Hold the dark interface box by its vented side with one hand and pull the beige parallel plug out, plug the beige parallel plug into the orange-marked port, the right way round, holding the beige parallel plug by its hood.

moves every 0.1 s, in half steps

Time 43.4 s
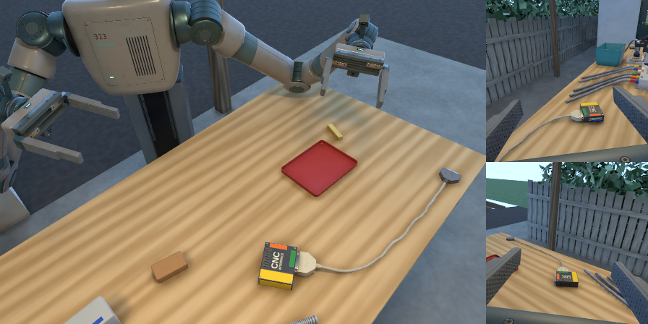C544 R417607389595515473472504404128e307666423 L557618431471517406404489527128e539668540

R498498502500500500496 L498498502500500500460
R512506496501500504500 L490502489502504498460
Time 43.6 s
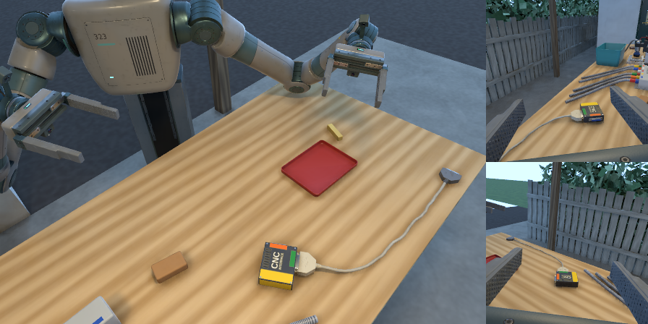C544 R417607389595515473472504404124e307666422 L557618431471517406404489527104e539668540

R532516487503500510500 L479510469503512493464
R559532475507500517500 L465520441504522489500
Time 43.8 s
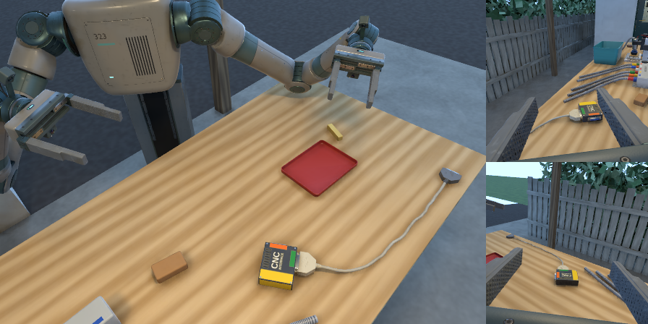C544 R419608388595518473472504404124e308666421 L555619428468519407405490530084e540667539

R583546463507500523500 L453532416508532487500
R601556457508500525500 L445540401510538484500
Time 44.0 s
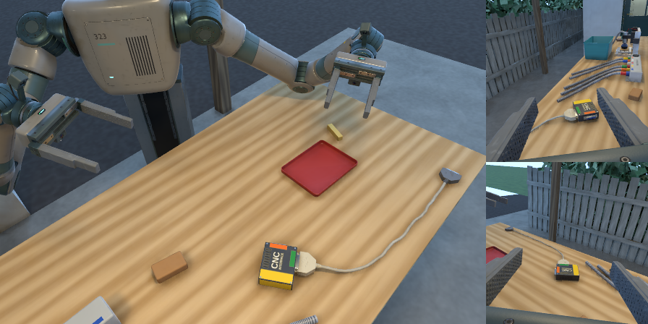C544 R426612385593525473472505404124e313664418 L552622421461522411408493538084e543665535

R606560454508500525500 L440544396510540482500
R609564455507498523500 L440548394510540482500
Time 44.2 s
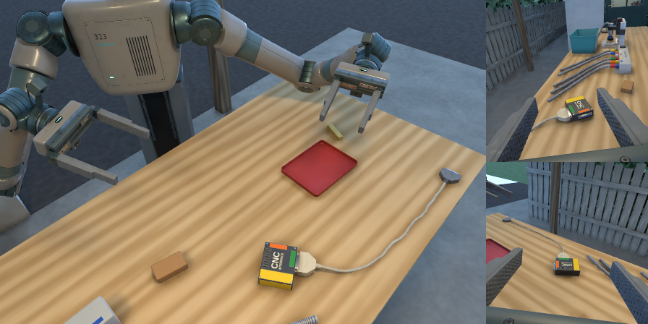C544 R435617381591531474472505404124e320662414 L547626412452526416413495548084e547661530

R607566456505498519500 L440550396509540480500
R607568458502496516500 L442554395511540480500
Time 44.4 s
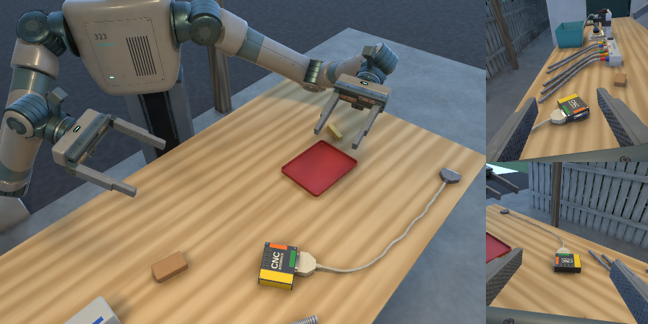C544 R444622377590537476472505404124e327660412 L542630404444531423419498558084e551657523

R607570458 L444556397511540480500
R603570458499496506500 L449558402511540482500
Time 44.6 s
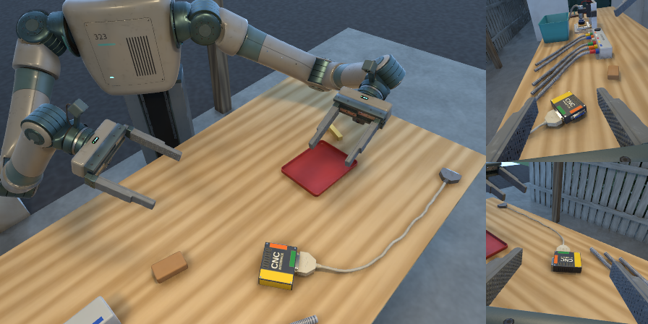C544 R453628374589539477473504404124e334660411 L538635395438536431426500567084e555651516

R597570461499496504500 L452558410510538482500e520450380
R594570464496496503500 L455558418510536482500e505468372
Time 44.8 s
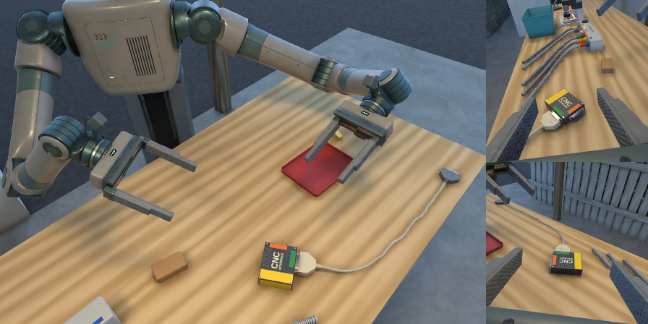C544 R461634370589541478475504403124e339660411 L534640388432541439434501575084e558646506

R592574466496496501500 L456560420510536482500e488484362
R592580466496496501500 L454564422509538480500e474492352
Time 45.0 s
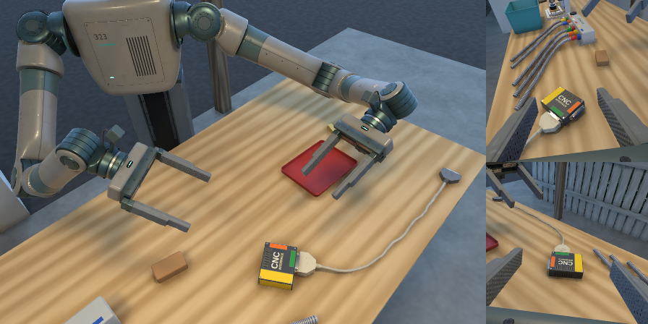C544 R468640368589541479476503403124e345661411 L531645381428545447441502581084e557644496

R592584466496496503500 L452570424509540480500
R590590468497496505500 L453576428509540480500
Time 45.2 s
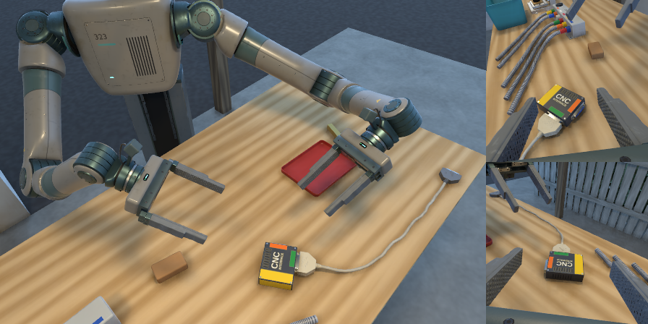C544 R476646365589541480477502403124e350662412 L528651375425550457451503587084e555644485

R589596471497498509500 L454580436509540480500
R581602474500498512500 L457582444509540480500
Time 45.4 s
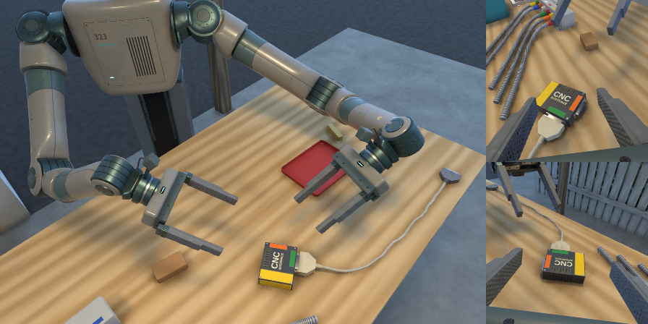C544 R483654362588544481478501402124e356662413 L525657370423555467461502592084e551644473

R572598479500498516500 L461578455509538480500
R558590483502500516500 L465572467510534482500
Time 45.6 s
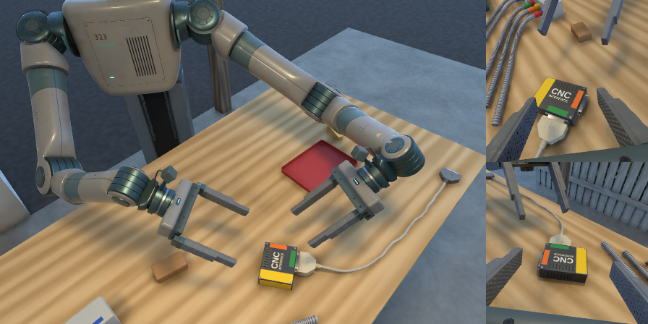C544 R489662360586548482479500402124e361661414 L522664366423559476472501596084e547643463

R545576489502500514500 L470560478508526485500
R529558494502500512500 L478544487504520489500
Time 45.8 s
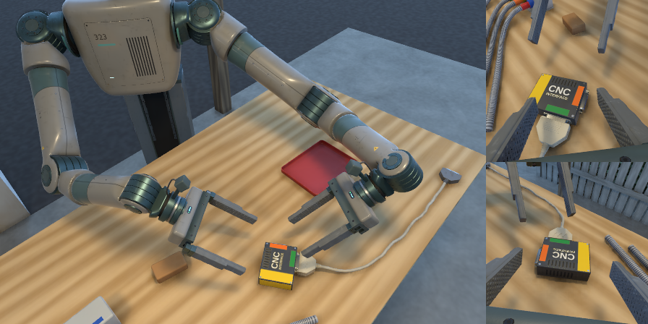C544 R493669359584551482479500402124e366660414 L519669364424562483479500598084e543641456

R516534498 L487526496
R506514501
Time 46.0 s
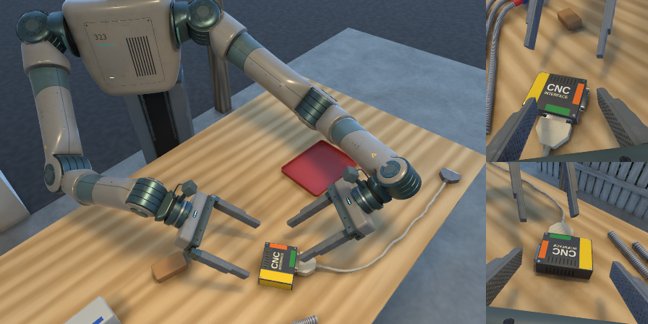C544 R494672359583553483480500402124e368659414 L519671364424564486482500598084e541640453

hold
hold
hold
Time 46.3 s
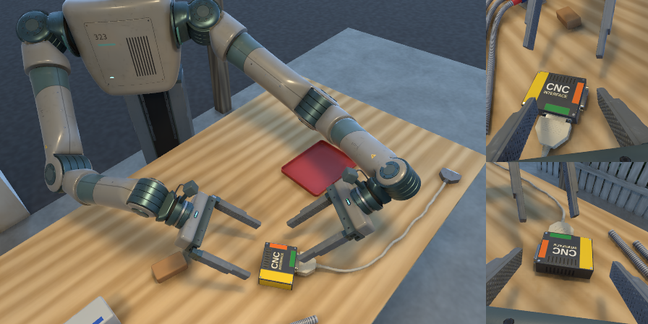C544 R494672359583553483480500402124e368659414 L519672364424564487483500598084e541640452

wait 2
R496496503 L496496503
L494494503
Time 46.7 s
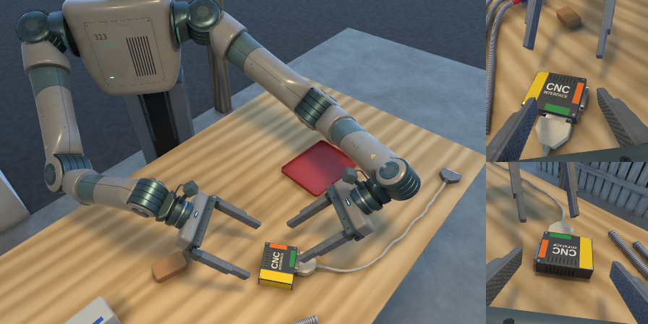C544 R494672359583553483479500402124e368659414 L519672364424564487483500598084e541641452

hold
R496496503
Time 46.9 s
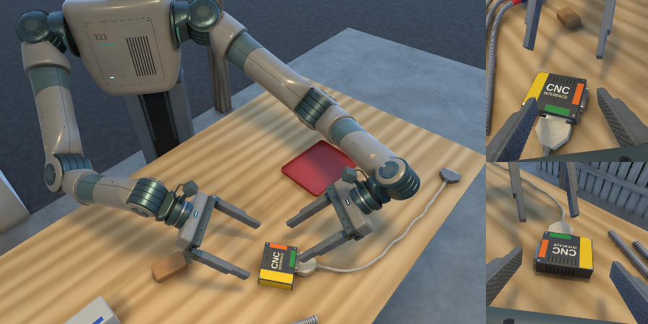C544 R494672359583553483479500402124e368659414 L518671364424564486483500598084e541641453

hold
hold
R508506501500500500496
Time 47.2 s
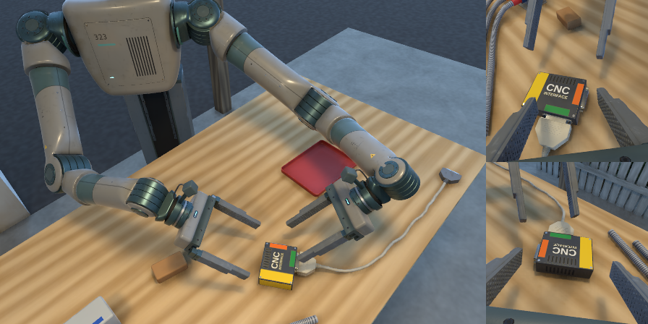C544 R494672359583553483479500402123e368659414 L518671364424564486483500598084e541641453

R518518499
R526534498
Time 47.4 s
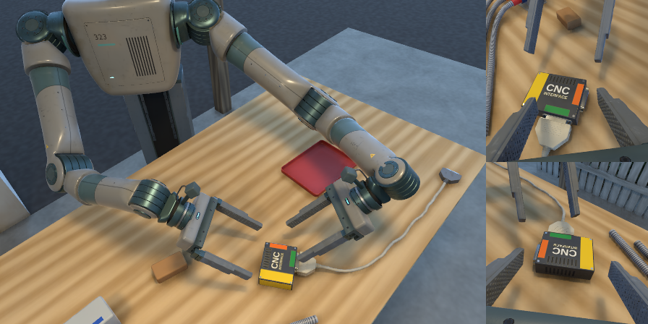C544 R496674359583553483479500402120e369659414 L518671364424564486483500598084e541641453

R524544498
R520544499e531510518
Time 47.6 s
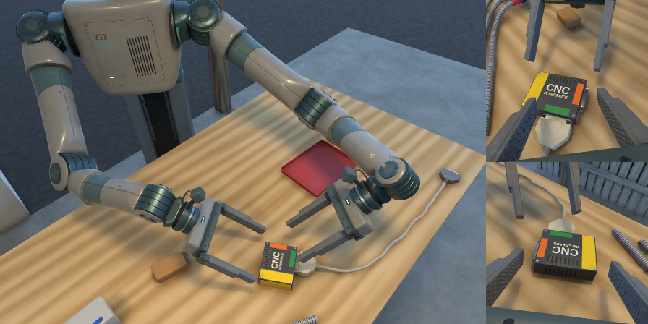C544 R498677358583553483480500402120e371659415 L518671364424564486482500598084e541641453

R514538500
R510528501
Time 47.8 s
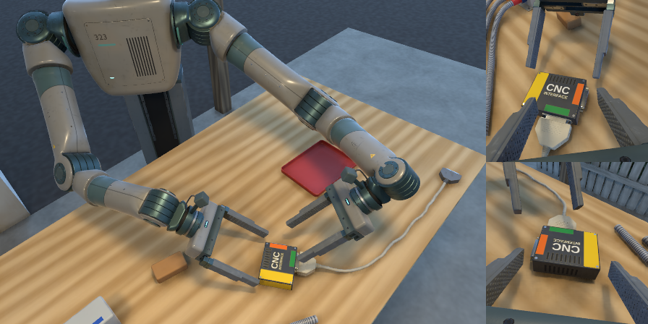C544 R499681358583553483480500402120e373660417 L518671364424564486483500598084e541641453

R506518501
R504508499
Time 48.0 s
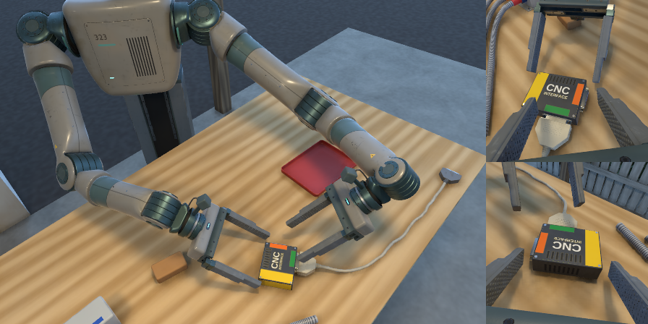C544 R500682358583553483480500402120e374661417 L518671364424564486483500598084e541641453

R500504500500502500500
hold
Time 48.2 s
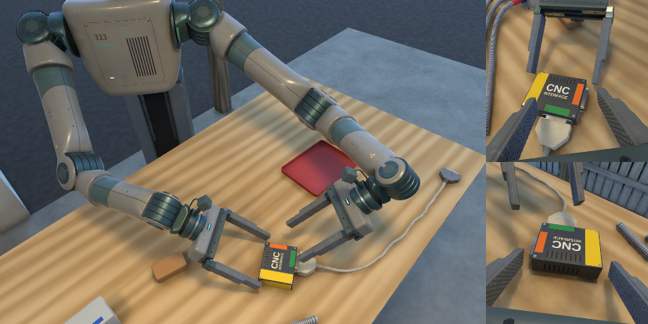C544 R500683358583553482479500402120e375661417 L518671364424564486483500598084e541641453

R498498502500502500491
hold
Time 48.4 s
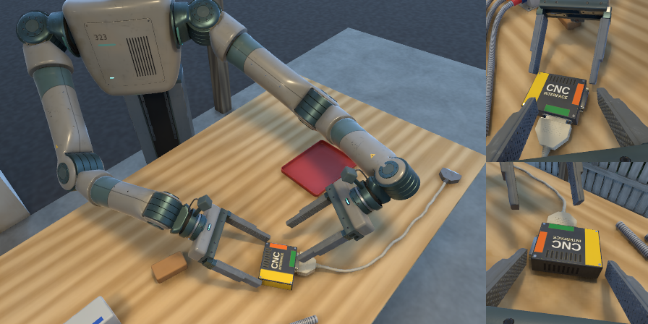C544 R500683358583553482479500402111e375661418 L518671364424564486483500598084e541641453

hold
hold
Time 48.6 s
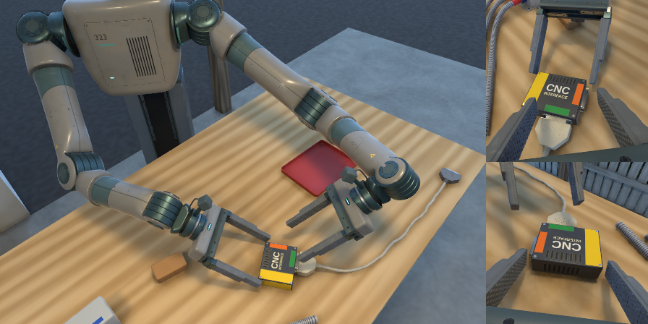C544 R500683358583553482479500402111e375661418 L518671364424564486483500598084e541641453

R496498503500500500460
R496496503500500500460
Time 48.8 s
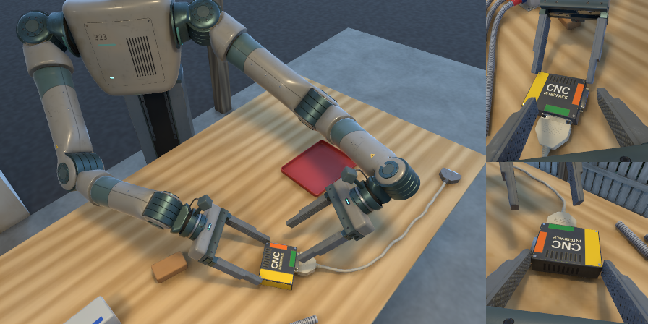C544 R500683358583553482478500402099e375661418 L518671364424564486483500598084e541641453

R496498503500498500490
R496496503500498500490
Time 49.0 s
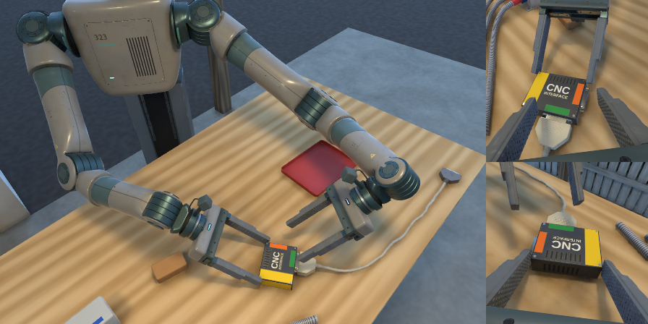C544 R500683358583553482479500402100e375661418 L518671364424564486483500598084e541641453

R496496503500498500490
hold
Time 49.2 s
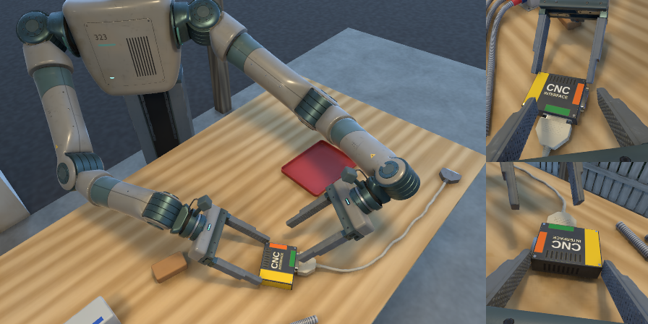C544 R500683358583553482479500402100e375661418 L518671364424564486483500598084e541641453

R496498503
R492498499500494500500
R484498498500486500500
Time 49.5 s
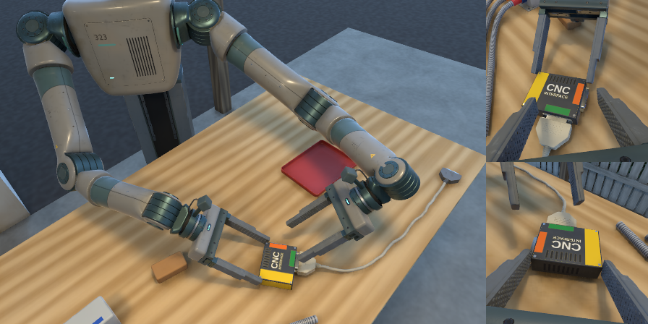C544 R500683358583553483480500402100e375661417 L518671364424564486483500598084e541641453

R471498494500474500500
R460498490500464500500
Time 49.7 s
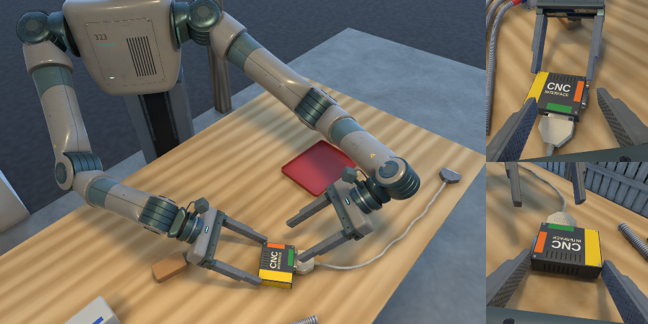C544 R499683358584553488486500401100e374659416 L518671364424564486483500598084e541641453

R456498486500458500500
R456498486500456500500 L498498502
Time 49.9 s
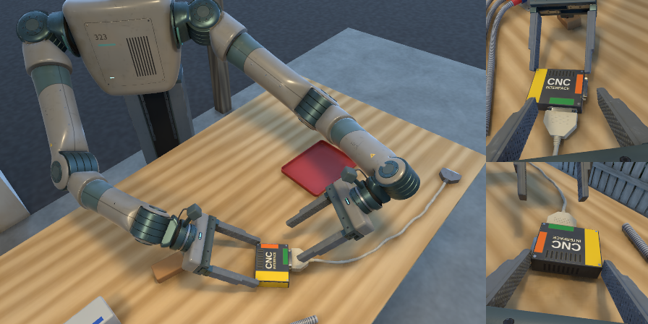C544 R495683357585553498497500400100e374656414 L518671364424564486482500598084e541641453

R462498489500462500500
R469498493500470500500
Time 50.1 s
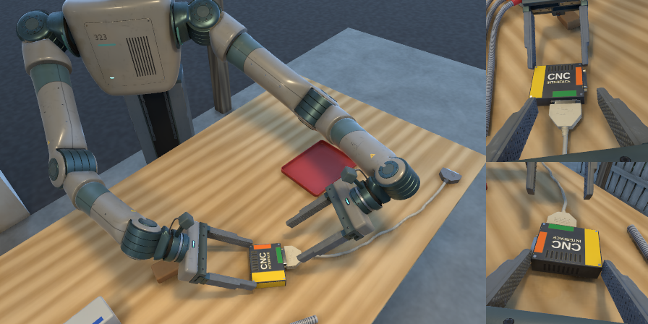C544 R493683355584553508509500400100e376651411 L518671364424564486482500598084e541641453

R479498495500482500500
R488498500500490500500
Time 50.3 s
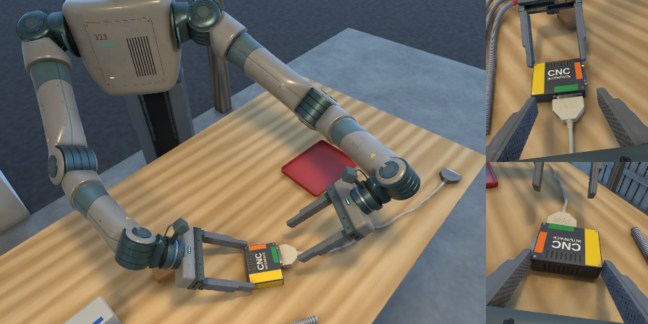C544 R491683355584553513516500401100e377647410 L518672364424564486482500598084e541641453

hold
hold
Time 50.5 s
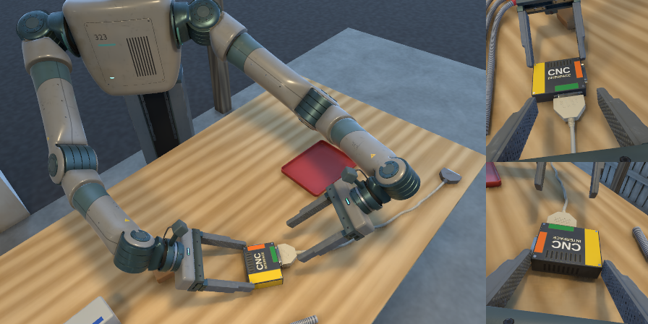C544 R490683355584553515517500401100e378646410 L518671364424564486483500598084e541641453

hold
hold
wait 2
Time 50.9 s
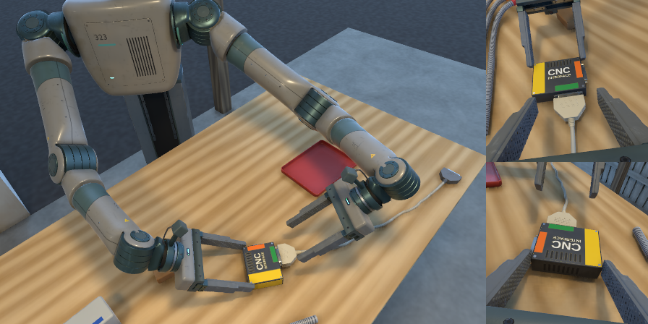C544 R490683355584553515517500402100e378646410 L518672364424564486483500598084e541641453

L488512502500500500492
L482528501
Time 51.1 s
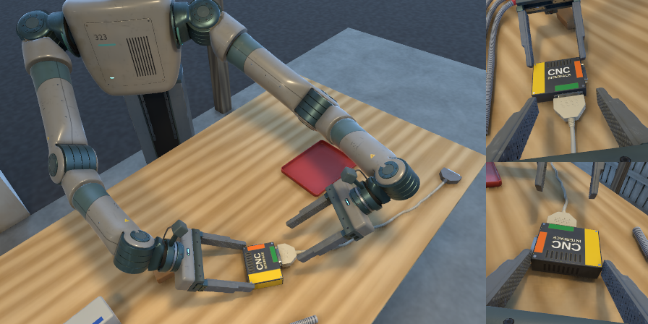C544 R490683355584553515517500402100e378646410 L518672364424564486483500598076e541641453

L476548500
L477558497
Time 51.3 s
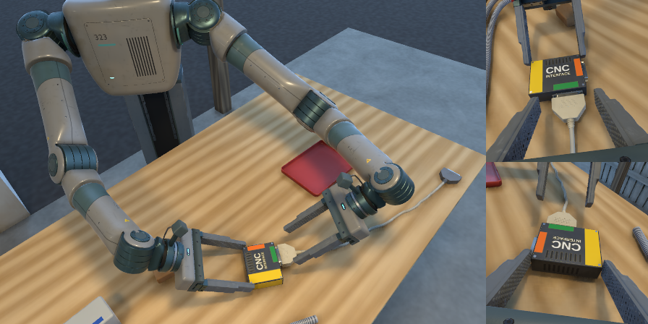C544 R490683355584553515517500402100e378646410 L516676363424564487483500598076e540643453

L480558499
L484550500
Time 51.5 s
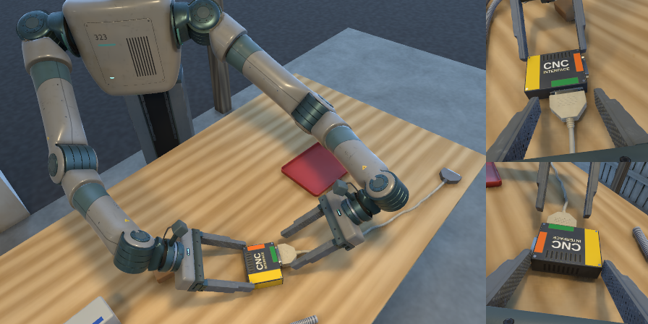C544 R490683355584553515517500402100e378646410 L515681363424564487483500598076e539645453

L486536500
L490524501
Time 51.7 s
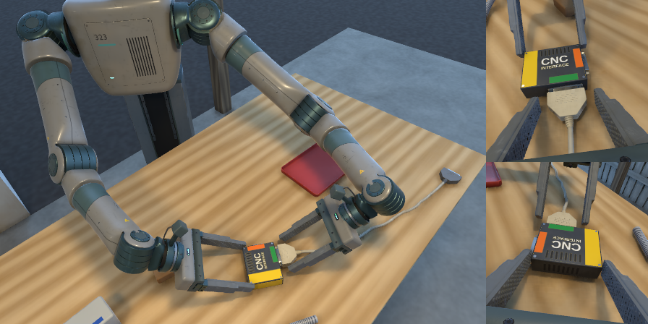C544 R490683355584553515517500402100e378646410 L514684363424564487483500598076e538646453

L492512501
hold
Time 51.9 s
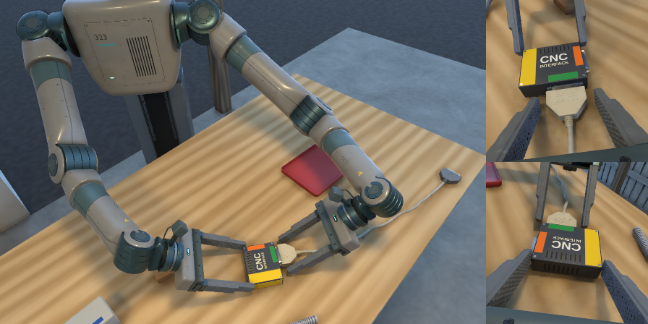C544 R490683355584553515517500402100e378646410 L513686363424564487483500598076e538647453

hold
L496498503500500498487
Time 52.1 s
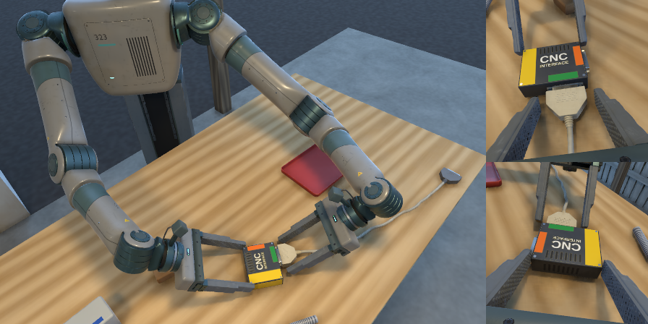C544 R490683355584553515517500402100e378646410 L513686363424564487483500598076e538647453

hold
hold
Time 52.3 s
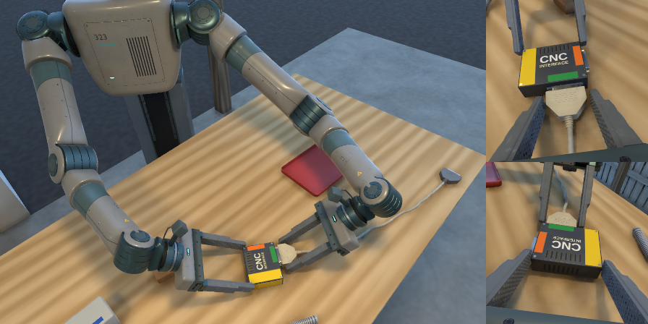C544 R490683355584553515517500402100e378646410 L513686363425564487483500598063e538647453

hold
L498498502500500500460
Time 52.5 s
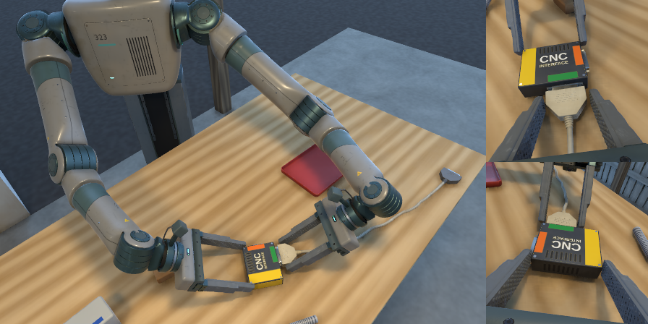C544 R490683355584553515518500402100e378646410 L513686363425564486483500598054e538647453

L498498502500500500460
L498498502500500500490
L498496502500500500490
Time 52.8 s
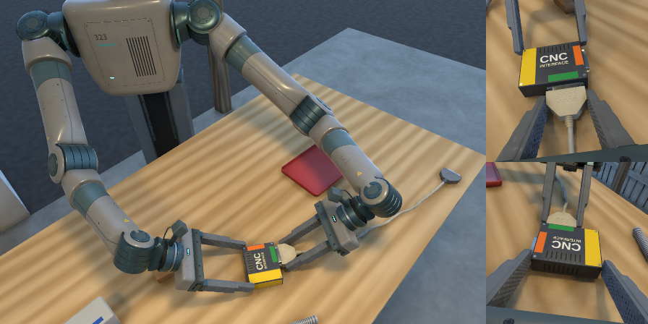C544 R490683355584553515518500402100e378646410 L513686363424564487483500598054e538647453

L498496502500500500490
L507496503
L515496504500498500500
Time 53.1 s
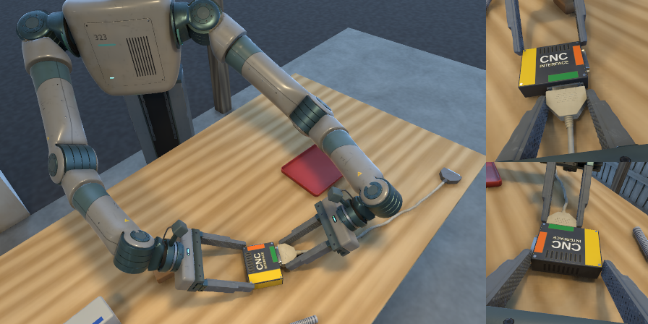C544 R490683355584553515517500402100e378646410 L513686363424564487483500599054e538647453

R494498501 L517498508500490500500
L520498509500482498500
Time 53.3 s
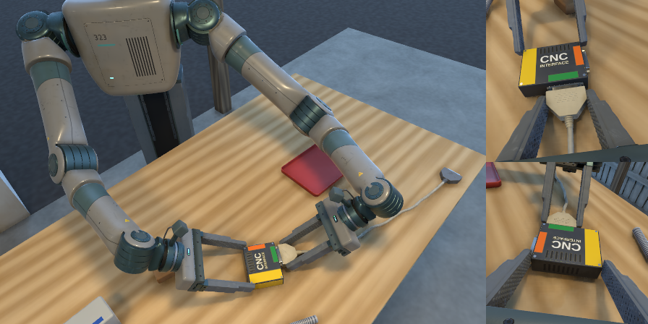C544 R491683355584552515517500401100e378646410 L514686363424563485481500598054e538647453

L517498508502490498500
L517498506501506496500
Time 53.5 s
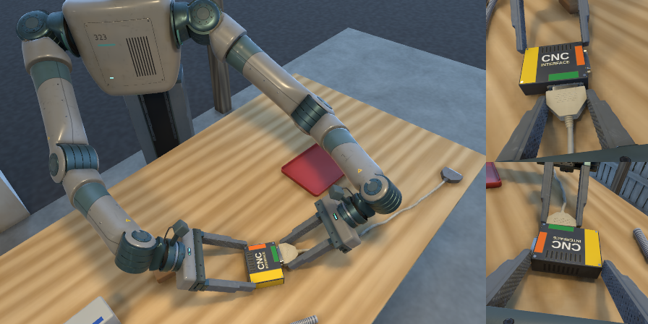C544 R491683355584552515517500401100e379646410 L514686363424563483478500598054e539649456

L516496502501520496500
L512496500501524496500
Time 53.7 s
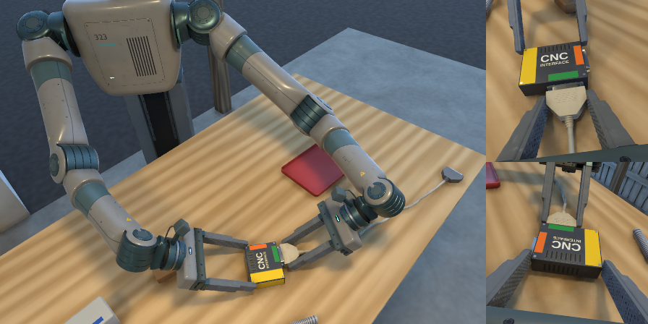C544 R492683355584552514516500401100e378647410 L515686363424563488484500599054e538647453

L512496502501510496500
L511496506502492498500
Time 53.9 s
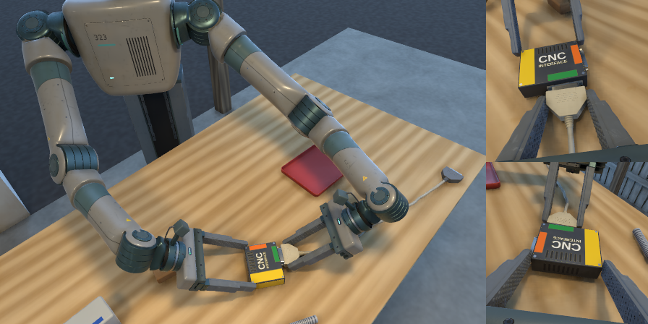C544 R492683355584552514517500401100e379647410 L515686363423563491488500599054e536644449

R486498500 L511498508500478498500
L512498510500474498500
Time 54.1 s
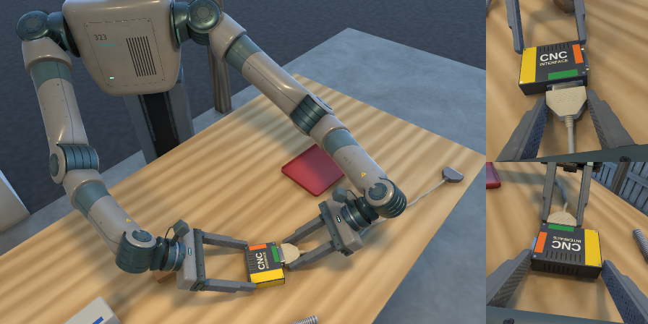C544 R491683355584552515517500401100e379646410 L516686363424564485481500598054e538646453

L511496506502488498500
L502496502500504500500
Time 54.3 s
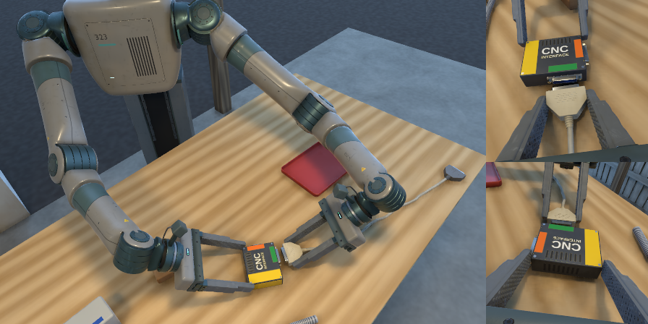C544 R490683355584553515517500402100e378646410 L517686364425564483478500597054e540647457

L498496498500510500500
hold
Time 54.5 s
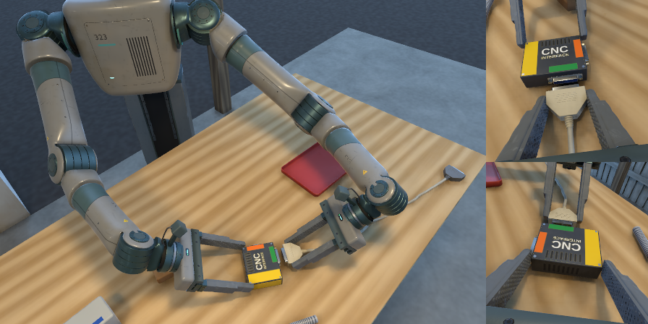C544 R490683355584553515518500402100e378646410 L517686363424564485481500598054e539646454

L498496502500504498500
hold
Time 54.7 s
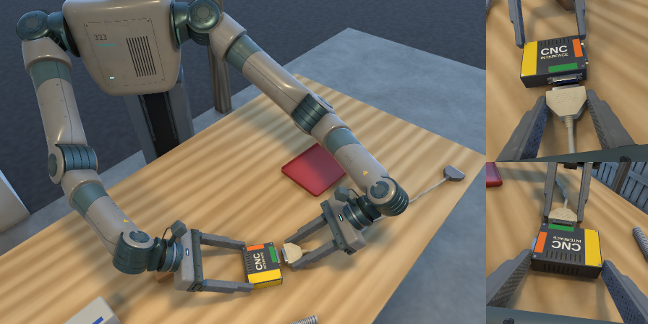C544 R490683355584553515518500402100e378646410 L517686363425564486482500598054e539646453

hold
hold
L497468505500498500500
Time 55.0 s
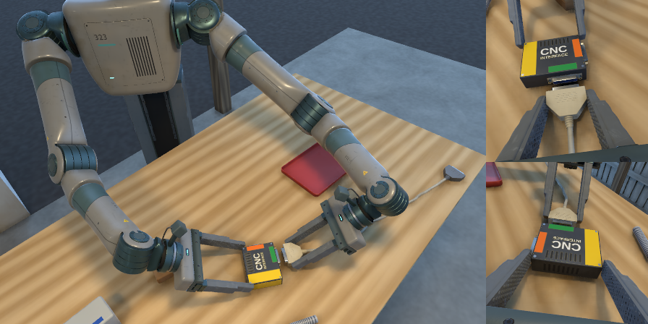C544 R490683355584553515518500402100e378646410 L517686363425564486482500598054e539646453

R498498502500502500500 L497440507500496500500e509490505
R501498504500504500500 L501406510500488500500e522488523
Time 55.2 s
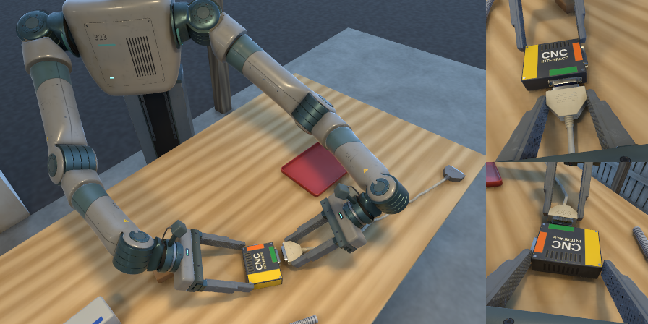C544 R490683355584553515518500402100e378646410 L517683364425564486481500598054e540645454

R503498506500508500500 L502388516500480500500
R507498505500512500500 L504384524500470502500
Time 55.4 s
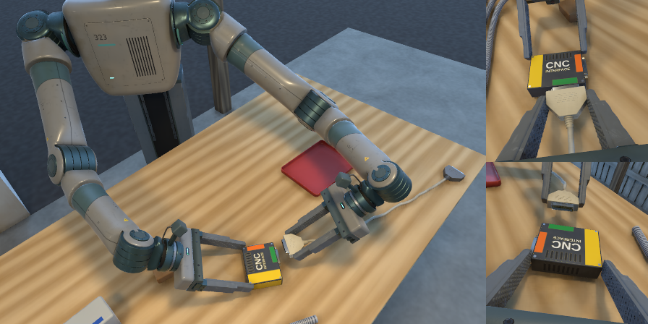C544 R490683355584553514516500401100e377647410 L517675364426565482477500597054e542644457

R511498506500514500500 L502392528500462502500
R513498508500516500500 L499410533500456502500
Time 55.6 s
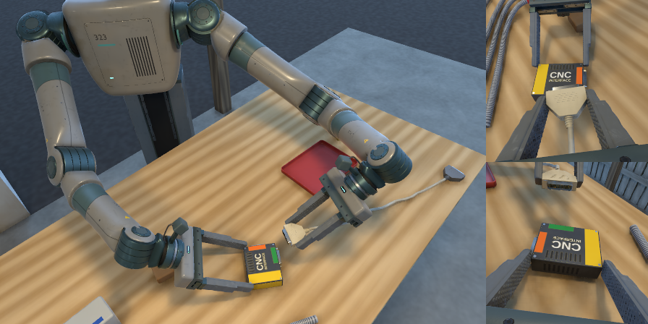C544 R491683355584553511512500401100e376649410 L518666366428565475468500595054e546643463

R513498508500516500500 L497428533498452502500
R513498508500516500500 L495446531498452502500
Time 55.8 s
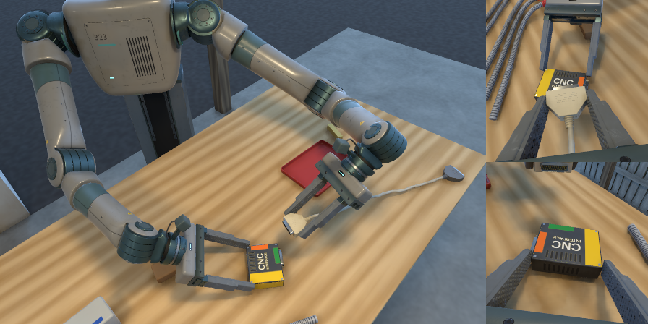C544 R492683355585553507508500400100e374651411 L518660368432565466456500590054e550643471

R515498508500516500500 L494458529498452502500
R515498508500514500500 L492472527500452502500e527500587
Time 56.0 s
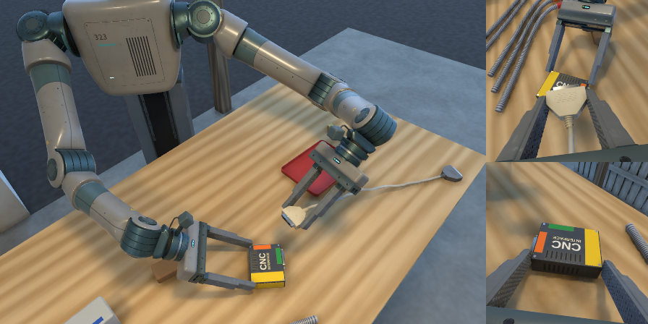C544 R493683356585553503503500400100e374653412 L518656371437565457444500583054e554643479

R515498508500514500500 L490484528500452502500
R515498508500516500500 L488494526500452500500
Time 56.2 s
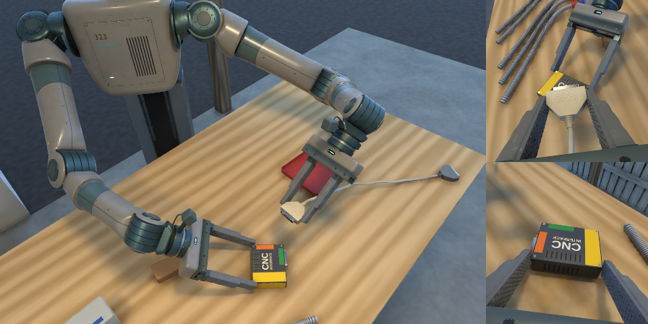C544 R495683356585553500499500400100e373654412 L517655373443565449433500574054e556643486

R513498508500516500500 L487504524500452500500
R513498508500516500500 L487514522500452500500
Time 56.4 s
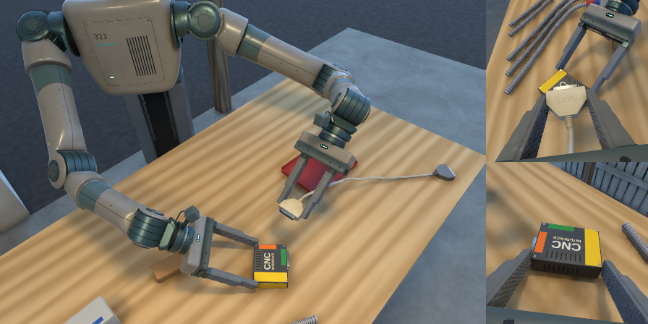C544 R496683356584553496495500400100e373655413 L517655375451565442424500565054e558642493

R513498508500516498500 L485526522498454502500
R515498508500516498500 L483542521498454502500
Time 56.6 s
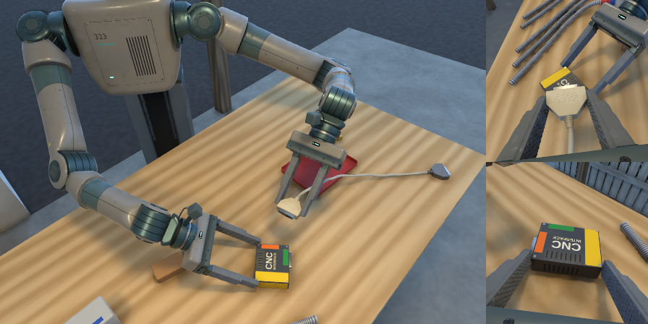C544 R497683357584553492490500400100e373657414 L516657376459565436416500554054e559642498

R513498508500516498500 L483558521498454500500
R513498506500514500500 L482580517500454500500
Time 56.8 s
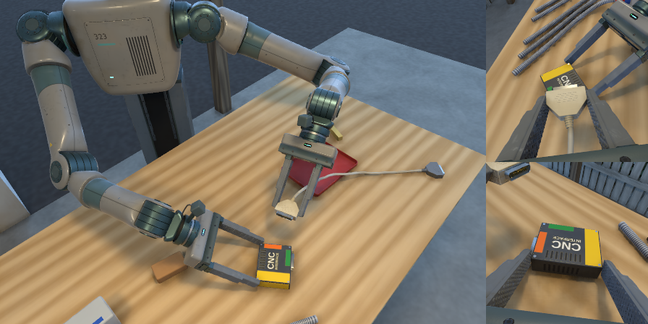C544 R498683357584553488486500401100e373658415 L515661378467564431410500543054e559643502

R511498506500514500500 L484598513500458500500
R511498504 L485602508500466500500
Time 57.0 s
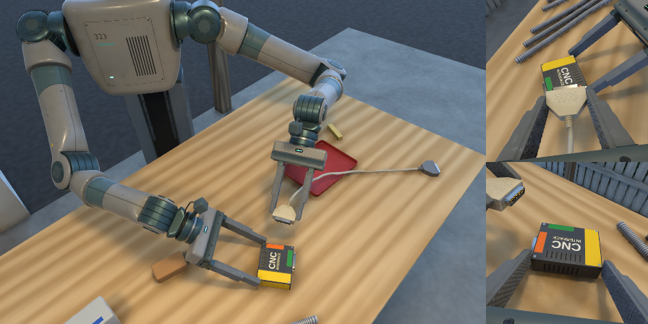C544 R499683358583553485482500402100e373659415 L513669379475564428405500532054e556648505

R509496505500508500500 L488596504500476500500
L492578499
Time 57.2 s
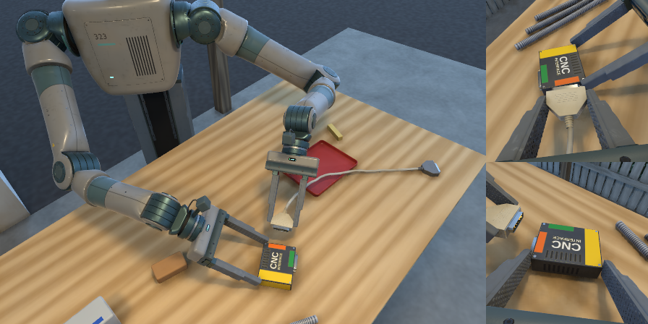C544 R500683358583554483480500402100e374659416 L512677379481564426403500525054e553655506

L493560495500492500500
L495540491
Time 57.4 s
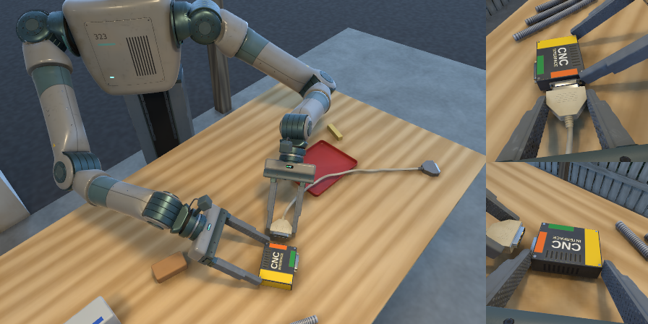C544 R500683358582554482479500402100e374659416 L512683378483564425403500522054e550659507

R498498502500500498500 L495522491
hold
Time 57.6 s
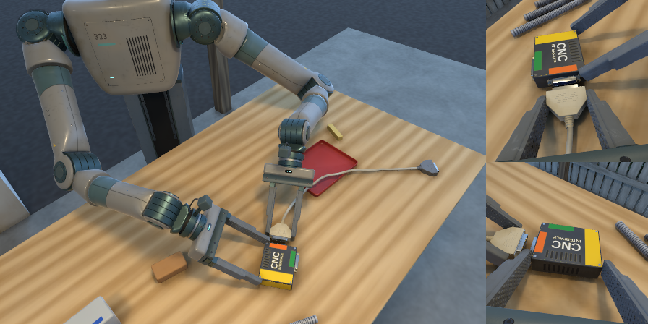C544 R500683358583553482479500402100e374659416 L512685377483564425402500522054e549661507

L497502496500498498500
hold
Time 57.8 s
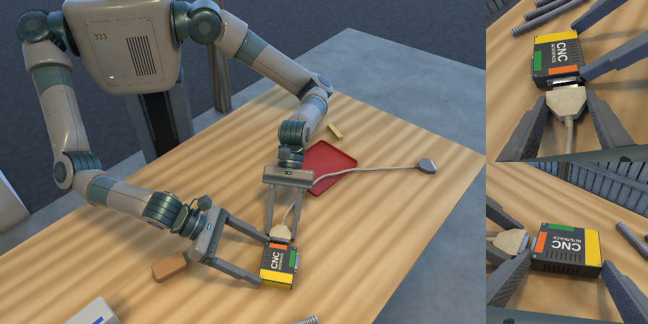C544 R500683358583553482479500402100e374659416 L512686377483564425402500521054e548661506

hold
hold
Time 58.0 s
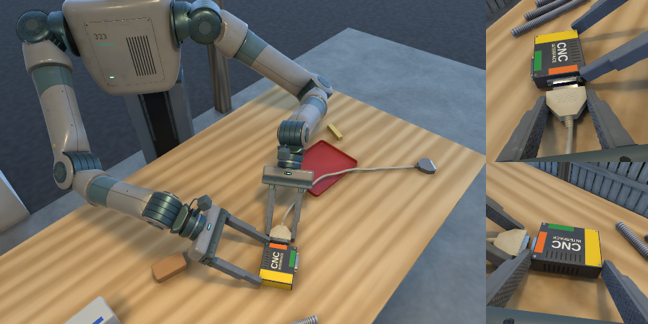C544 R500683358583553482479500402100e374660416 L512686377484564425402500521054e548662506

hold
L497498496
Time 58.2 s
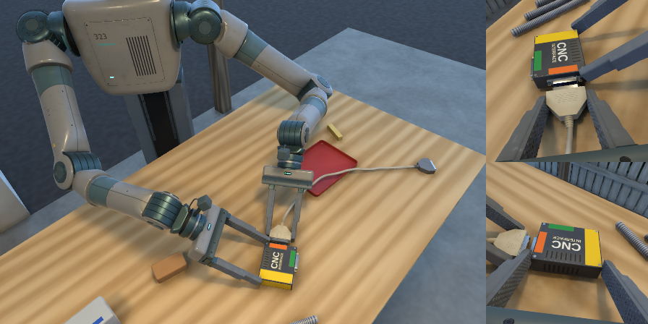C544 R500683358583553482479500402100e374660416 L512686377484564425402500521054e548662506

L495496491
L494496487
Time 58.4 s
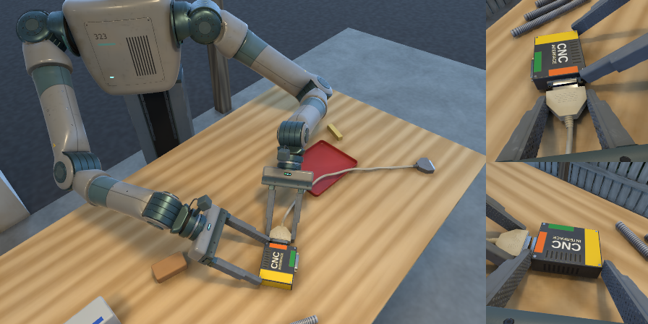C544 R500683358583553482479500402100e374660416 L511686376484564425402500521054e548662505

L494496487
L496496484498500500500
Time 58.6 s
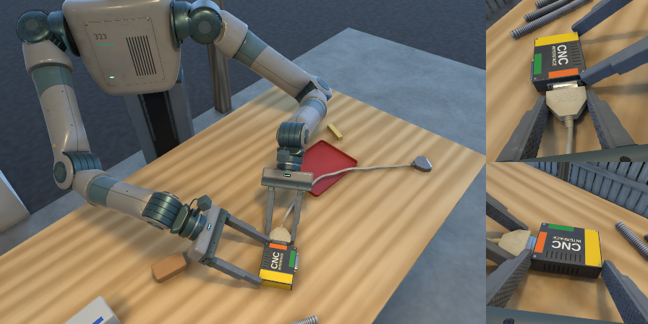C544 R500683358583553482478500402100e374660416 L511686375484565425402500521054e548662504

L493496481
L493496477498502500500
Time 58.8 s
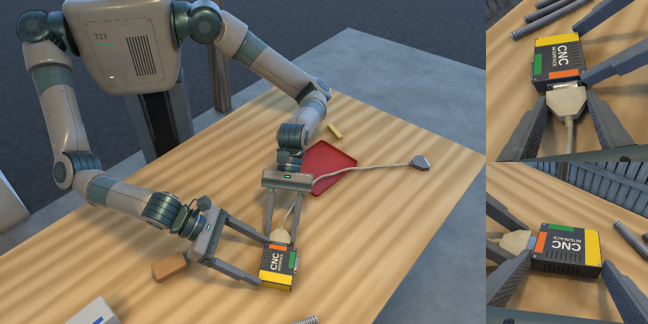C544 R500683357583553481477500403100e373660416 L511686374484565425402500521054e547663503

L494496475
L493498477498496500500
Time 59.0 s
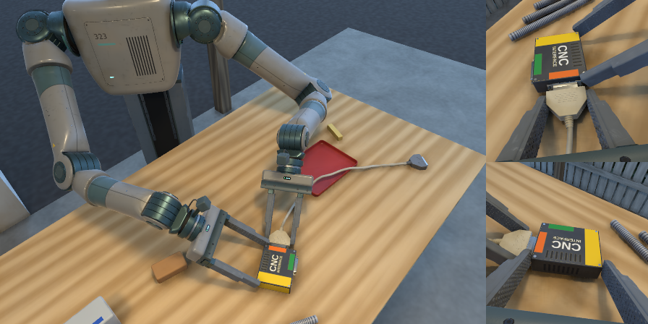C544 R499683356582553479476500403100e373660416 L511686373484565426402500522054e547663501

L493498481496488501500
L494498485496494501500
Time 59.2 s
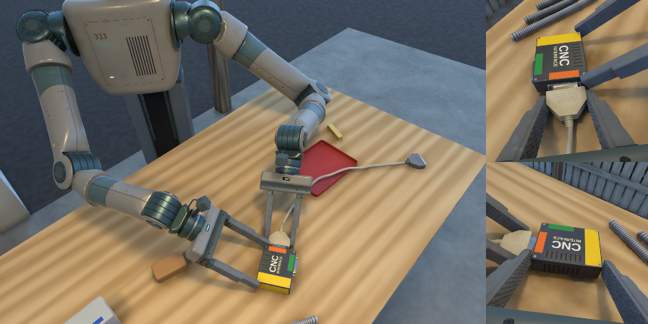C544 R499683356582553479475499403100e373660416 L510686372486565425402500519054e546664500

L496498484496508501500
R507498519 L498498486498522500500
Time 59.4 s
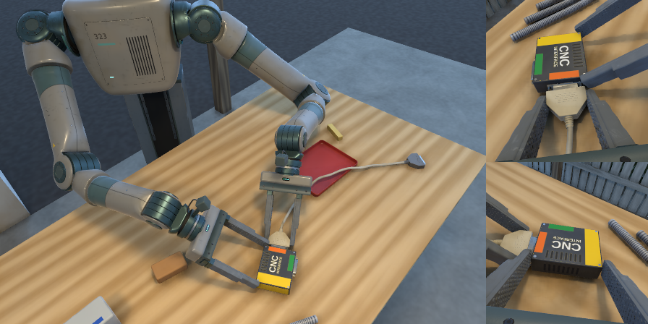C544 R499683356582553478475499403100e373660416 L510686372484565426402500521054e546664500

L500498486498524500500
L498498488498510500500
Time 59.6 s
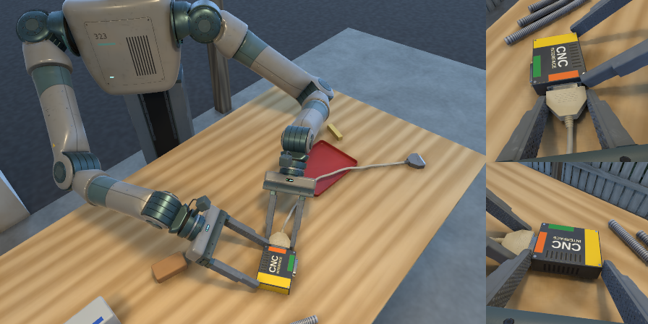C544 R499683356582553478475499403100e373660416 L511686371479565427404500528054e548661500

L495498491496492501500
L493498491496478501500
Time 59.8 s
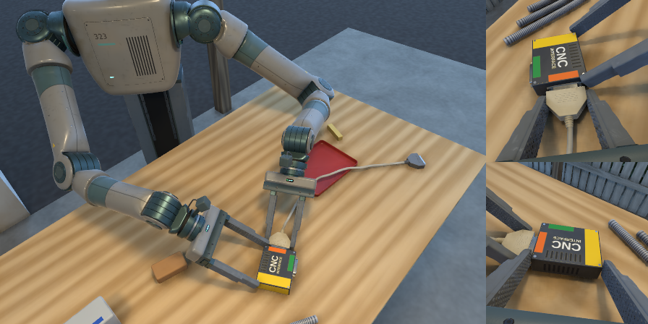C544 R499683356582553478475499403100e373660416 L511686371480565427403500526054e548661500

L493498491496474501500
L495496491498488500500
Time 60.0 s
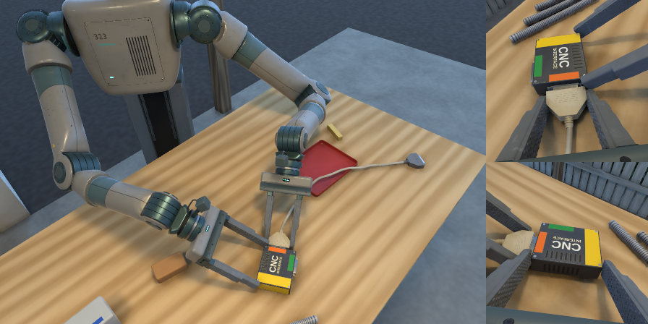C544 R499683356582553479476499403100e373660416 L510686371485565425402501520054e546664500

R505498519 L497496490498504502500
L499496490498516502500
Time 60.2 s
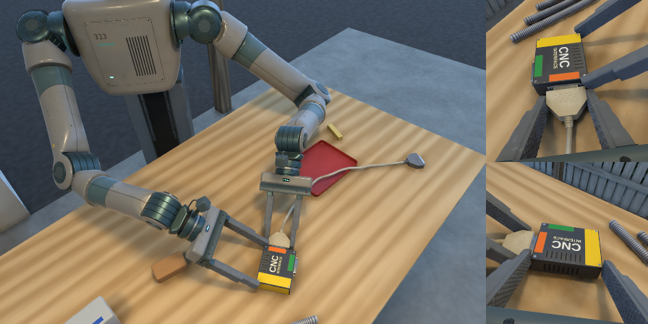C544 R499683356582553479475499403100e373660416 L510686371484565426402500521054e546664500

L499496490498520500500
R507498519 L497498490498506500500
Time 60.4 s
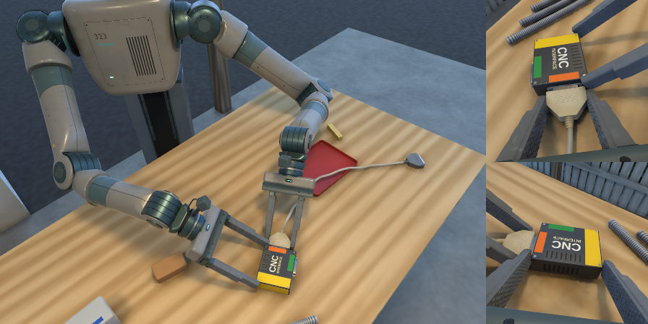C544 R499683356582553478474499403100e373660416 L511686371481565427403500526054e548662500

L495498493498492500500
hold
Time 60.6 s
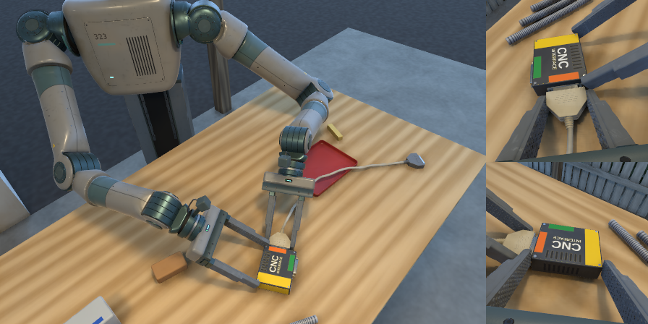C544 R499683356582553479476499403100e373660416 L511686371482565426403500524054e548662499

L495496497496494501500
L499496504
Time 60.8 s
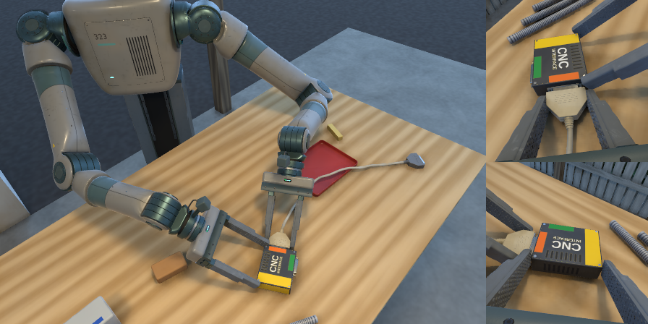C544 R499683356582553479476499403100e373660416 L511686371483565426403500523054e547662500

L500496512496494501500
R505498518 L501496520
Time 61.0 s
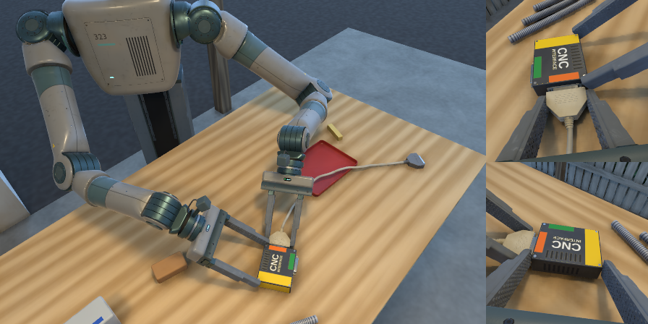C544 R500683357583553481477500403100e373660416 L511686372483564425402500522054e547662501

L502496524
L501496518500498500500
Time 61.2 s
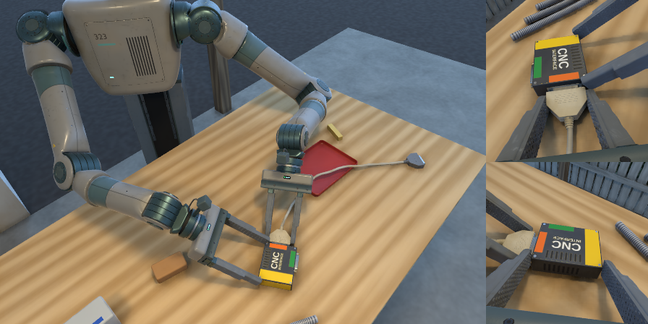C544 R500683358583553482479500402100e373660416 L511686374484564425402500520054e547663503

hold
hold
hold
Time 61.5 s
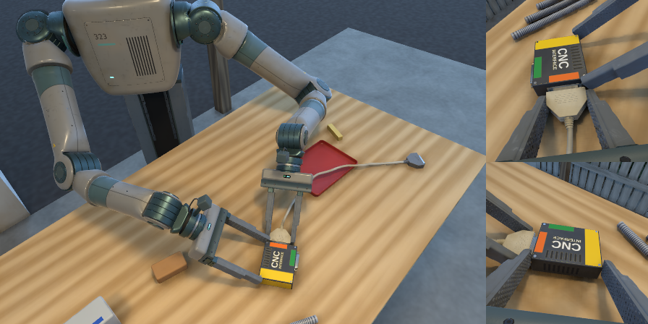C544 R500683358583553483479501402100e374660416 L511686374485564425402500520054e547663503

L498498502
L498498500500502500522
hold
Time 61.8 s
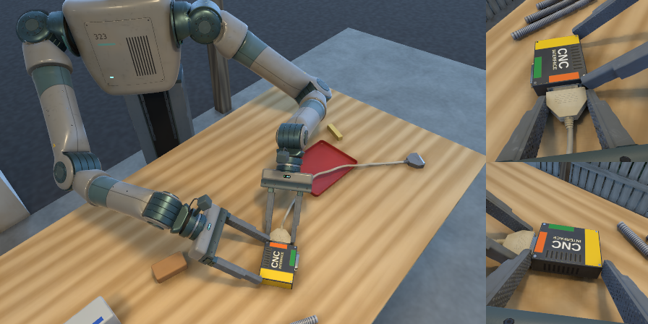C544 R500683358583553483479501402100e374660416 L511686374485564425402500520055e547663503

hold
hold
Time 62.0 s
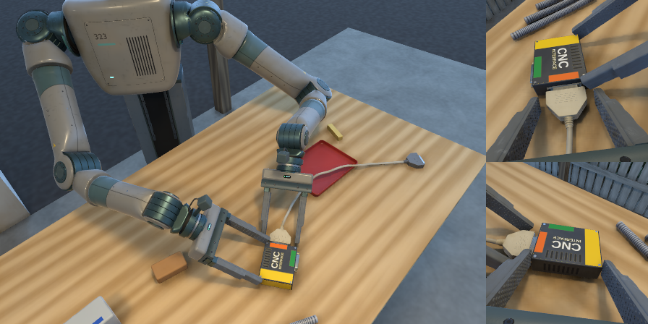C544 R500683358583553482479500402100e374660416 L511686374484564425402500521076e547663503

R498498500500500500513
L499490504
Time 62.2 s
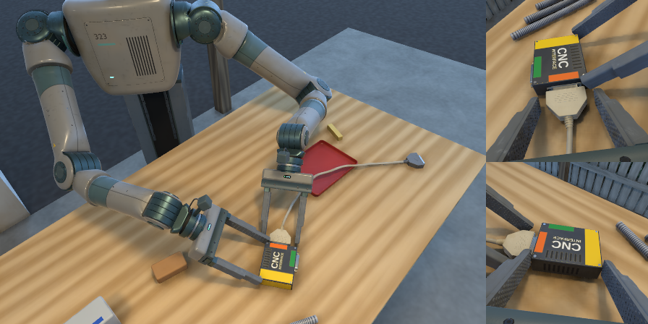C544 R500683358583553482479500402101e374660416 L511686374484564425402500521076e547663503

R496496501500500500517 L499482508
R493488509 L500462512
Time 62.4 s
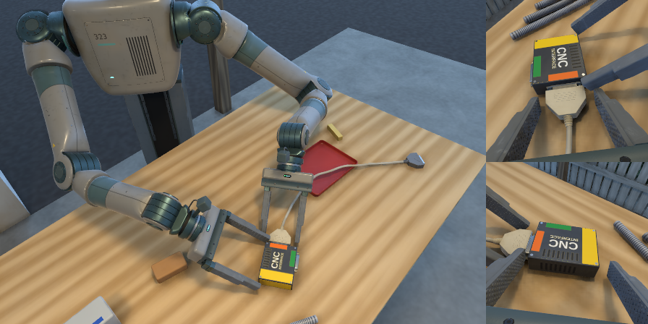C544 R500683357583553482478500402117e374659416 L511685374484564425402500521076e548662504

R484478513 L500444514e522470497
R475456512 L500426514
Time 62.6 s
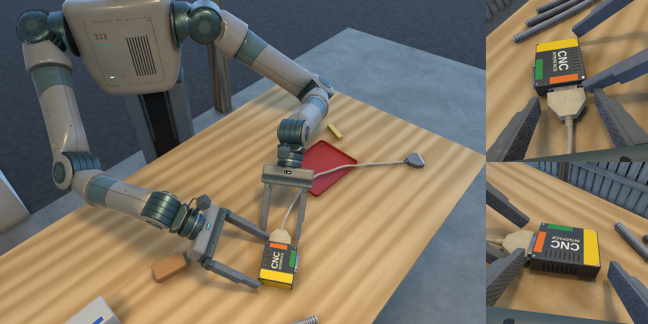C544 R499682358583553482479500402118e373660416 L511682375484564425402500521076e549660504

R469436509 L500418514
R473420506 L500420512
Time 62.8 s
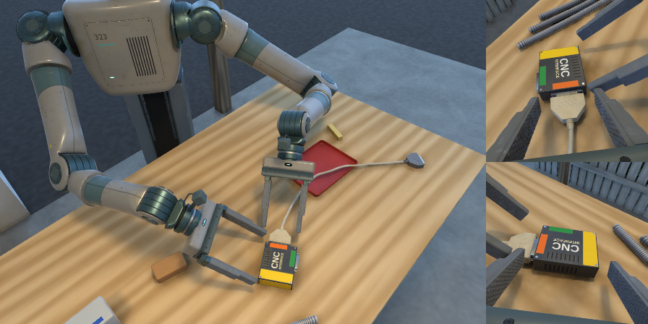C544 R497678359583553482478500402118e370659415 L511676376484564425402500521076e552657503

R477418506 L501428510
R484438504 L499450508
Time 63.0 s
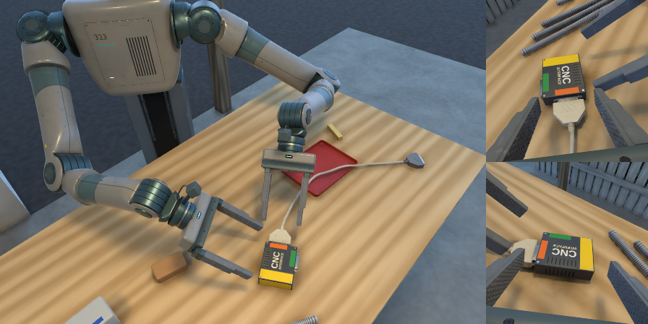C544 R495671359583553482478500402118e368658413 L512670377484564425402500521076e553654502

R490464503
hold
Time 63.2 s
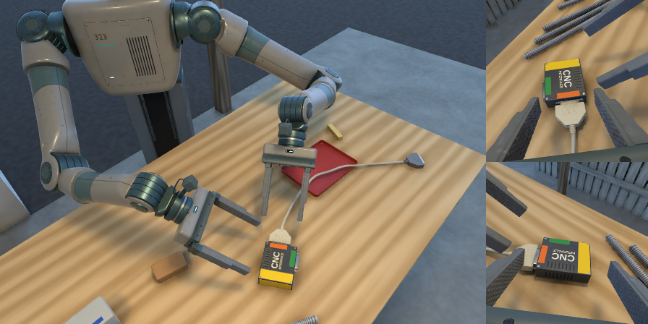C544 R494668359583553482479500402118e368656412 L512667378484564425402500521076e554652502

R498492502
hold
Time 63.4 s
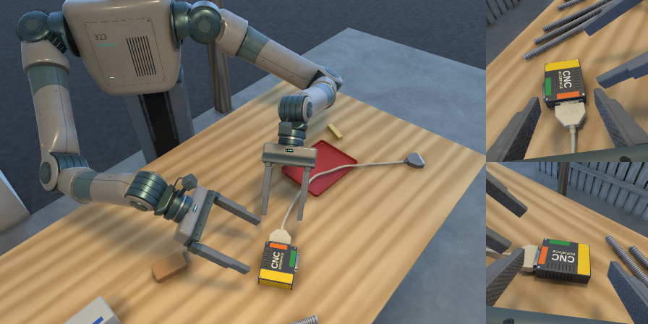C544 R494667359583553482479500402118e368656412 L512667378484564425402500521076e554652502

hold
hold
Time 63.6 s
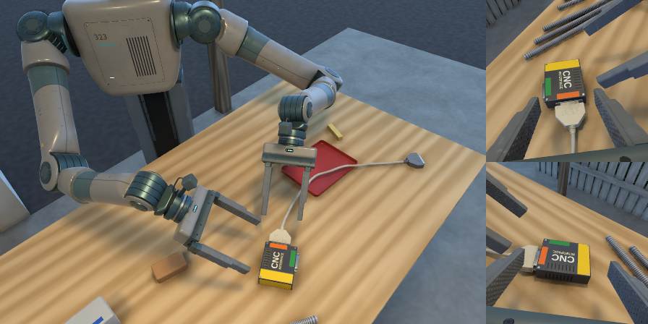C544 R494667359583553482479500402118e368656412 L512667378484564425402500521076e554652502

hold
hold
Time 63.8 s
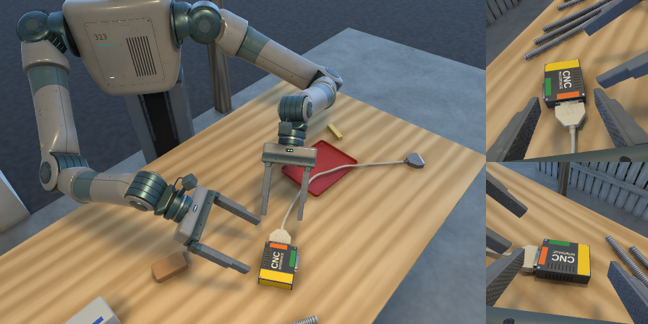C544 R494667359583553482479500402118e368656412 L512667378484564425402500521076e554652502

hold
hold
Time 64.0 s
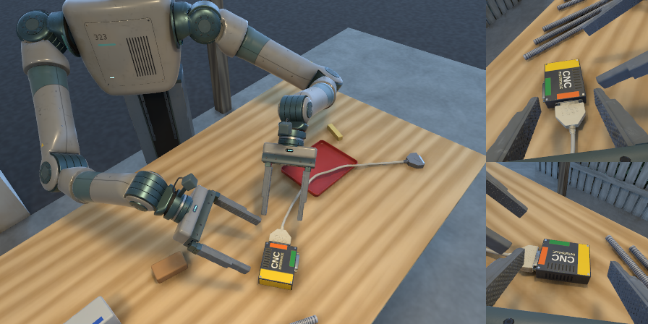C544 R494667359583553482479500402118e368656412 L512667378484564425402500521076e554652502

done
